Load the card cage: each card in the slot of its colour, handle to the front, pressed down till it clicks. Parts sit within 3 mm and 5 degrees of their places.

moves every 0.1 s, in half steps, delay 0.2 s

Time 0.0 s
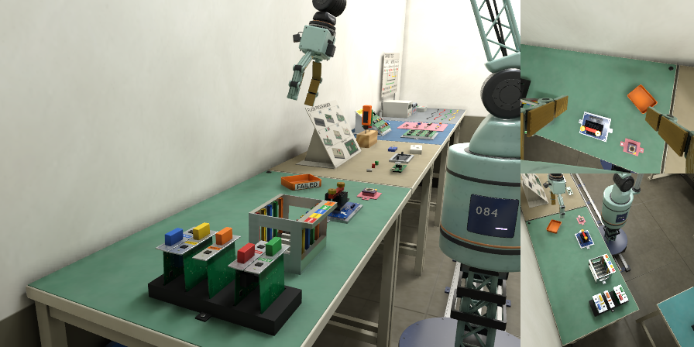C515 R537536626473596490539520590176e636372600

hold
R500506500
R500520500e499518502
R500536500e500536500
R500550500e497548500
R500552500e496546502
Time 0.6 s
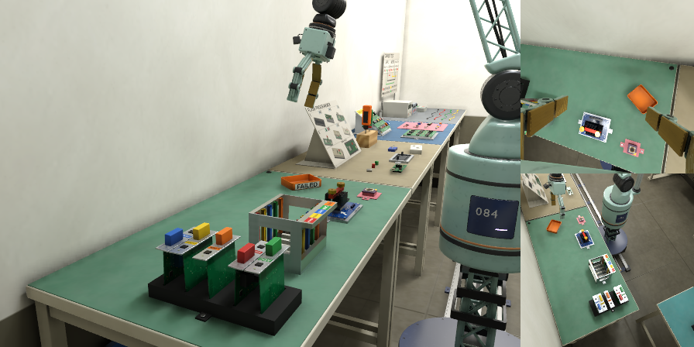C515 R537539626473596490539520590176e635373600

R500548500e497544500
R500536500e504540498
R500520500e511532496
R500508500
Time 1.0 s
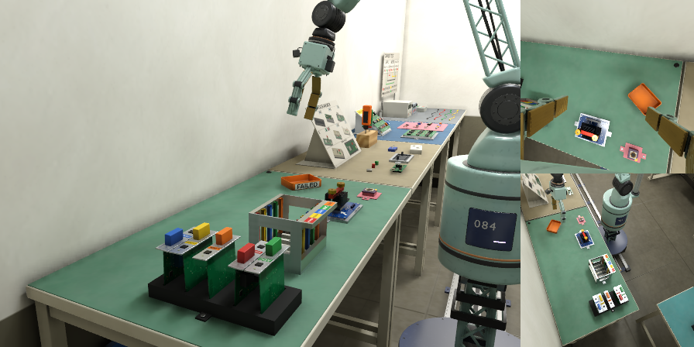C515 R537550626473596490539520590176e634382601

hold
hold
hold
hold
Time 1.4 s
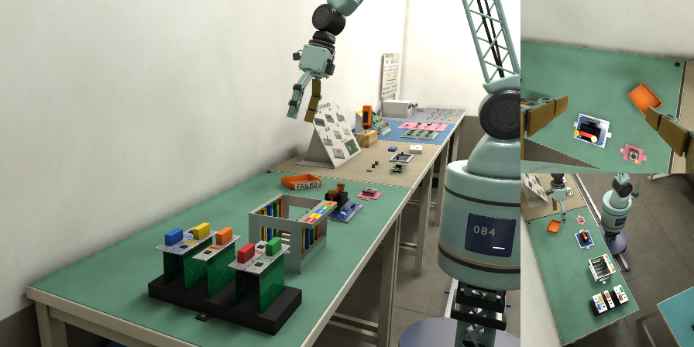C515 R537551626473596490539520590176e636386600

R492500484500496500460
R486500463499490502460
R473500435499480504460
R465500413498474506460
R457500399495470506460
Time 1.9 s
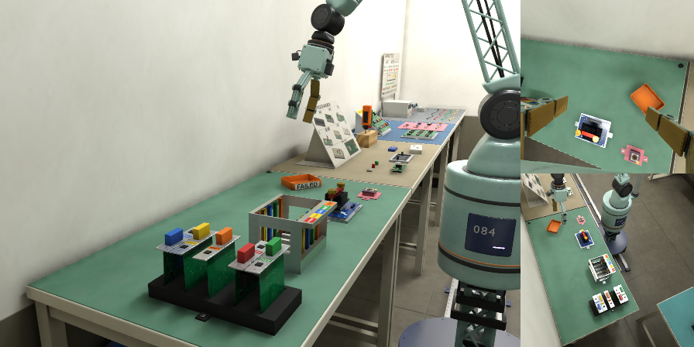C515 R536551623473596489536520591173e635387599

R457500397494470508460
R457500397493470509460
R458500395494470511460
R457500397494470511460
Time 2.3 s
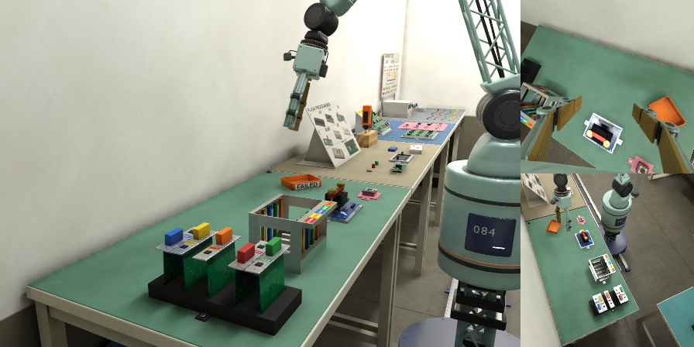C515 R527551604473595483517522596117e630387594

R457498397493470509460
R457498397491470511461
R457498397491470511500
R458498395493472512500
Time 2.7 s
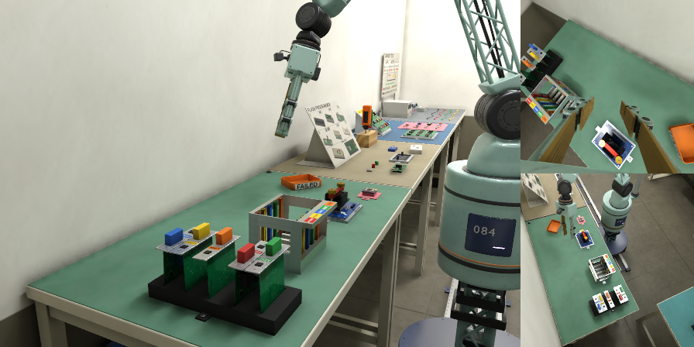C515 R518551582472593476495524597059e624389588

R455500395493472512500
R458498395492472514500
R457498397492472514500
R457498397492474514500
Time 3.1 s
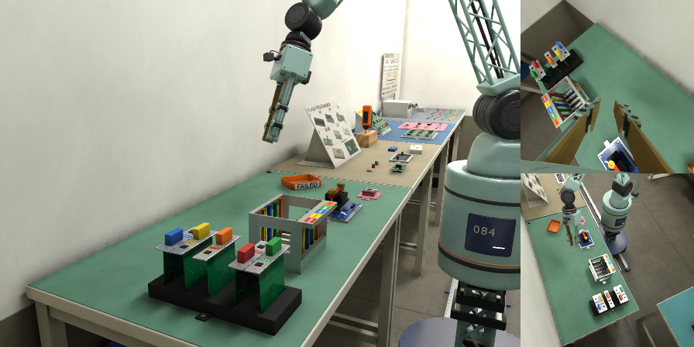C515 R510551560472590468473525593035e617392582

R455498395493474515500
R457498397492474517500
R455498395492476517500
R457498397492476517500
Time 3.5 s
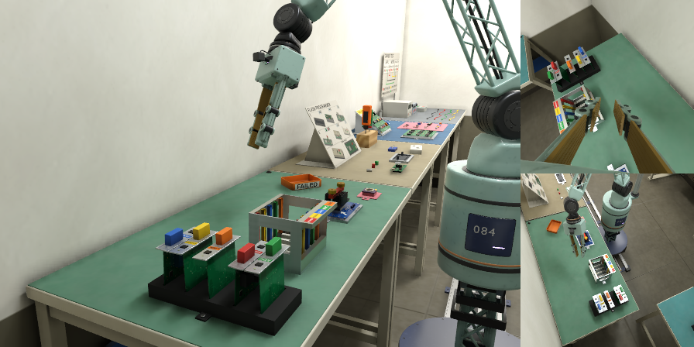C515 R501551539471587460454524585035e610396575

R455498395492476517500
R457500397492478517500
R456502398492478517500
R456512398492478517500
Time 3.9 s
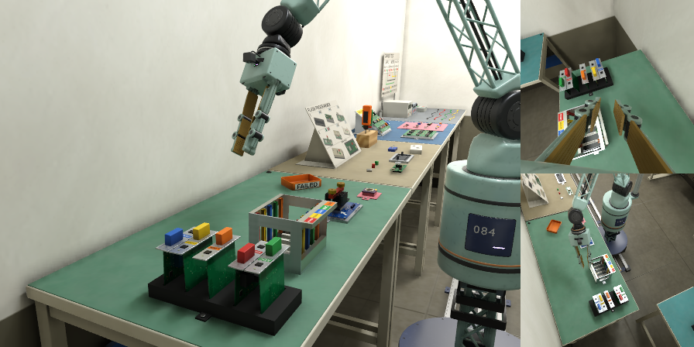C515 R491551517471583453437521575035e602400568

R458528402492480517500
R461546405492482517500
R463554412491484518500
R463560414491484518500
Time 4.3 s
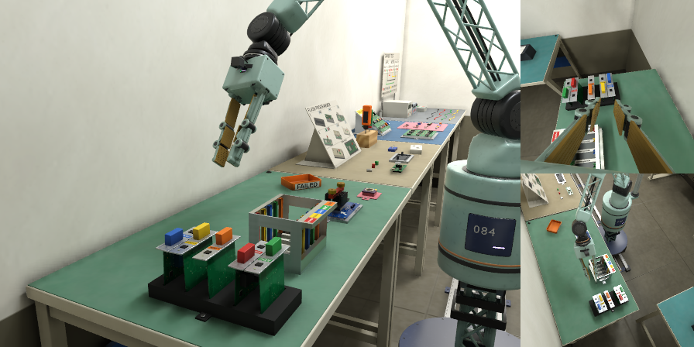C515 R483554496471579446424516564035e592407559

R462558416492484517500
R466550424495488516500
R471538436495490516500
R482522458496494512500
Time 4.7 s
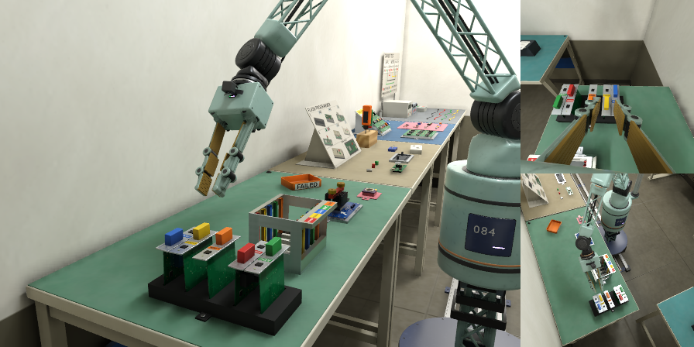C515 R475566478470574439416510553035e579419550

R488512480497498508500
R495502493
R498500499
hold
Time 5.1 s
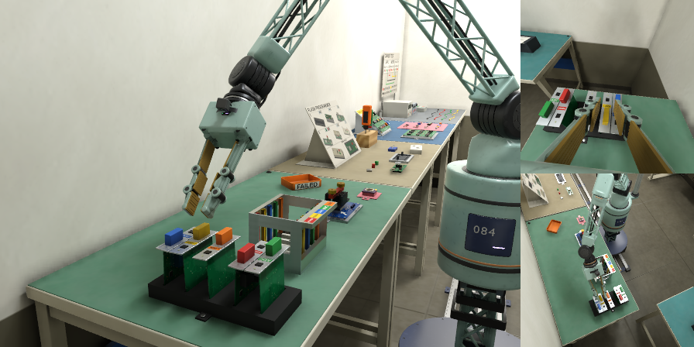C515 R471572468469571437412504548035e574425545

hold
R500510503
R502522504497500500489
R502532504
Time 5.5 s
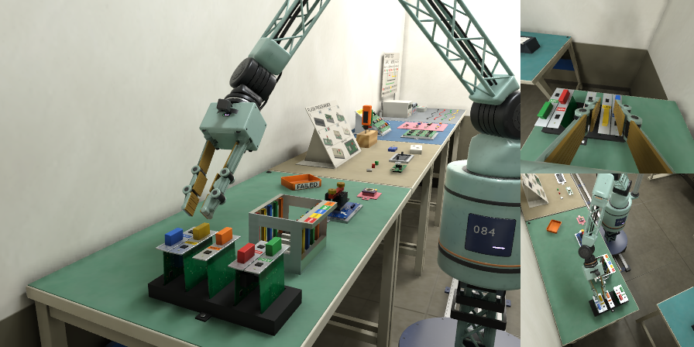C515 R471572468468570436412504548035e574426545

R502534501
R503526500
R500518500
hold
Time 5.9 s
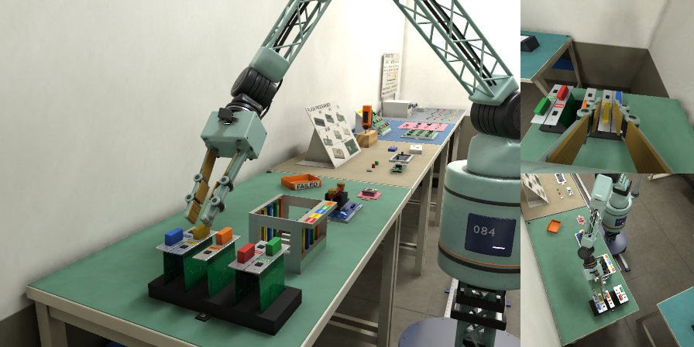C515 R471578469468569435412504548024e571429545

R500502500
R500500500500500500476
hold
hold
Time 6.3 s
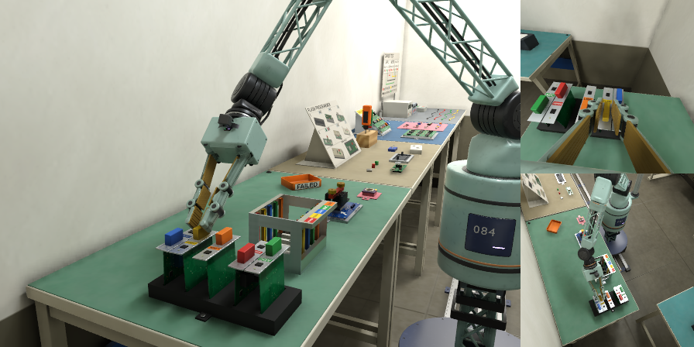C515 R471580469468569435412504548024e569430544

hold
hold
hold
R500498500
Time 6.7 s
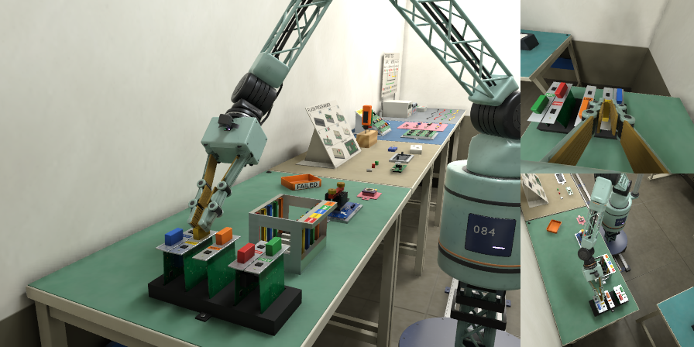C515 R471580469468569435412504548014e569430544

R500490500
R500476500
R499454502
R499434502
R502414504502504497500
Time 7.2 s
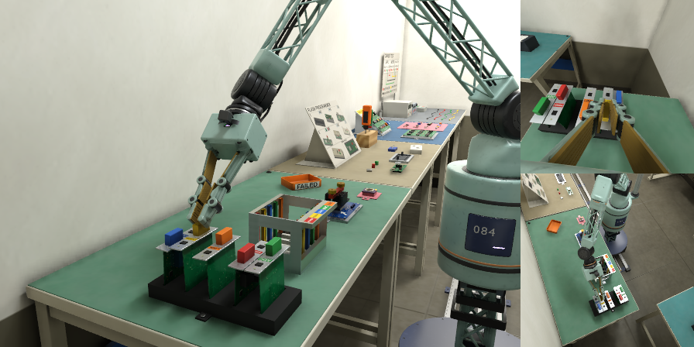C515 R471577469468569435413504548014e570429545

R508400506502510497500
R518392512504520495500
R528392520504530495500
R535396523501536496500
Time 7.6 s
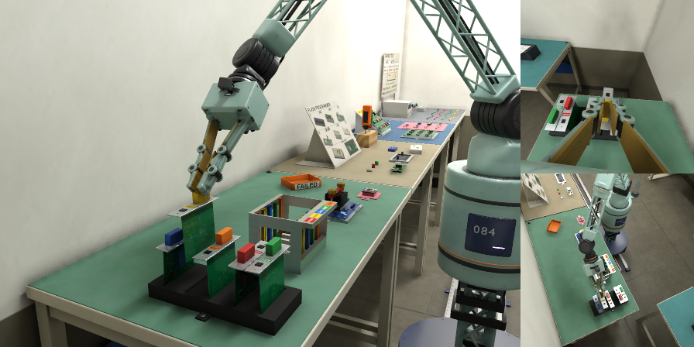C515 R472558470466570438415505553014e580419547

R538406523500538497500
R541434522499538494500
R542460521501540496500
R541484522501540496500
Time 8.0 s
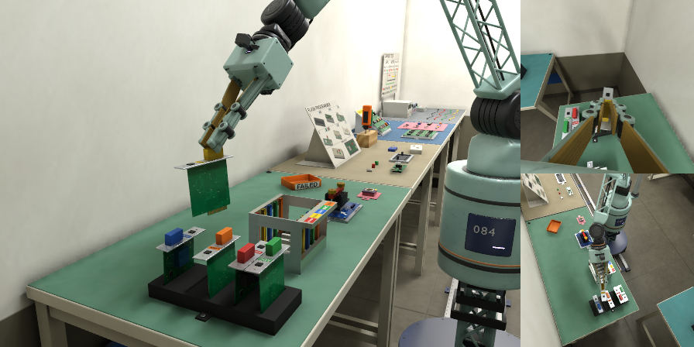C515 R479538474453571448431507572014e602403549

R545496523502540497500
R548504526502540497500
R550506524504540498500
R553512527504542498500
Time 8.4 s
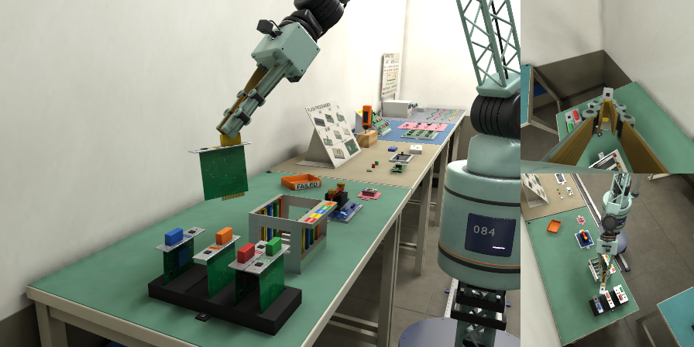C515 R488533479442572463455509589014e617395548

R551510526504542498500
R548508526503542500500
R558518533505540497500
R550506527507540501500
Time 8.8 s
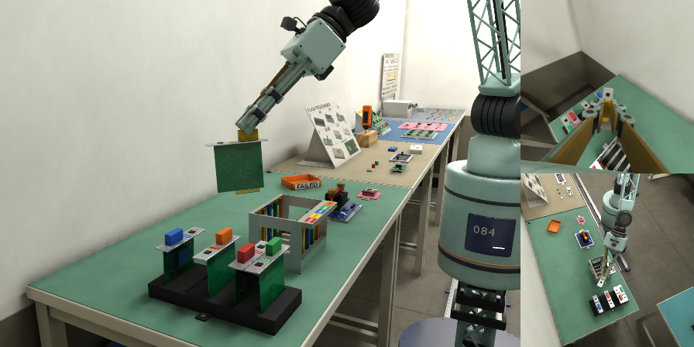C515 R498533484434573483483508598014e627392545

R553506527506542499500
R550512524508542499500
R548520526508540499500
R548538523507540501500
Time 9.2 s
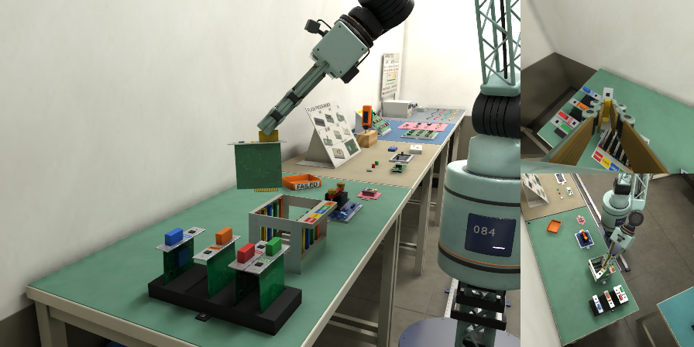C515 R508533489431572503511506599014e633391540

R547550525507540501500
R541554520507536501500
R533548516507528501500
R524534512506518499500
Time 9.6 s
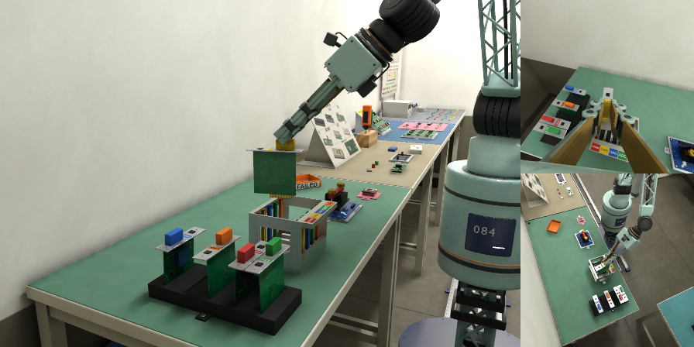C515 R518541494434571525537503593014e633394530

R512518507504510501500
R505508504
hold
hold
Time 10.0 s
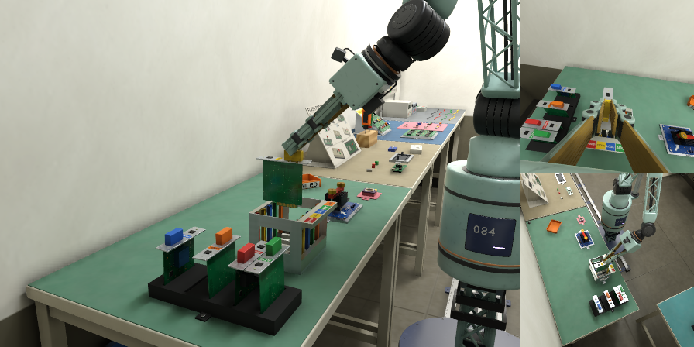C515 R522546496436569535548500588014e629398522

hold
R500510500
R501520498
R501528498
R503530500
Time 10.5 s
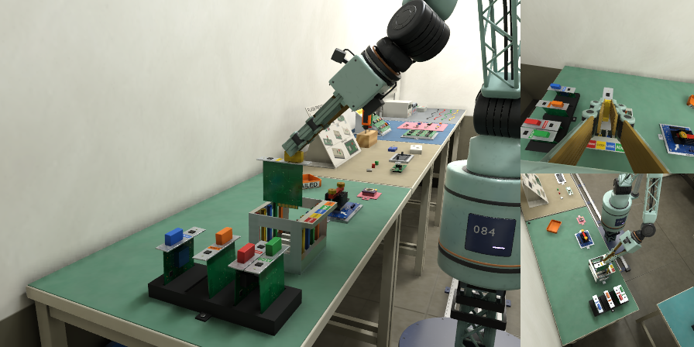C515 R522547496437569535548500588014e628398521

R500534500
R500538500
R502554501
R499572502
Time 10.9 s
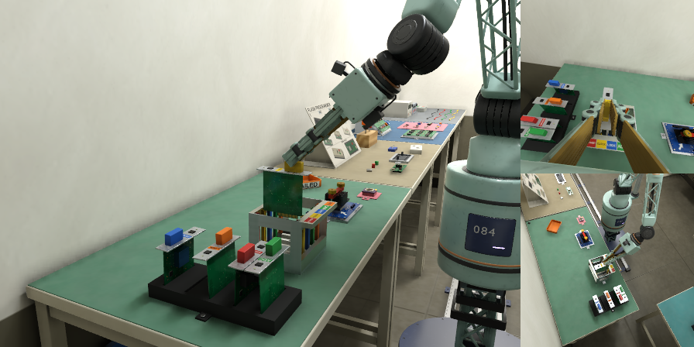C515 R522554496436569535548500588014e625401518

R498576499
R500568500
R500556500
R499542502
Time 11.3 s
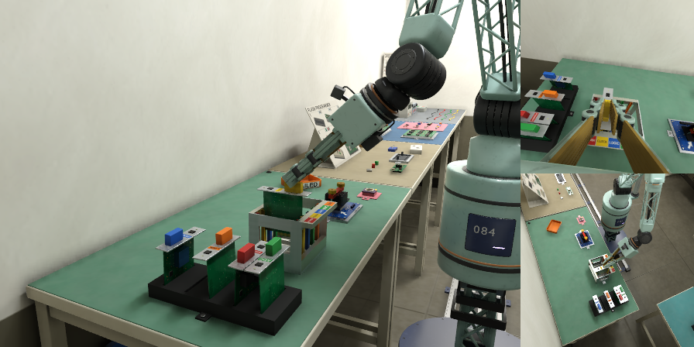C515 R522567496436569535548500588014e618408510

R498534503
R496528502
R496518502
hold
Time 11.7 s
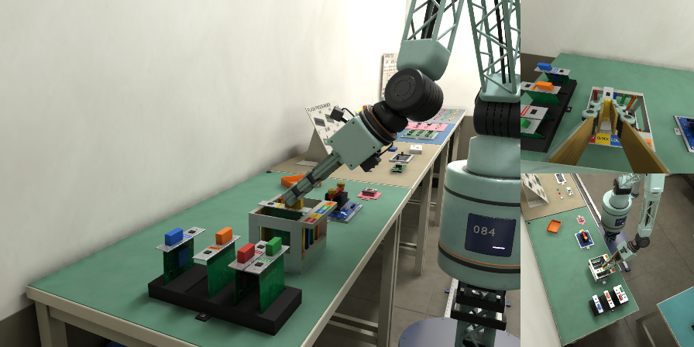C515 R522576496436569535548500588014e613413505

R501496498
R504484498
R504482498
hold
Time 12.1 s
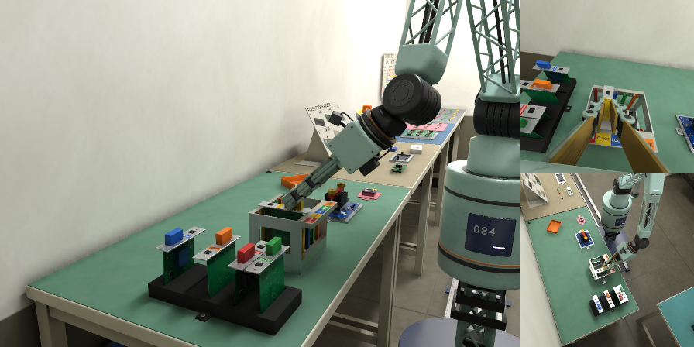C515 R521578496437569535548500588014e612414505

hold
hold
R500488500
R500478500
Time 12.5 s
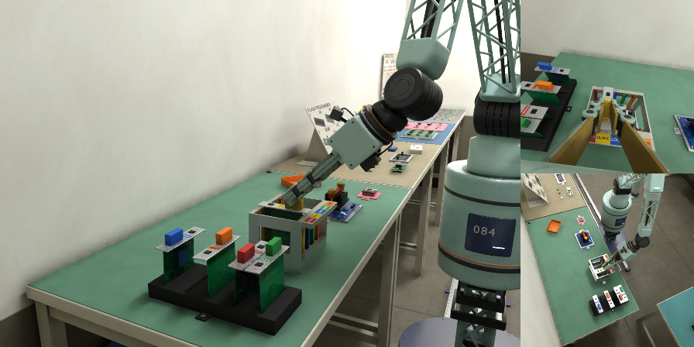C515 R522576496437569535548500588014e614413506

R500486500
R500506500
R500520500
R500522500
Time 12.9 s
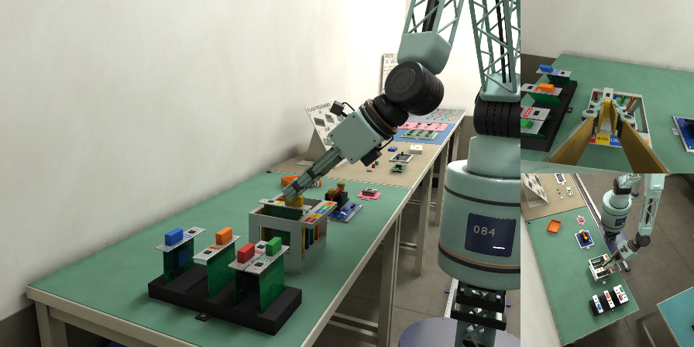C515 R522573496437569534548500588014e615411507

R497528500
R493536502
R493536502
hold
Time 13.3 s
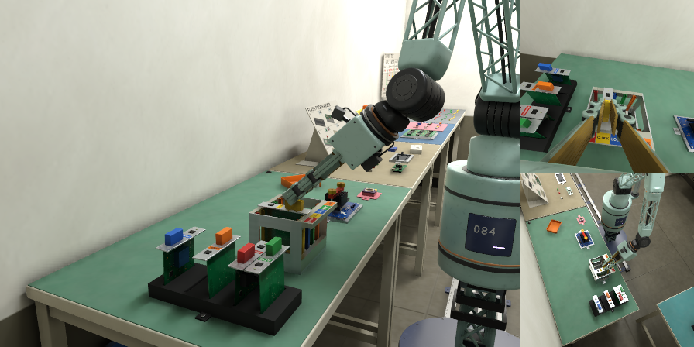C515 R522576496436568535548500588014e614413505

R497516500
R500506500
R500502500
hold
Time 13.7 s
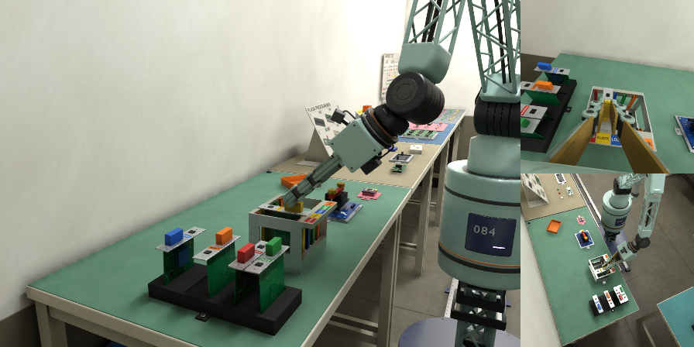C515 R522577496436568535548500588014e613414504

hold
R500476500
R500458500
R500464500
R503494500
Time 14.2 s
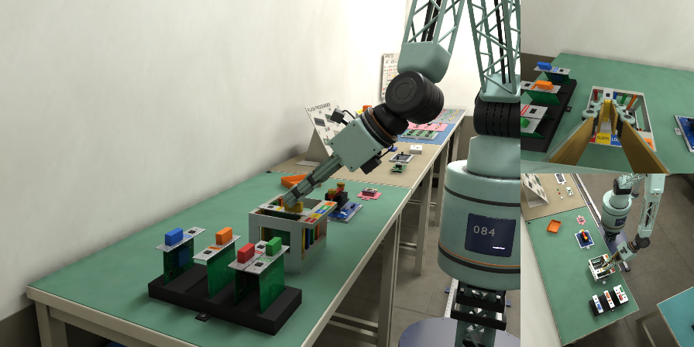C515 R522577496436569535548500588014e613413505

R500528500502500504500
R500528500
R497528500
R493534502
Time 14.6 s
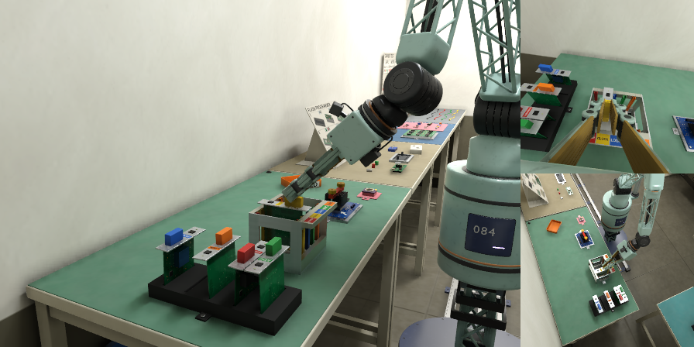C515 R522574496437569535548500588014e614412507

R492536504
hold
R499512502
R500498500
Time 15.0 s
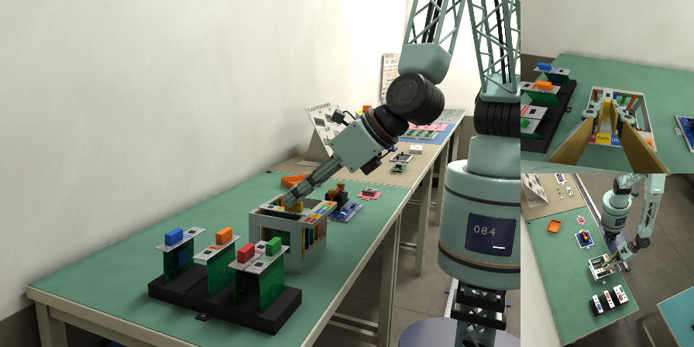C515 R522577496435567535548500588014e613414504

R500494500
hold
hold
R500496500498500499510
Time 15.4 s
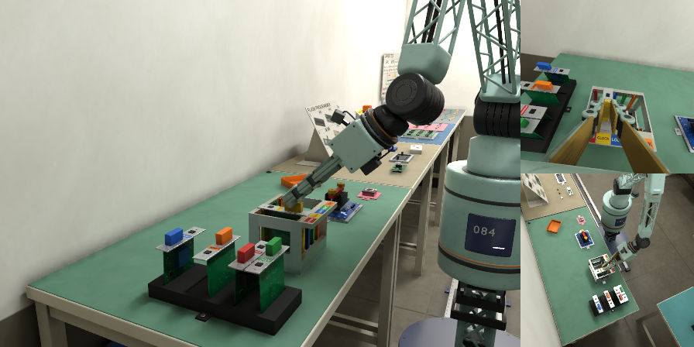C515 R522577496436568535548500588014e613414504

R501496498498500499506
hold
hold
R499498502
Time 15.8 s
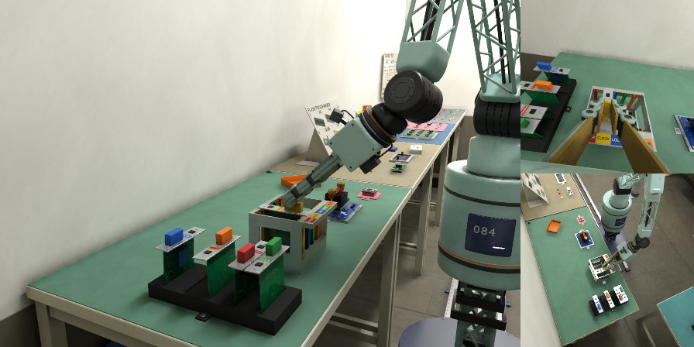C515 R522577496436569535548500588020e613413505

R499482502
R500464497
R492452478
R481452457502500501539
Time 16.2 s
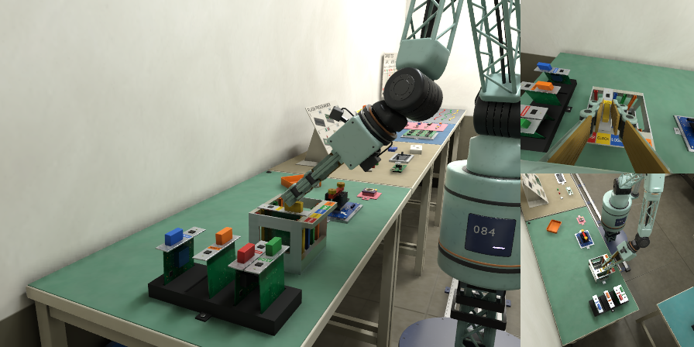C515 R522575496437569535548500588020e614412506

R466470430503500500500
R457488409
R450500399501500498500
R451502395
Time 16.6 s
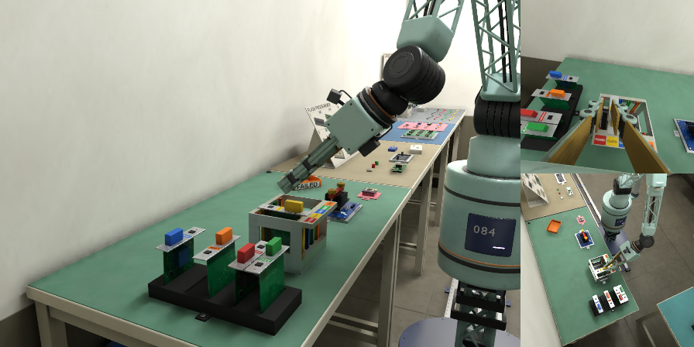C515 R518566487437569535548500588024e617410507

R451500397497498500500
R451504397
R450512399496496499500
R455522400494496498500
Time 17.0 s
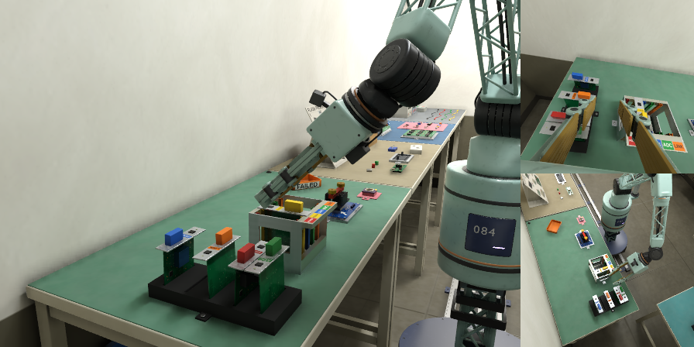C515 R509566469439570536549497587059e612420496

R458530415
R465530431493496502500
R477524456
R488512480
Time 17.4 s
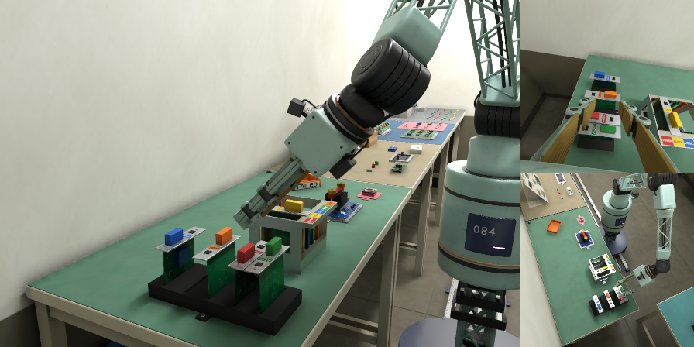C515 R499569446441573535549497587059e606432485

R497506495
R498504499497498500500
hold
hold
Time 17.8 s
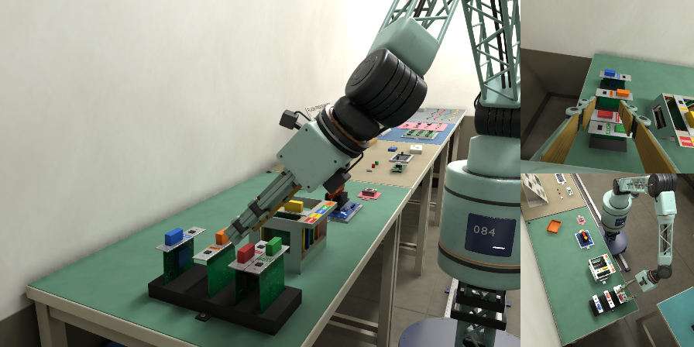C515 R495573440440573533548499588059e604436482

R499514502
R499528502500500500492
R500536500
R500532500
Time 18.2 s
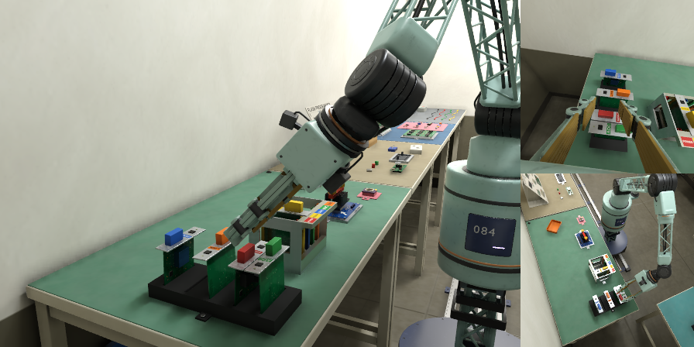C515 R495574440441574532548500588059e604436482

R500524500
R497518500
hold
R500502500
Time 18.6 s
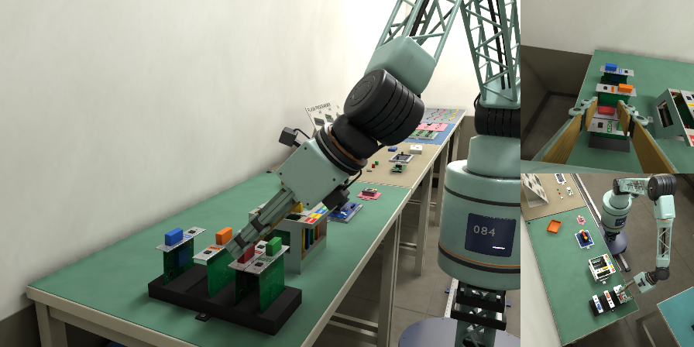C515 R495580440441573533548500588051e602440480

R500500500500498500479
R500500500
hold
hold
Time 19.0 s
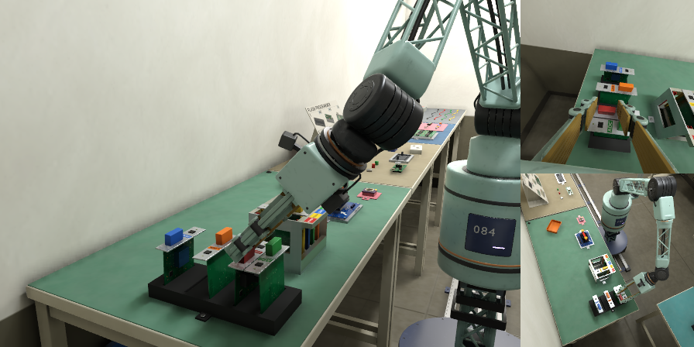C515 R495581440440573532548500588051e602440480

hold
hold
hold
hold
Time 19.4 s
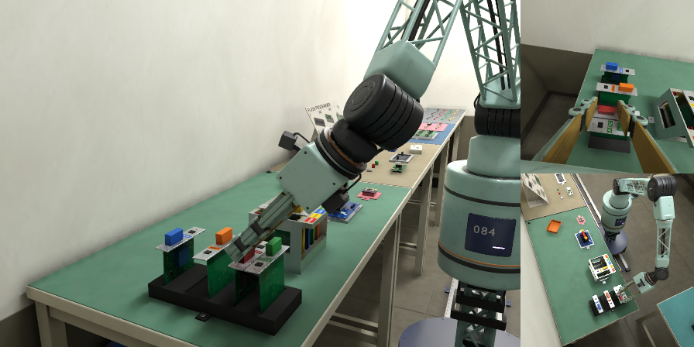C515 R495581440440573532547500588048e602440480

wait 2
R500498500
R501490498
R501476498
R503454500
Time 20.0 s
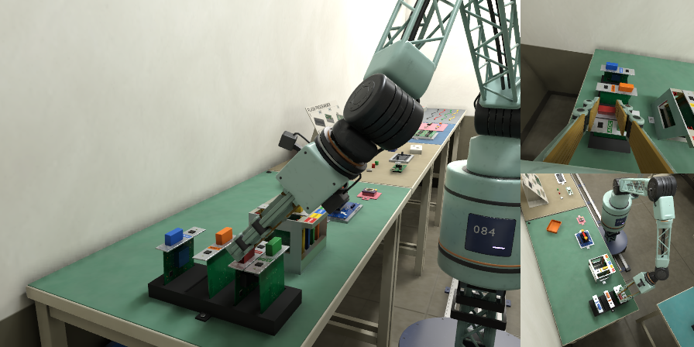C515 R495581440440573532547500588041e602440480

R503432500
R504408501
R505396504501496498500
R508398512502486497500
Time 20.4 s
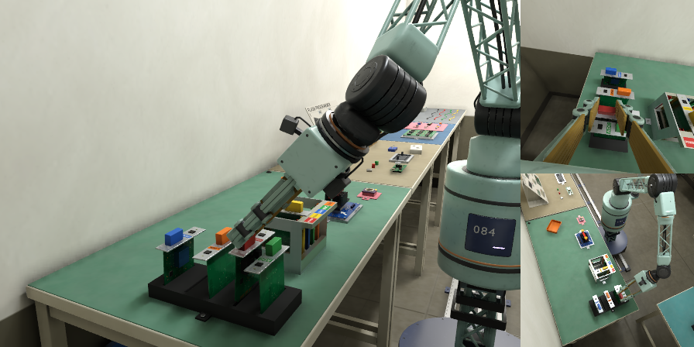C515 R495575440440573532547500588041e605435483

R514410524505474497500
R515438532505466497500
R516468538507464495500
R514490540505462494500
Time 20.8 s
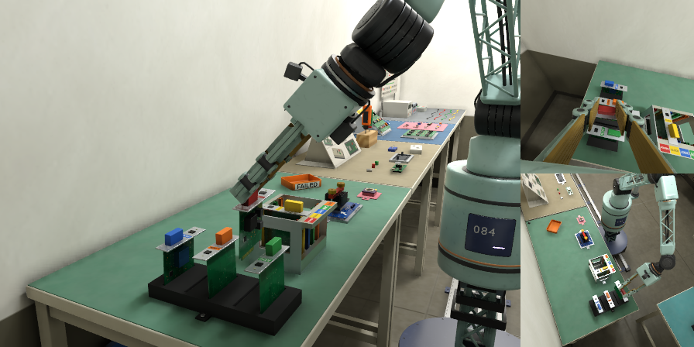C515 R497552442438574527538498593041e612422493

R517496539506462492500
R518498542503462492500
R516502541503462492500
R516500544503460492500
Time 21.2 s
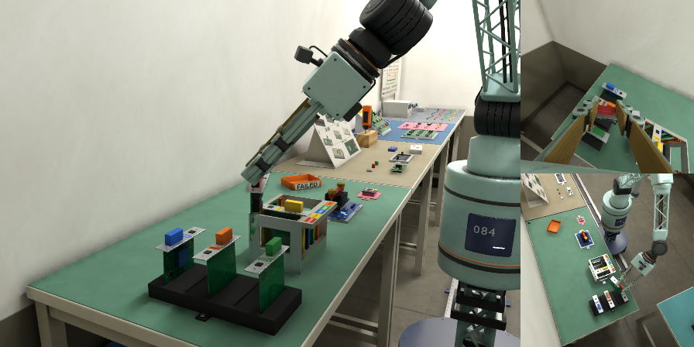C515 R501548450435575512510493599041e618410507

R519500543502460491500
R519500546501460493500
R518500548501460493500
R518500548499460494500
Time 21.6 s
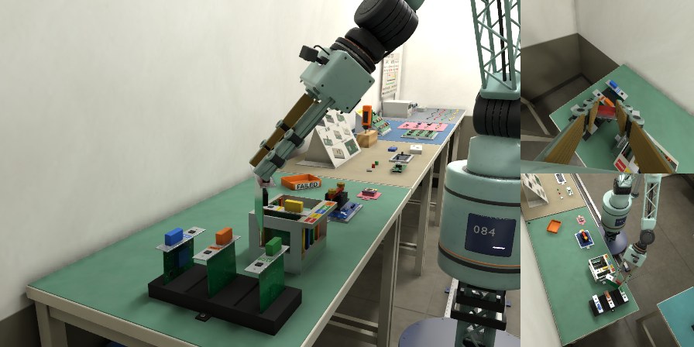C515 R504548459437577494481491598041e621401521

R518500548499462494500
R521502550498462496500
R520504552497460495500
R523508554495460496500
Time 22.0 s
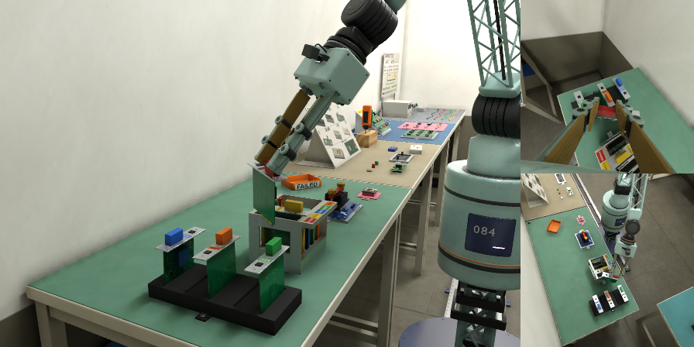C515 R509547468443579476453492588041e623396535

R524508553495460496500
R520502549493462499500
R526512554495462496500
R516504544492466497500
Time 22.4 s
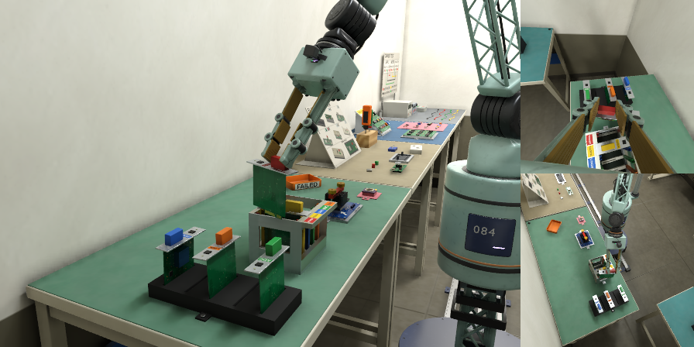C515 R512546479453578458429496571041e623392548

R516504538495472496500
R508504525497482498500
R503502512498492499500
R500502503500498500500
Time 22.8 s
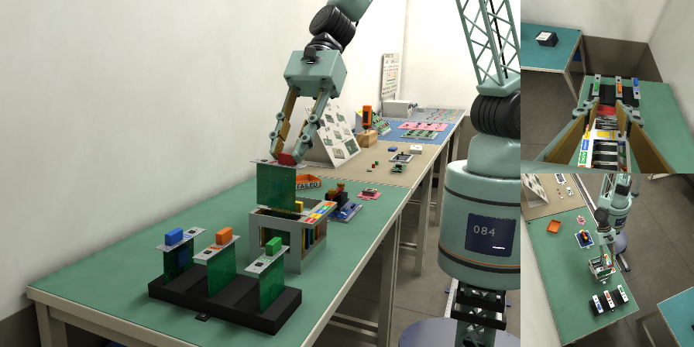C515 R517548488466576445414500551041e618393558

hold
hold
R498510499
R498520499
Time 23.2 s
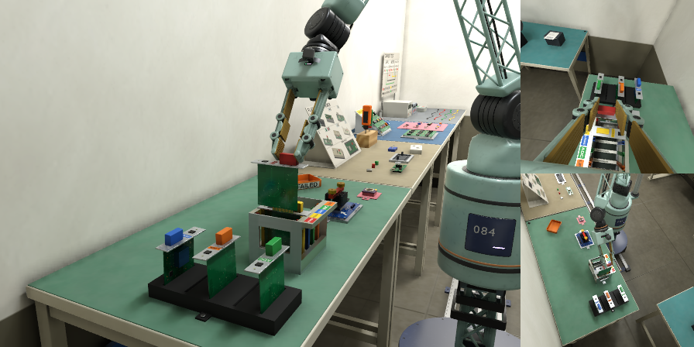C515 R518548490469576443412500548041e617393559

R498528499
R500528500
R500532500
R500540500
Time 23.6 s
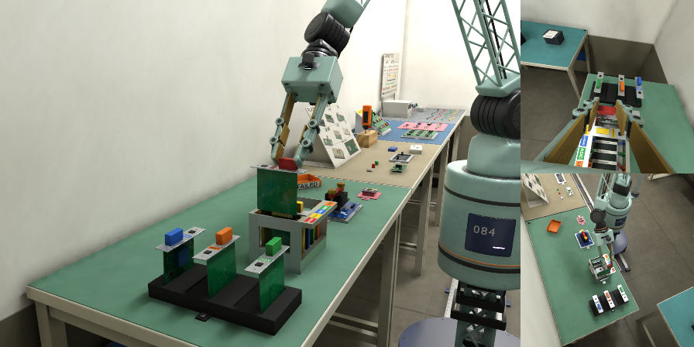C515 R518551490469576443412500548041e614395558

R500554500
R500572500
R500576500
R500570500
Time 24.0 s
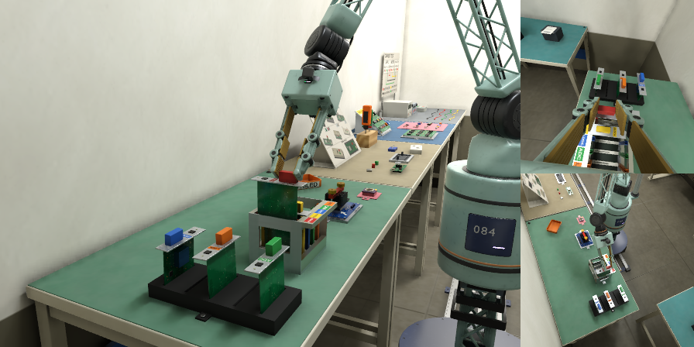C515 R518560490469576443412500548041e608398556

R500554500
R500542500
R498536499
R498530496
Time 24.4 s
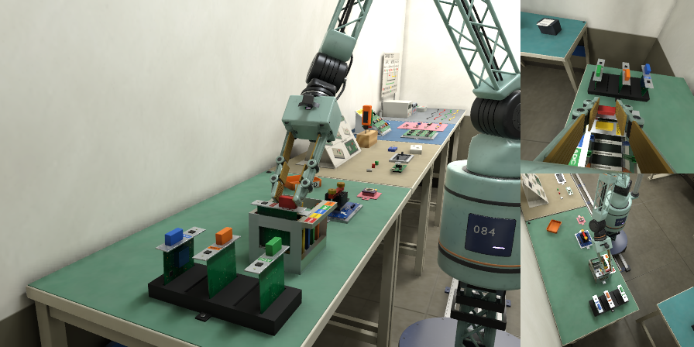C515 R518574490468575442412500548041e596406553

R497532495
hold
R497510498
R500496500
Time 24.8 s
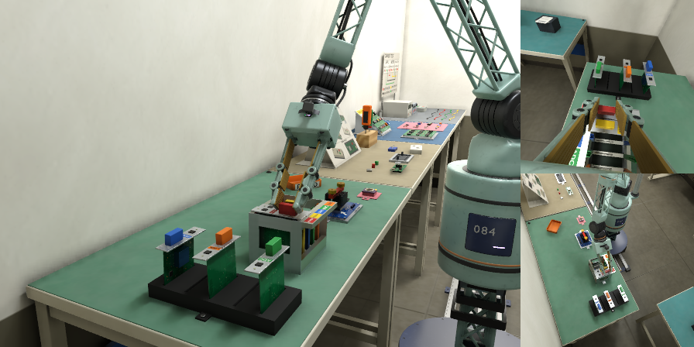C515 R518578490468575442412500548041e593408552

R500494500
hold
hold
R500494500500500500510
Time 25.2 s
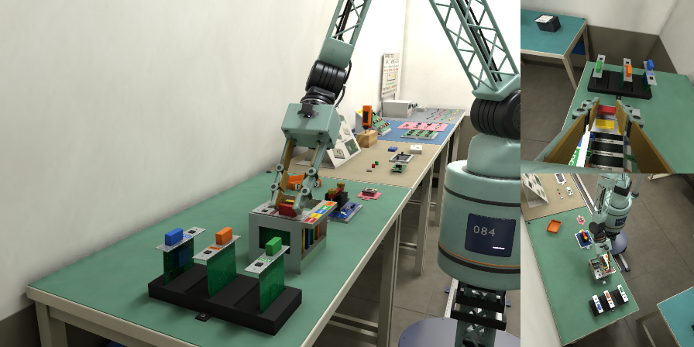C515 R518578490469576443412500548041e594408552

R500494500500500500509
hold
hold
R500492500
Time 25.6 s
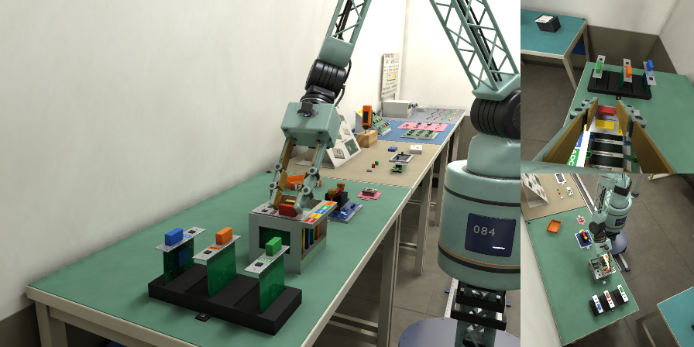C515 R517577490469576443412500548051e594407552

R500474500
R499454494
R495438481
R489444453498500499485
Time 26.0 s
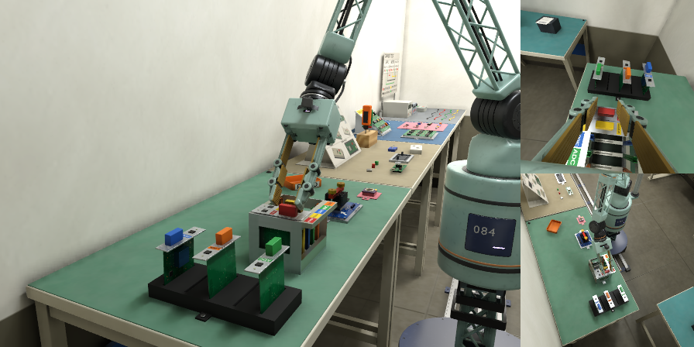C515 R517574490469576443412500548050e596406553

R483462425497498500500
R477486407496498499500
R476500399494500501500
R476514399492500501500
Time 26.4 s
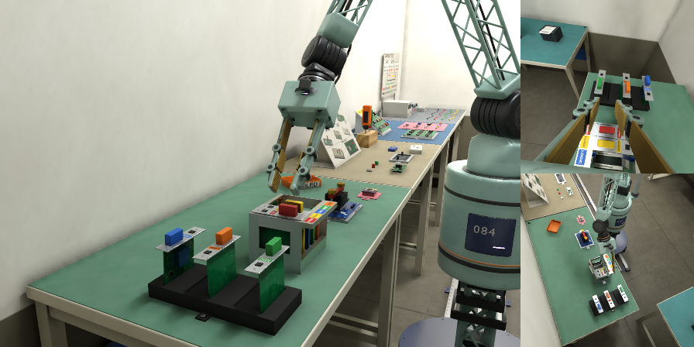C515 R515564478470576442412501547035e603402551

R476530402492500501500
R476538414
R482536427493502502500
R488526447
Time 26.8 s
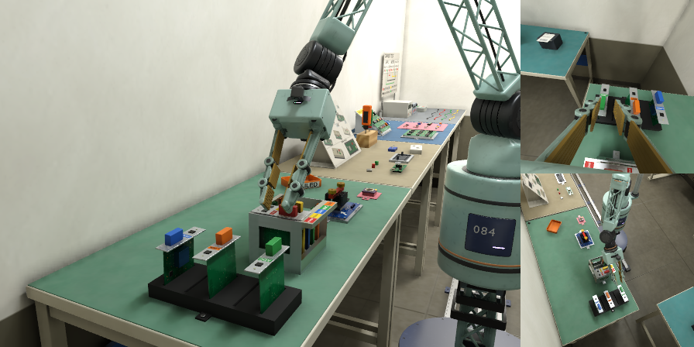C515 R509568458471574440412504547035e598408539

R492516471
R497506488496500502500
hold
hold
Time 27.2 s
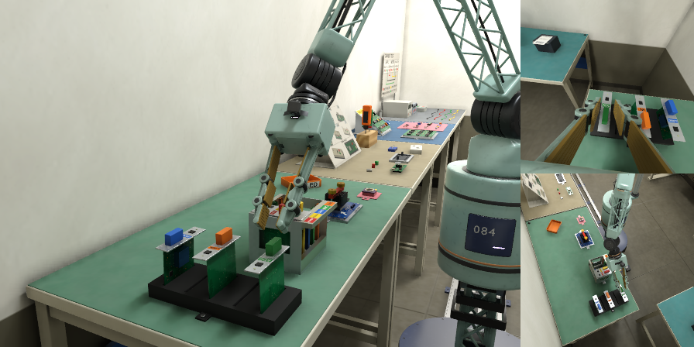C515 R507572448469573438412504548035e593414531

hold
hold
R500512500
R502524501500500500489
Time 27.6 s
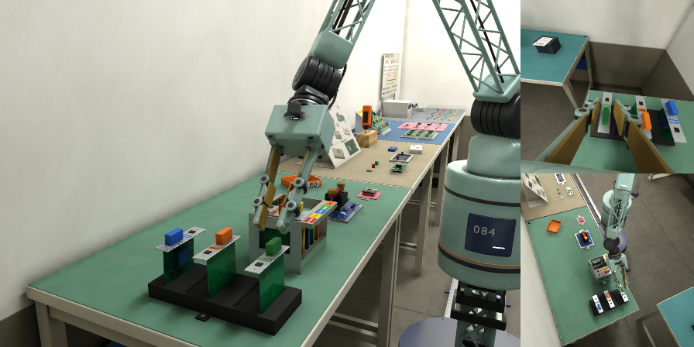C515 R507573448469572437412504548035e592414531

R500534500
R501532498
R500526500
R500518500
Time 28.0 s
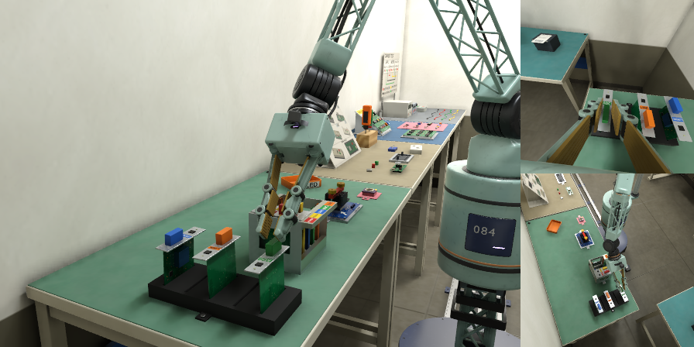C515 R507578448469572437412504548024e590417530

hold
hold
hold
R500500500500500500476
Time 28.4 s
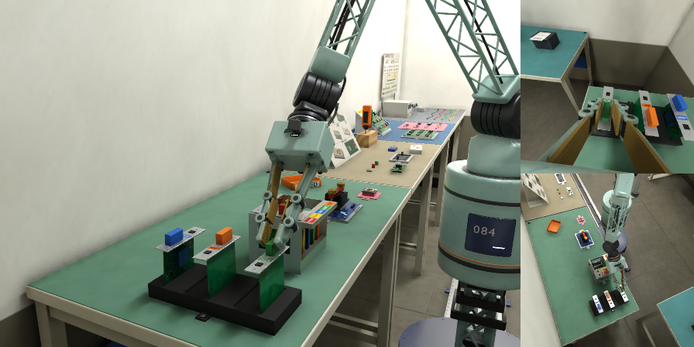C515 R507581448469572437412504548024e587419529

hold
hold
hold
hold
hold
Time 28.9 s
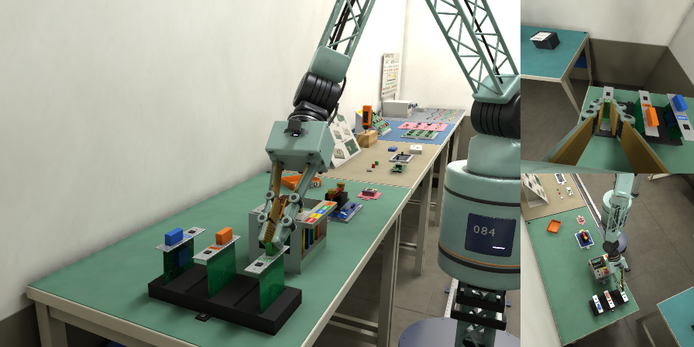C515 R507581448469572437412504548014e587419529

R500494500
R500484500
R499466502
R499444502
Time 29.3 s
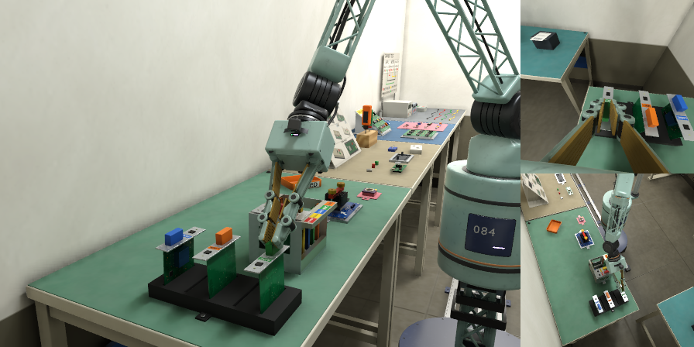C515 R507580448469572437412504548014e588419529

R499422504501502498500
R501404511501506498500
R504396524505514497500
R510394536505524497500
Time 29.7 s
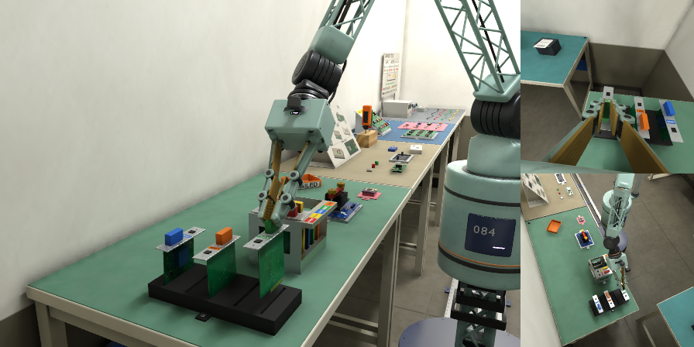C515 R507567449469572438413505549014e594413532

R513398544504534495500
R515402548502538497500
R516420551501540498500
R517444552501540498500
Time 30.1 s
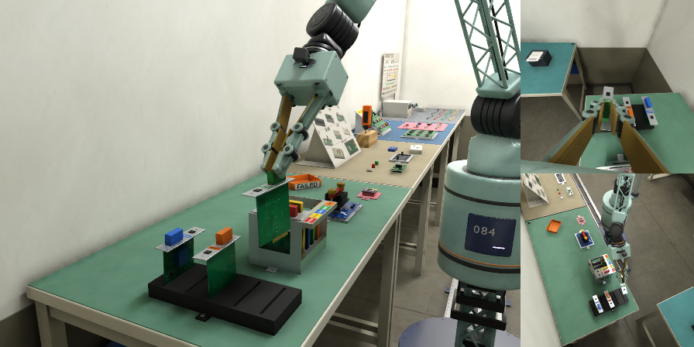C515 R509545456460574446424506564014e612399540

R519472553501540498500
R520490555502540497500
R520502555502542497500
R525510556502542497500
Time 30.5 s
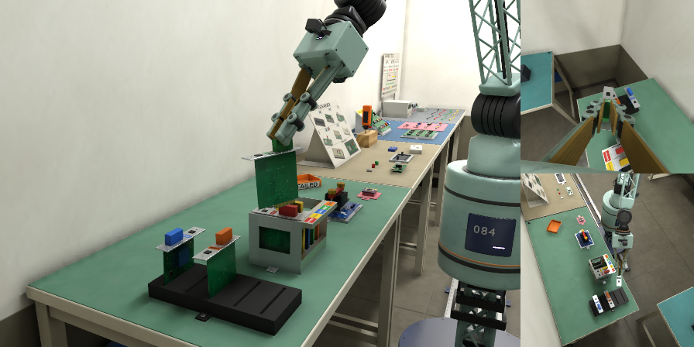C515 R513534467448575459445506583014e629391546

R522506556503542500500
R525512558506540499500
R527512560507540498500
R522506556504542501500
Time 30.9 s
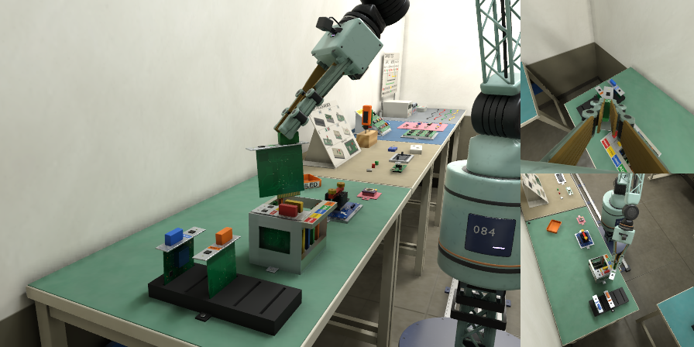C515 R517533479439575476471507595014e638388547

R524508557504542501500
R522506556504542501500
R522510556506542499500
R523516554507542501500
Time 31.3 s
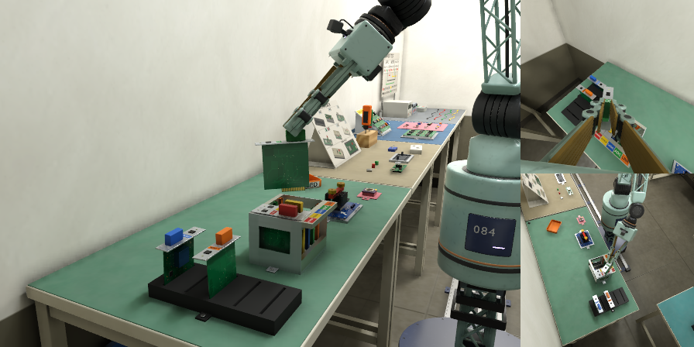C515 R521534490434575496499505600014e642387546

R523528554507542501500
R523544554507540501500
R521554550506538502500
R518552542508532503500
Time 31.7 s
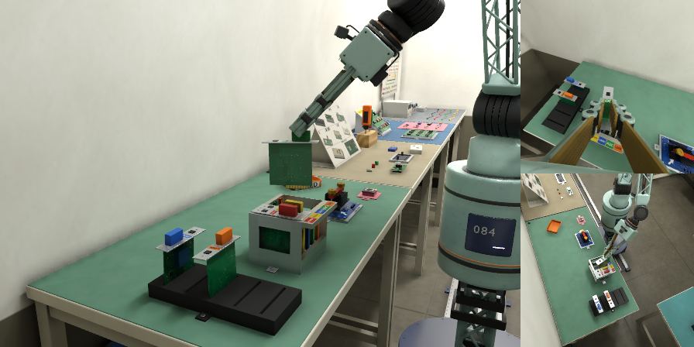C515 R526537502435574517528503596014e642388541

R513540528506524502500
R509526517504514501500
R505514509503506500500
R502506504501502498500
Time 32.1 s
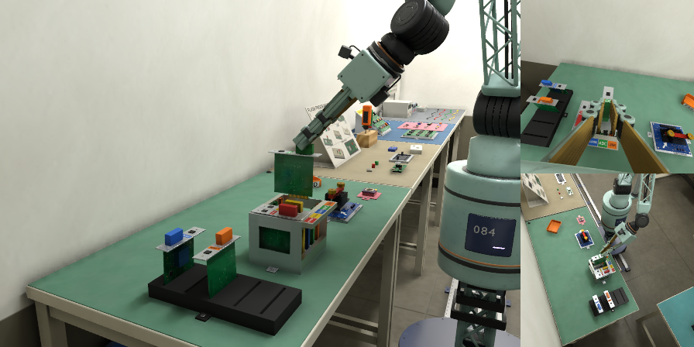C515 R529546509438572532547501589014e635392533

hold
hold
hold
R502510501
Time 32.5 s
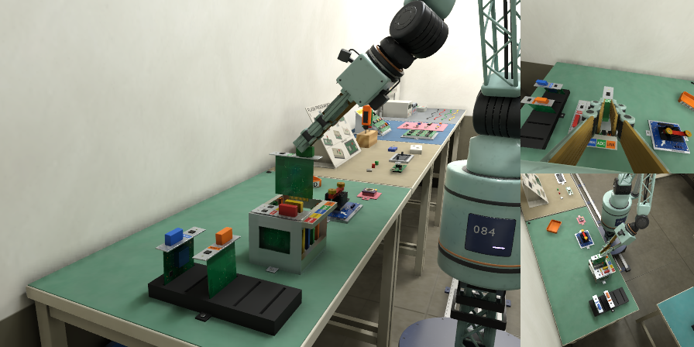C515 R529547510439572533548500588014e633393531

R502520501
R500528500
R501528498
R501532498
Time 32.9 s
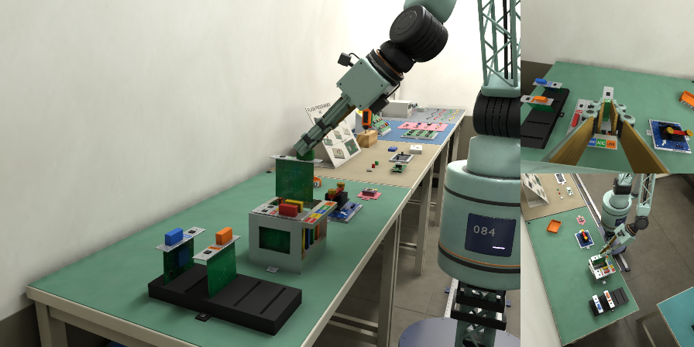C515 R529550510439572533548500588014e632394530

R500540500
R500556500
R500570500
R500574500
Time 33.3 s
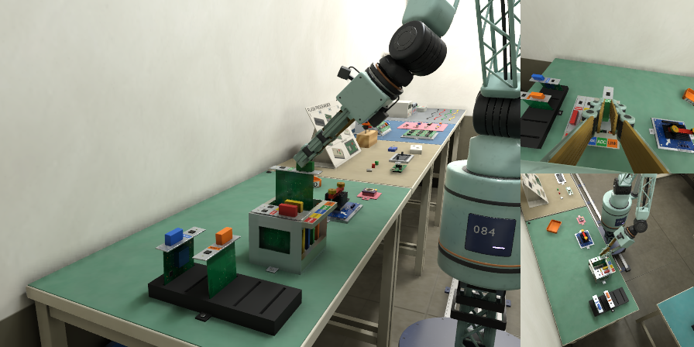C515 R529558510439572533548500588014e628397526

R500570500
R500556500
R500542500
R499530502
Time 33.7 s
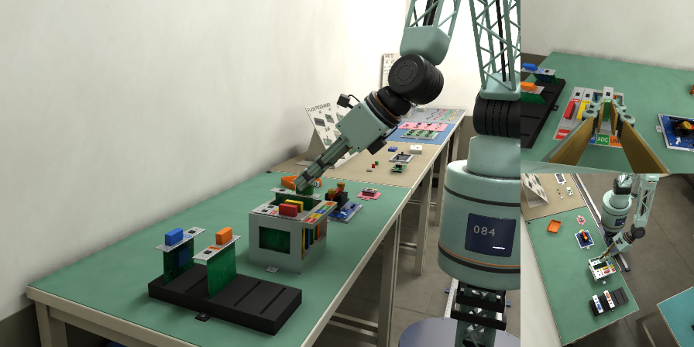C515 R529573510438571534548500588014e619405517

R496530502
R495530503
R496520502
R497508500
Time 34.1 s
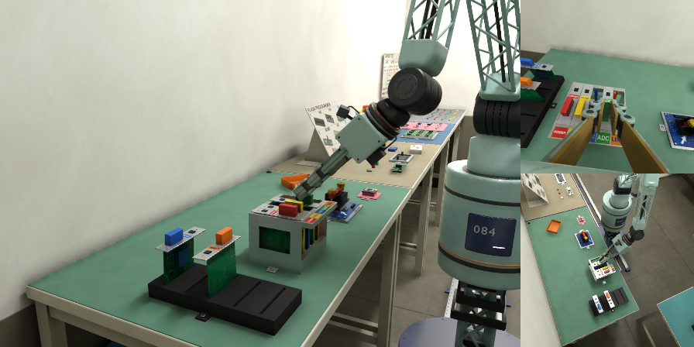C515 R529577510438571534548500588014e614408513

R500498500
R500494500
hold
hold
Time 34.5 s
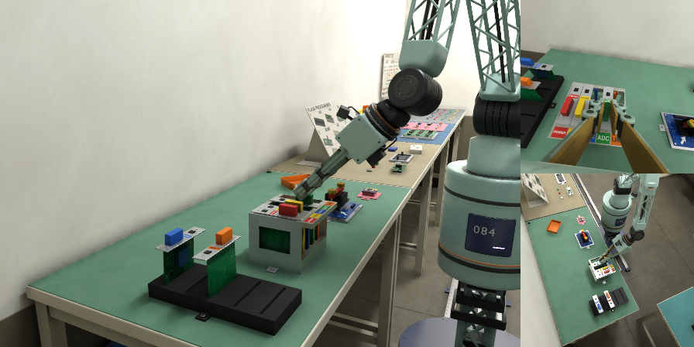C515 R529577510438571534548500588014e615409513

R501494498498500499510
R501494498498500499506
hold
hold
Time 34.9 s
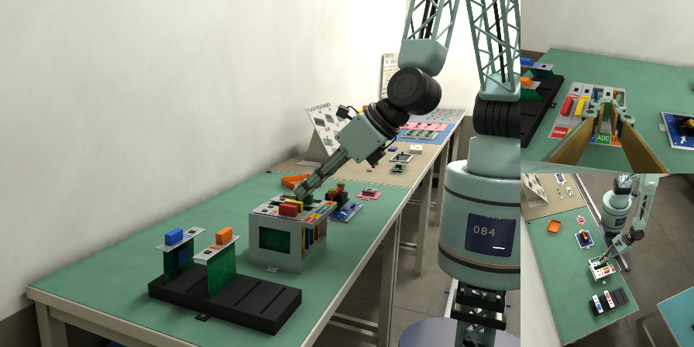C515 R529577510438571534548500588015e615408513

R500500500
R499486502
R498470499
R489464491502500501500
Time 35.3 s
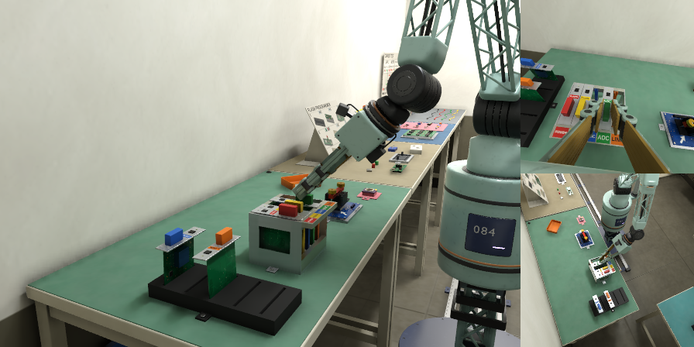C515 R529576510439572533548500588020e615407514

R471468479502500501539
R444484461503500502500
R421494445503500502500
R408502432505500504500
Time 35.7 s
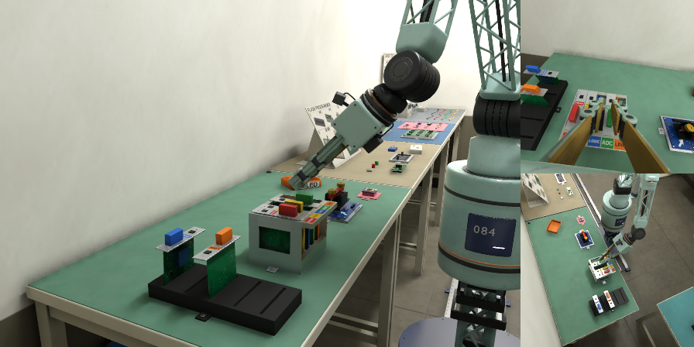C515 R525569507438571534548500588020e618405517

R406500432503500505500
R405500430502498507500
R404498431
R405500430499496507500
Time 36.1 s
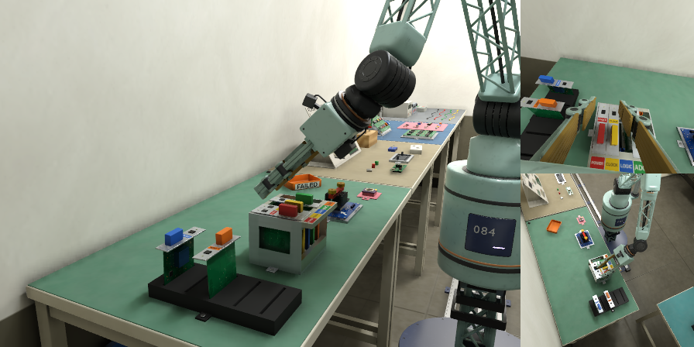C515 R506569493439570537549497587059e610413510

R407500431501496508500
R405500430
R404500431499496507500
R404502431
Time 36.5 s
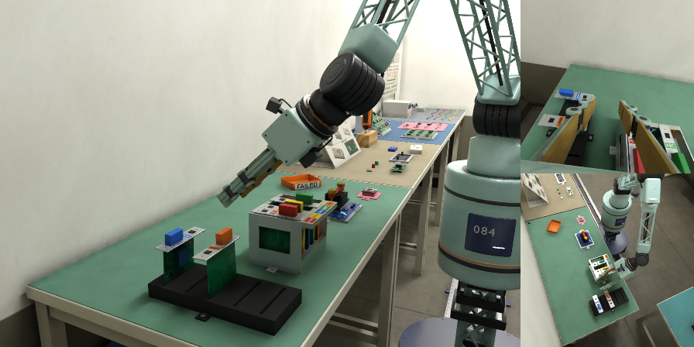C515 R487569479438568538549497587059e600423502

R408510432497496508500
R419518441
R433522452498496509500
R457520468
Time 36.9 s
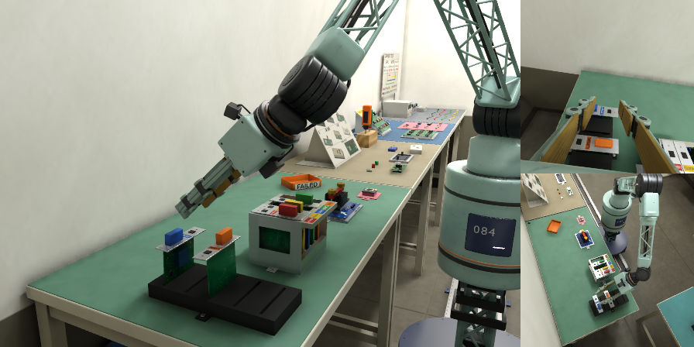C515 R470570467437568538550497587059e590437495

R477512484
R491502495498496506500
hold
hold
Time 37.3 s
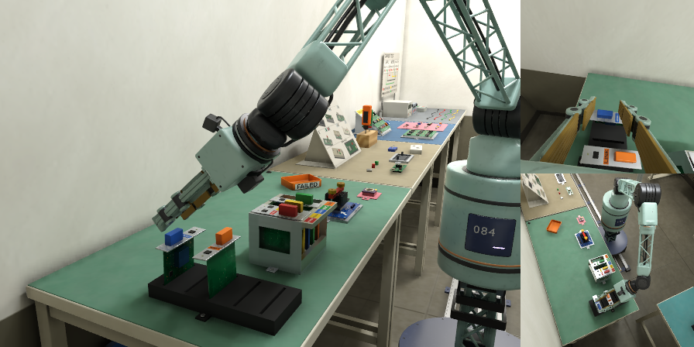C515 R459574460435566537549499587059e585446490

hold
R500512500
R498524499500500500492
R497534500
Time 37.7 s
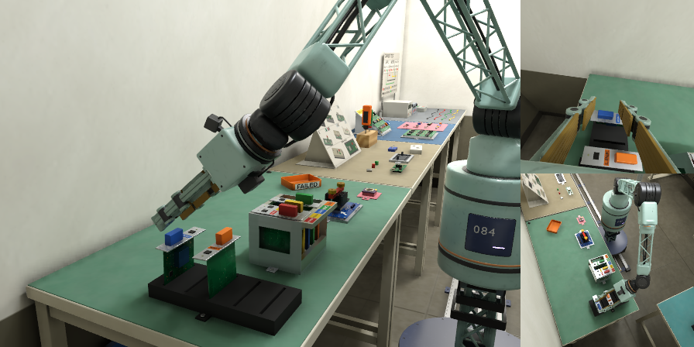C515 R459574459434566536548500588059e585446490

R499534502
R499526502
R500516500
R500506500
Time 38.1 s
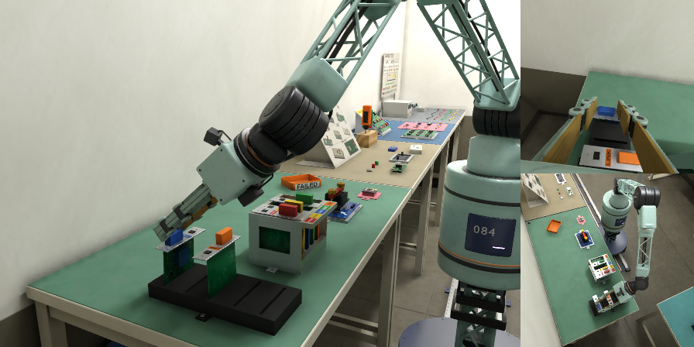C515 R459581460434566536548500588051e583449489

hold
hold
R500500500500500500479
hold
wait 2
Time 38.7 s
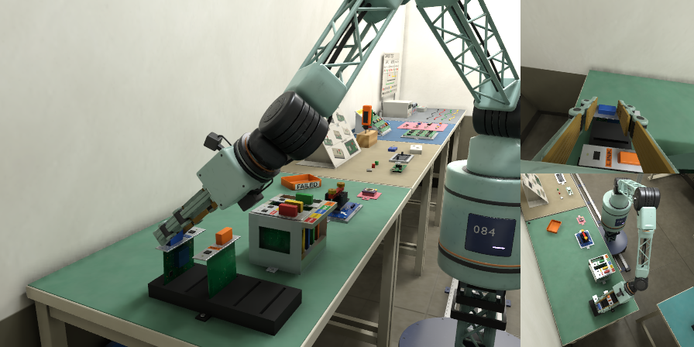C515 R459582460434566536548500588051e582450488

hold
hold
R500494500
R501484498
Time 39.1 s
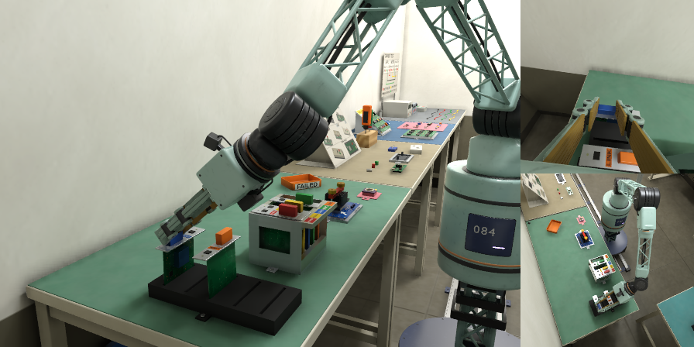C515 R459582460434566536548500588041e582450488

R503464500
R503442500
R507420501500496497500
R512402504501492496500
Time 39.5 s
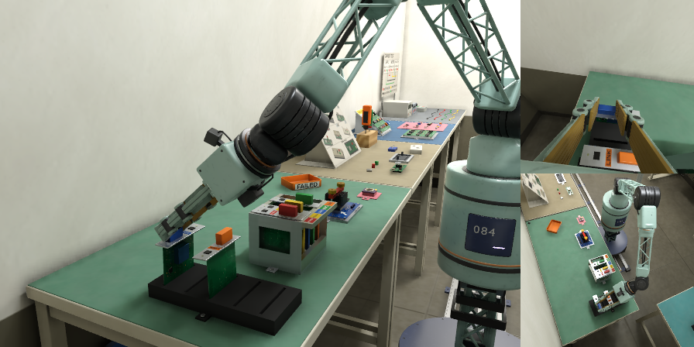C515 R459579459434565536548500588041e583448489

R523390513502484494500
R533390519505476491500
R543396526507468491500
R548404530507466491500
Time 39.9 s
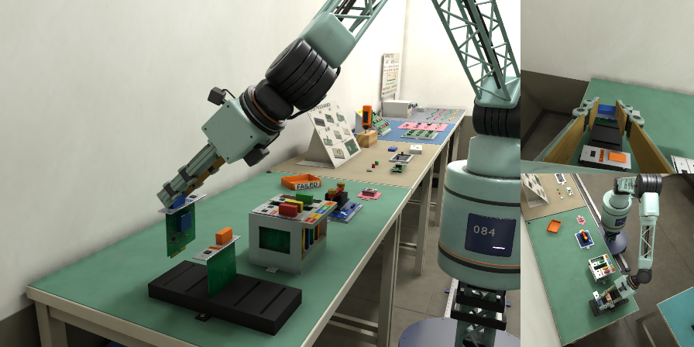C515 R462560460433567532542499591041e591435497

R548422533507464491500
R549446534506462489500
R548472536505462491500
R550490537505462491500
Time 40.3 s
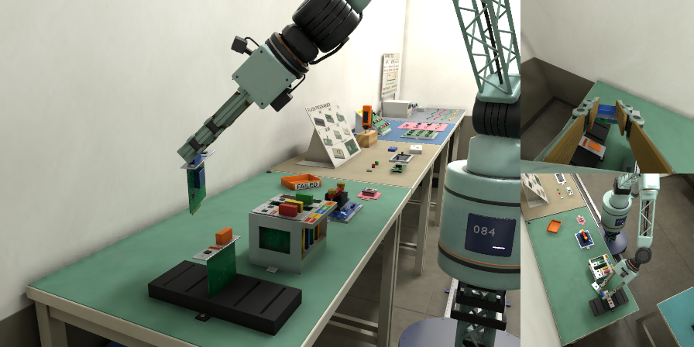C515 R471540466430569518518492598041e605414513

R553500537505462491500
R553504540503462490500
R554502541500460490500
R556502542500460490500
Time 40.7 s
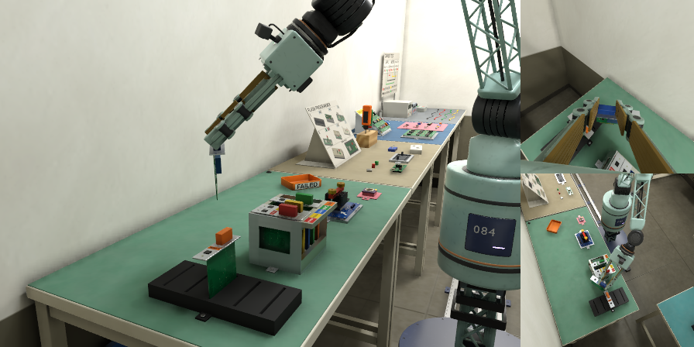C515 R482536474430571501489488599041e615402528

R556502542499460492500
R558504543499460494500
R561508546497460495500
R566510545495460496500
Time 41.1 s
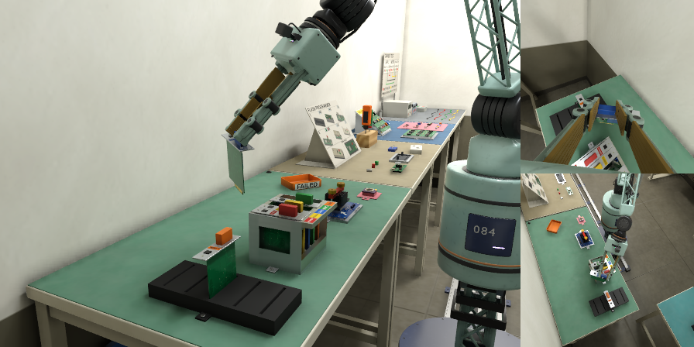C515 R494535482436575481461489591041e623394542

R566512545492460497500
R568514546492460497500
R573516550492460494500
R569516548491460495500
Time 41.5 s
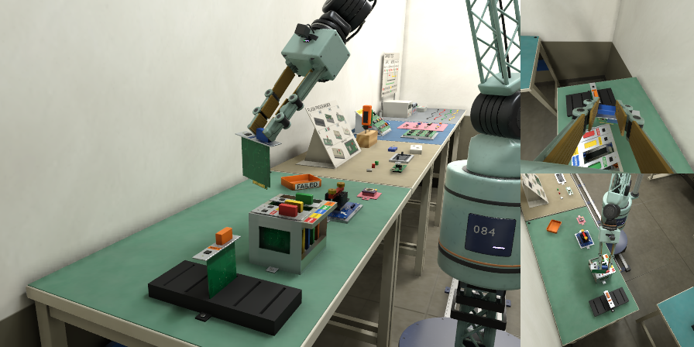C515 R506535491445574461436492576041e630389556

R563528546490464497500
R550542537490470497500
R534552525491480498500
R517552514497488498500
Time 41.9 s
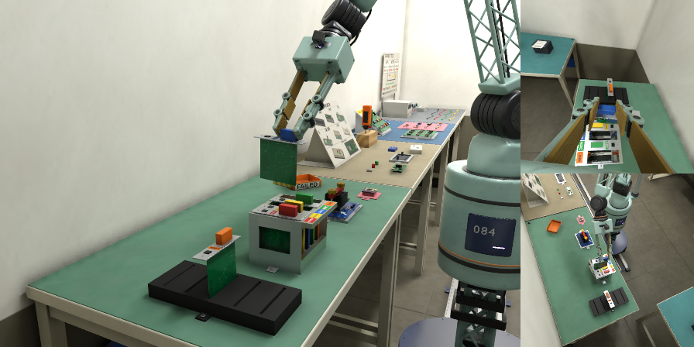C515 R521538501459571443417497556041e630387566

R506540505
R502524501
R500510500
R499502502500500500500
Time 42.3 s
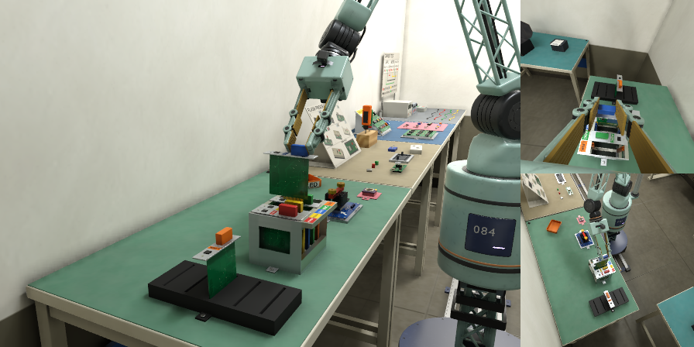C515 R526547504465569436412500548041e620391568

hold
hold
hold
R500510500
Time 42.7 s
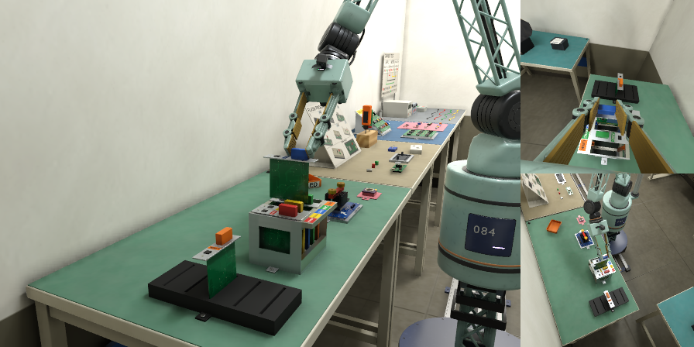C515 R526549505466569436412500548041e619392568

R500520500
R498526499
R500528500
R500532500
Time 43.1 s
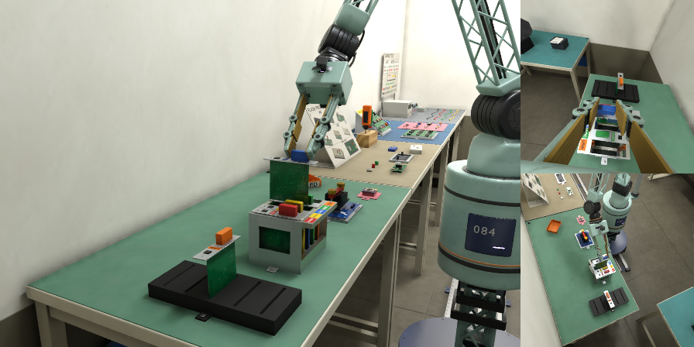C515 R526551504465569436412500548041e617392568

R500538500
R500556500
R500572500
R500576500
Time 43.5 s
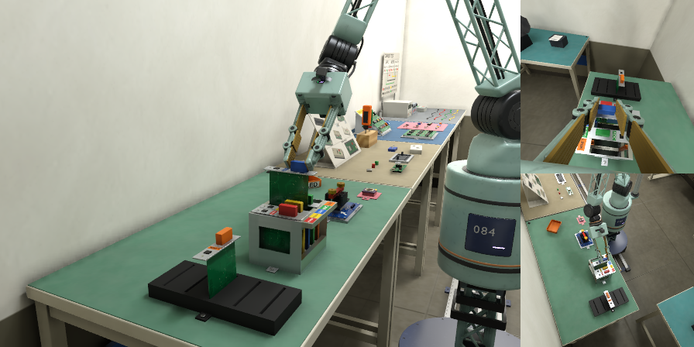C515 R526557504465569436412500548041e611396567

R499570502
R499556502
R500542500
R500532497
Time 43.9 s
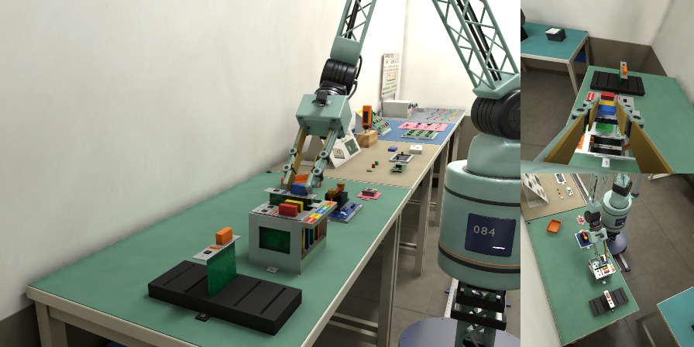C515 R526572504465568436412500548041e596404565

R498530496
R497530495
hold
R498508499
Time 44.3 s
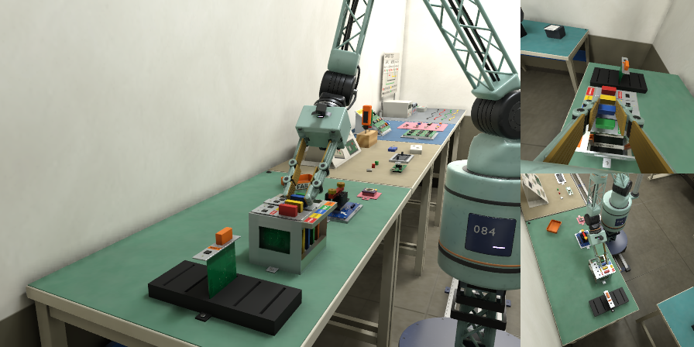C515 R526578504464568436412499548041e590408564

R500496500
R502494501
hold
hold
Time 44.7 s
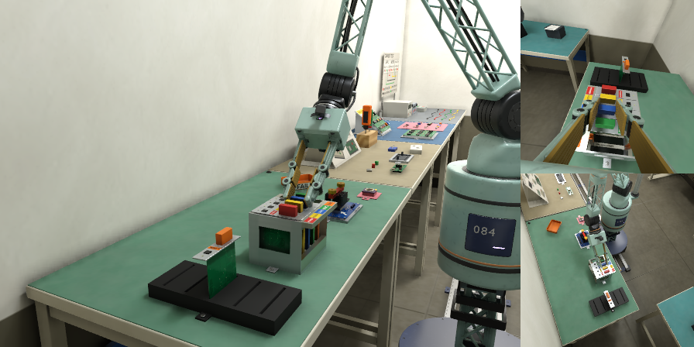C515 R526579504465568435412500548041e590408564

R502494501500500500510
R502494501500500500509
hold
R502494501
hold
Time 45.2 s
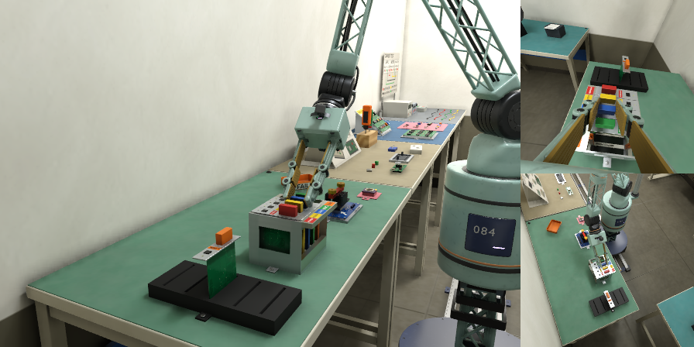C515 R525578504465569436412500548042e590408564

hold
R500490500
R500472500
R495456496
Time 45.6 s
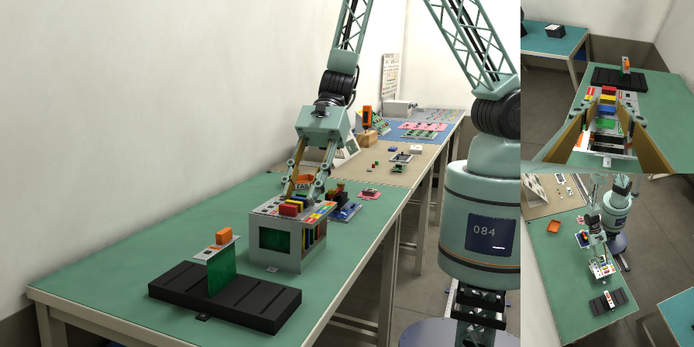C515 R526578504466569436412500548050e591407564

R487450487
R469462468501498498485
R447480445500498497500
R426496426498498496500
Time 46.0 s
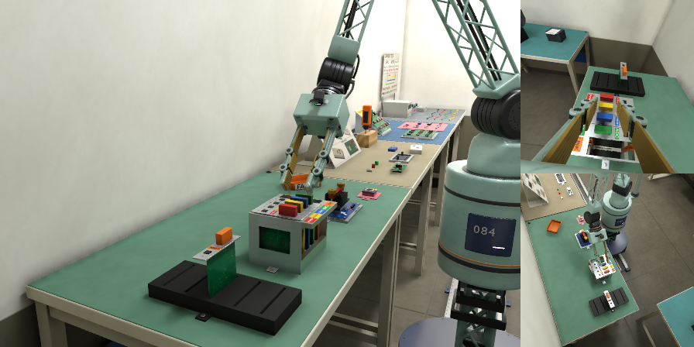C515 R524569503466569436412500548050e598403564

R418500420500498497500
R418498417498498499500
R418500417
R416502415497502500500
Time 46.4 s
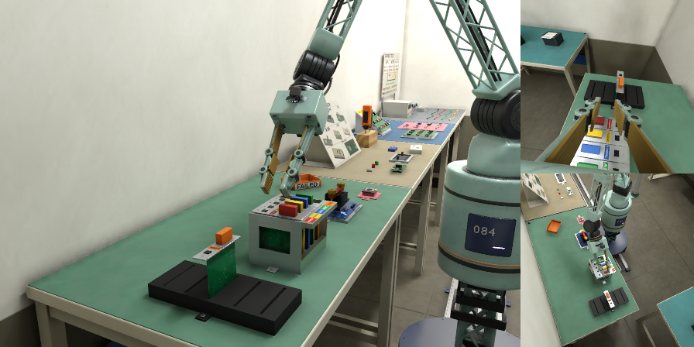C515 R509567488470571436411503546035e595406557

R418506417499504502500
R425516425
R436524433498504503500
R453522453
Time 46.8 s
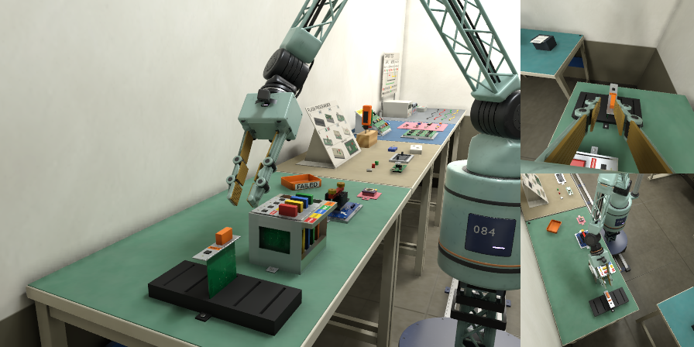C515 R491569470471571436411505546035e586414548

R471516472496504505500
R487504490
R497502498
R500500500499502502500
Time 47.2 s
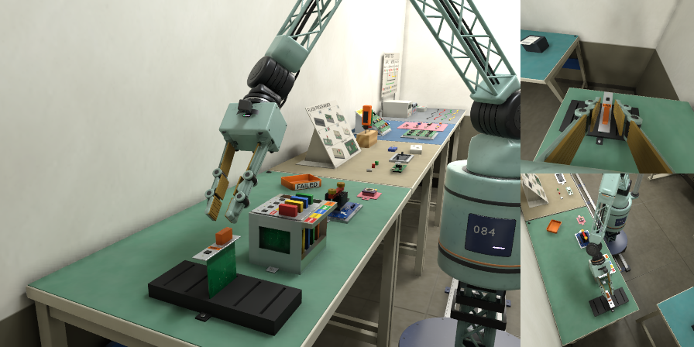C515 R483573462470571436412504547035e579421541

R500500500
hold
R500506500
R501518498
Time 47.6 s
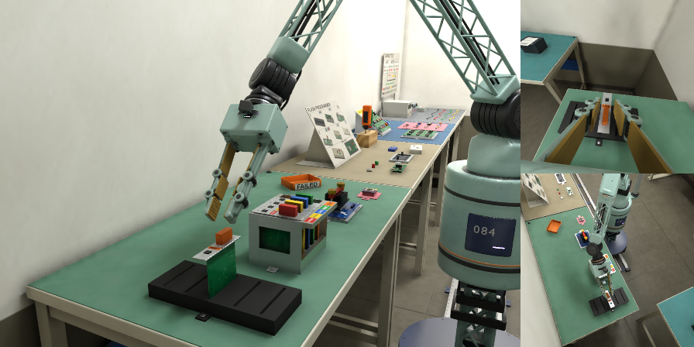C515 R483573462468570436412504548035e579422541

R501528498500500500489
R501534498
R502530501
R502522501
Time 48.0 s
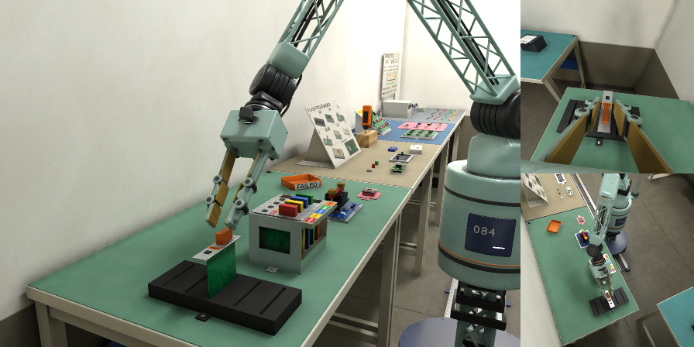C515 R483577461469570436412504548035e578423540

R502510501
hold
hold
R500500500500500500476
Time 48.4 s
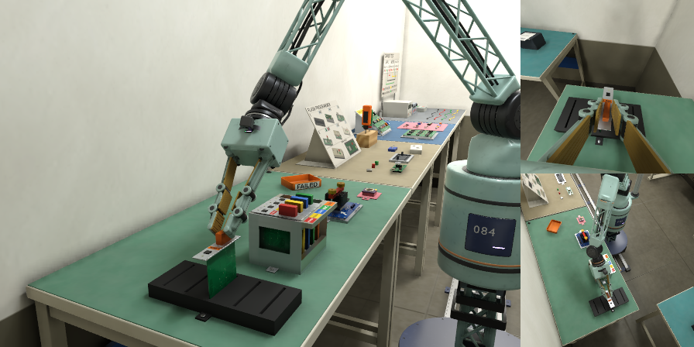C515 R483581462468570436412504548024e575426539

hold
hold
hold
hold
hold
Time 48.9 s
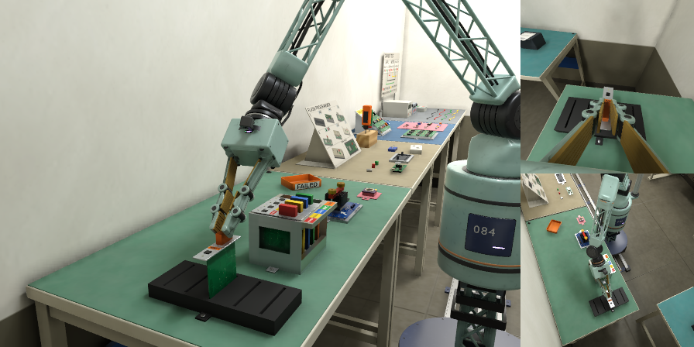C515 R483581462468570436412504548014e575426539

R500498500
R500490500
R500476500
R499454502
R499434502
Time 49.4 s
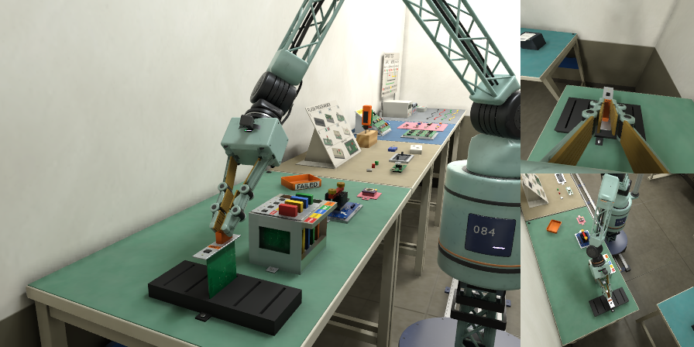C515 R483579462468570436412504548014e576426539

R502412507502504497500
R507396513504510495500
R517392527504520495500
R527396534502530494500
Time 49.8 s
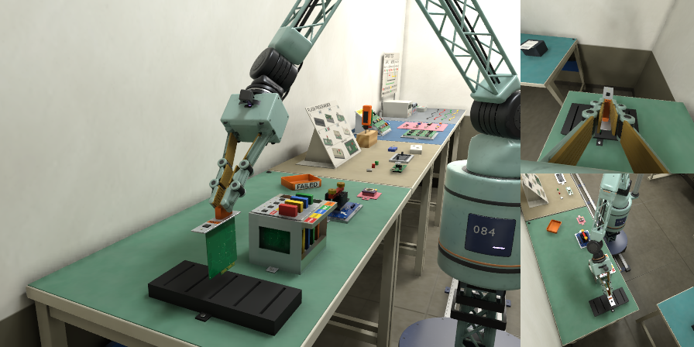C515 R483564463468571437413505550014e583418542

R533400539502536494500
R538410543502538494500
R541432545501540496500
R541458545500540497500
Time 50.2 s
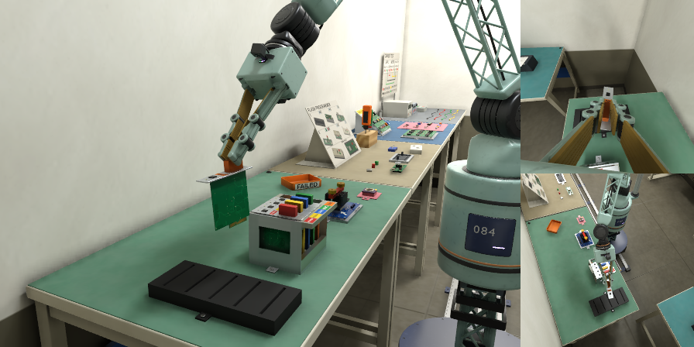C515 R489543470458573446426507567014e603403547

R543484545501540496500
R545500549504540495500
R547506547504540495500
R550510550505542497500
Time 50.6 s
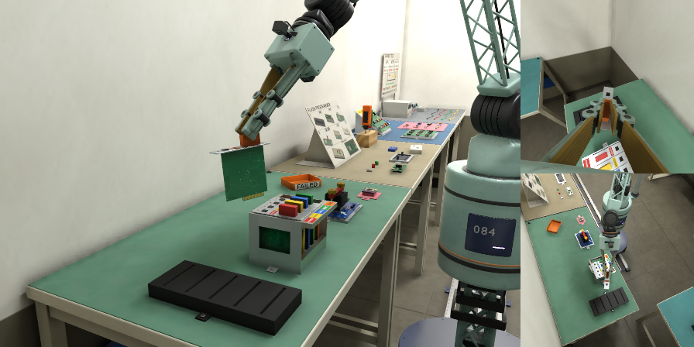C515 R497534480446574460449509585014e621393550

R551512551504542498500
R550510550504542498500
R559524557505542497500
R550508553506540499500
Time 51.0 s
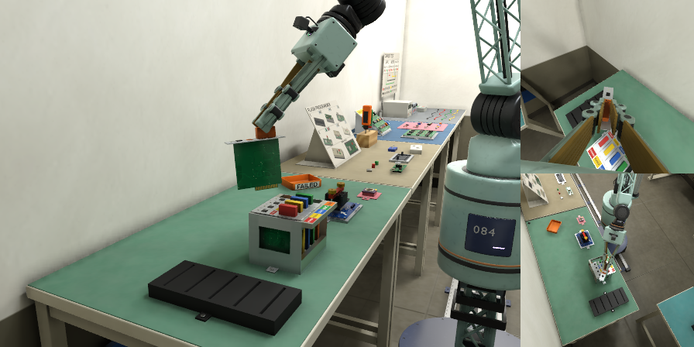C515 R507534490438575478476508597014e633388550

R550508553506540499500
R552508554508540499500
R553508552507542501500
R550506553509542502500
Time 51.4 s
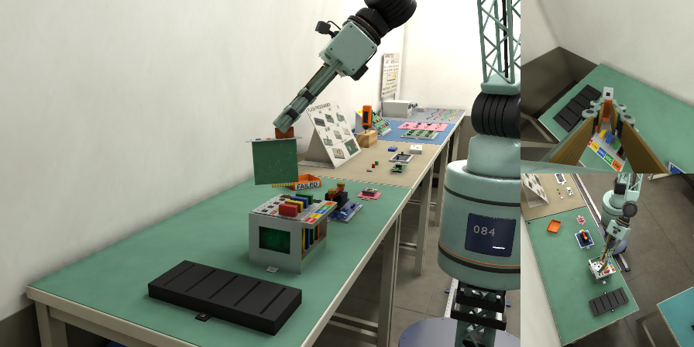C515 R517534500434575497504507600014e640386549

R550510553509542502500
R547520550509540502500
R540536542509534502500
R531552532509528502500
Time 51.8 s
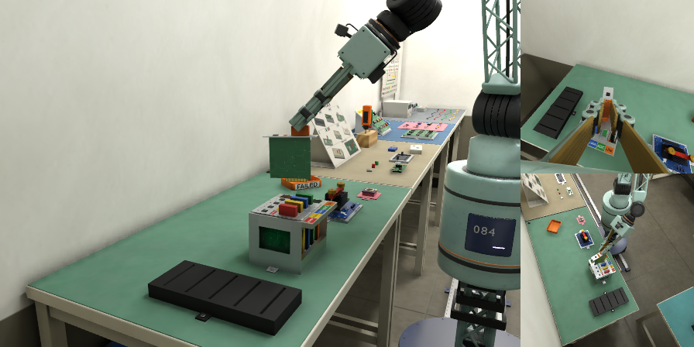C515 R527535511434573519532504595014e644386546

R519556521507518501500
R513548510
R506532505501504498500
R504516501
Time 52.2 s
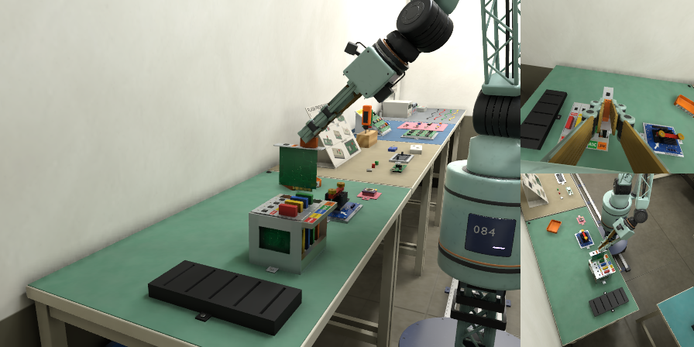C515 R533544517436570533547501588014e639390537

R500506500
hold
R500500500
hold
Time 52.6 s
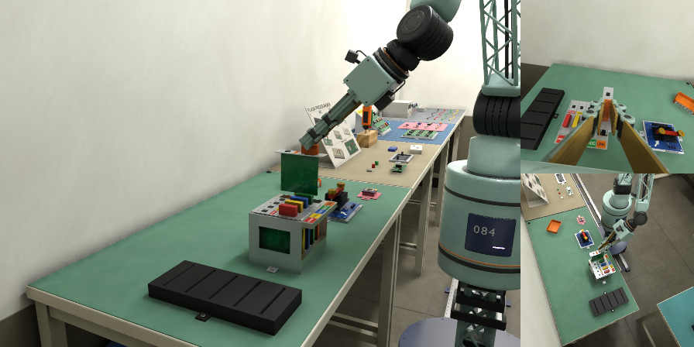C515 R533547517437570534548500588014e636391534

hold
hold
R500510500
R501520498
R501528498
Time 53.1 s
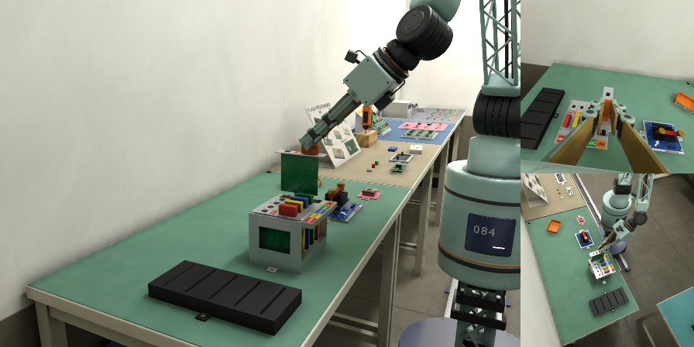C515 R533547517437570534548500588014e636391534

R503528500
R502532501
R499538502
R500554500
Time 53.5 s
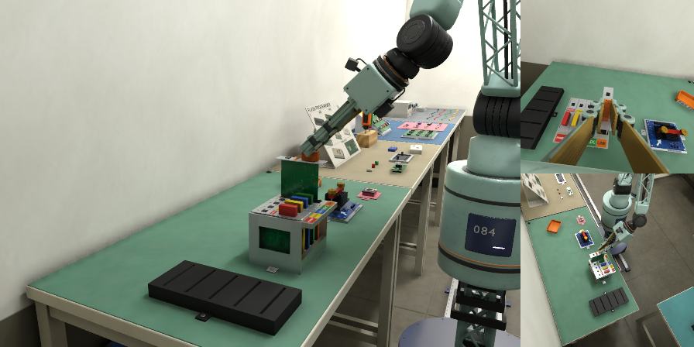C515 R533552517437570534548500588014e633393531

R500572500
R500574500
R500570500
R500554500
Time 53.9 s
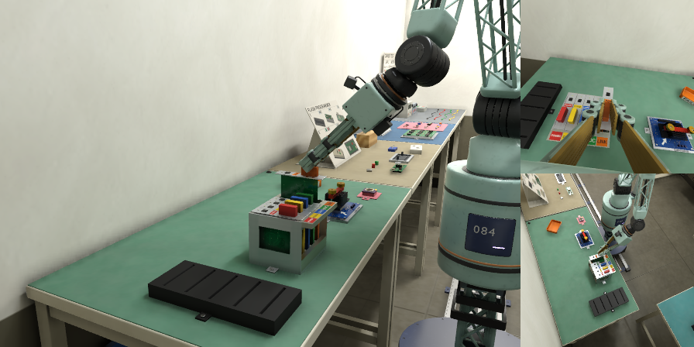C515 R533563517437570534548500588014e625399524

R500542500
R499532502
R496530502
R496524502
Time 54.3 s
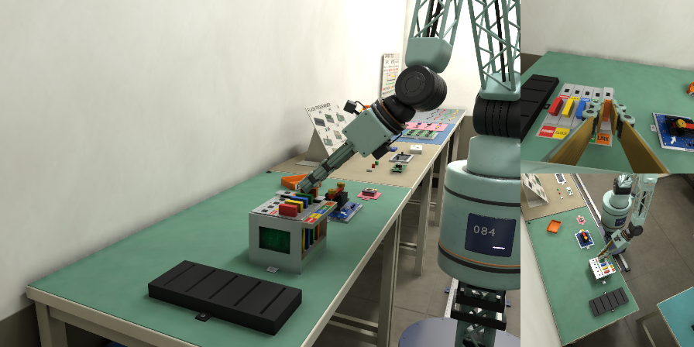C515 R533575517437569534548501588014e617406516

hold
R499510502
R500498500
R500496500
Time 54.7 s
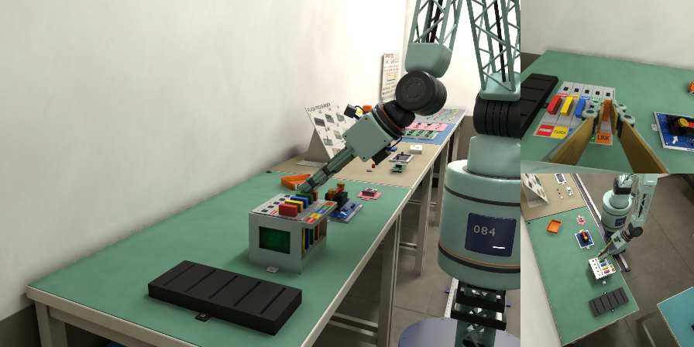C515 R533577517436569534548500588014e615407514

hold
hold
R500496500498500499510
R500496500498500499506
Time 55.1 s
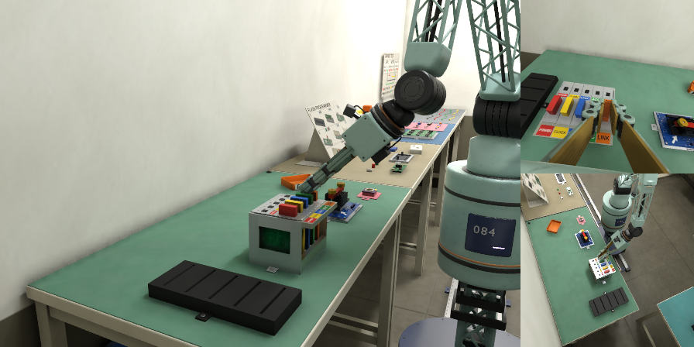C515 R533577517437570534548500588014e616407515

hold
hold
R500496500
R500486500
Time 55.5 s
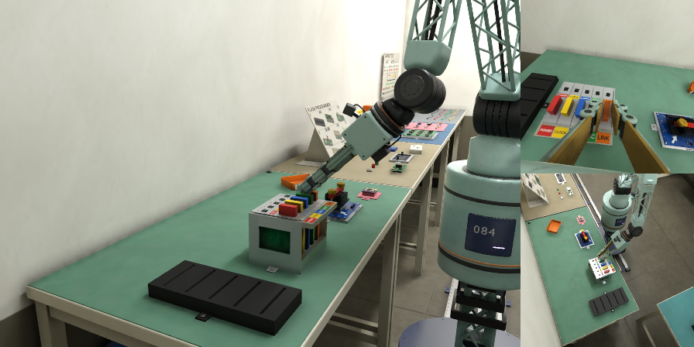C515 R533577517437570534548500588020e616406515

R502470501
R502452501
R507438495500500500540
R517426488500500500540
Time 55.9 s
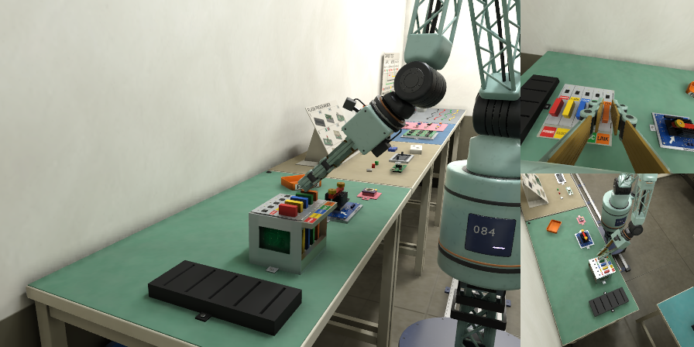C515 R533572517437570534548500588020e618404518

R529426482502500501540
R539430480502500501540
R539448480501500498540
R530464485501502498527
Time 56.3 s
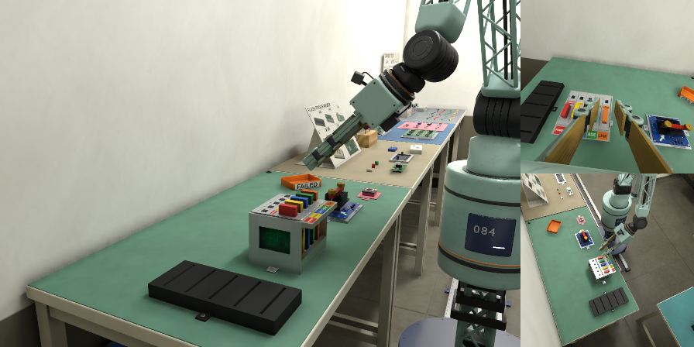C515 R538557515437570534547501588046e630396526

R516482490
R507494495
hold
hold
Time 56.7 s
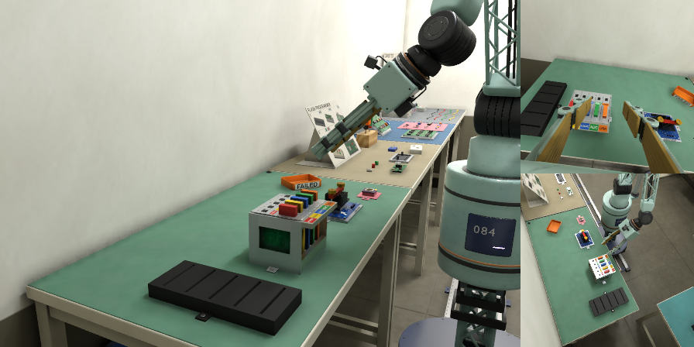C515 R543550512438570534548500588080e639392530

hold
hold
hold
hold
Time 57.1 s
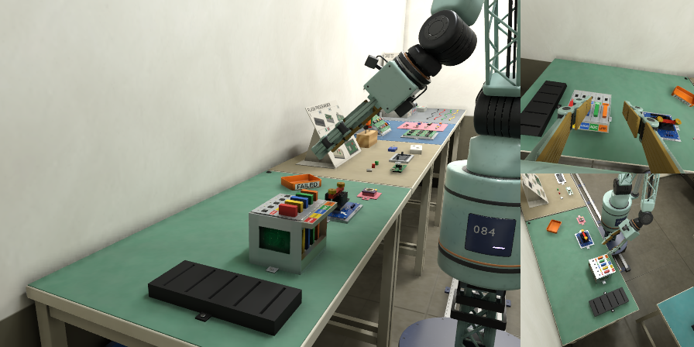C515 R543550512438570534548500588080e639392530

hold
hold
hold
hold
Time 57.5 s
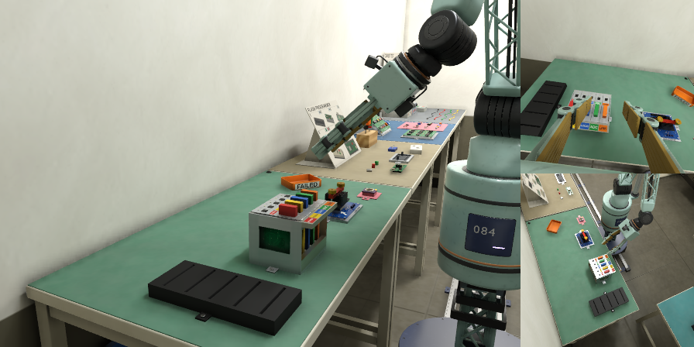C515 R543550512438570534548500588080e639392530

done
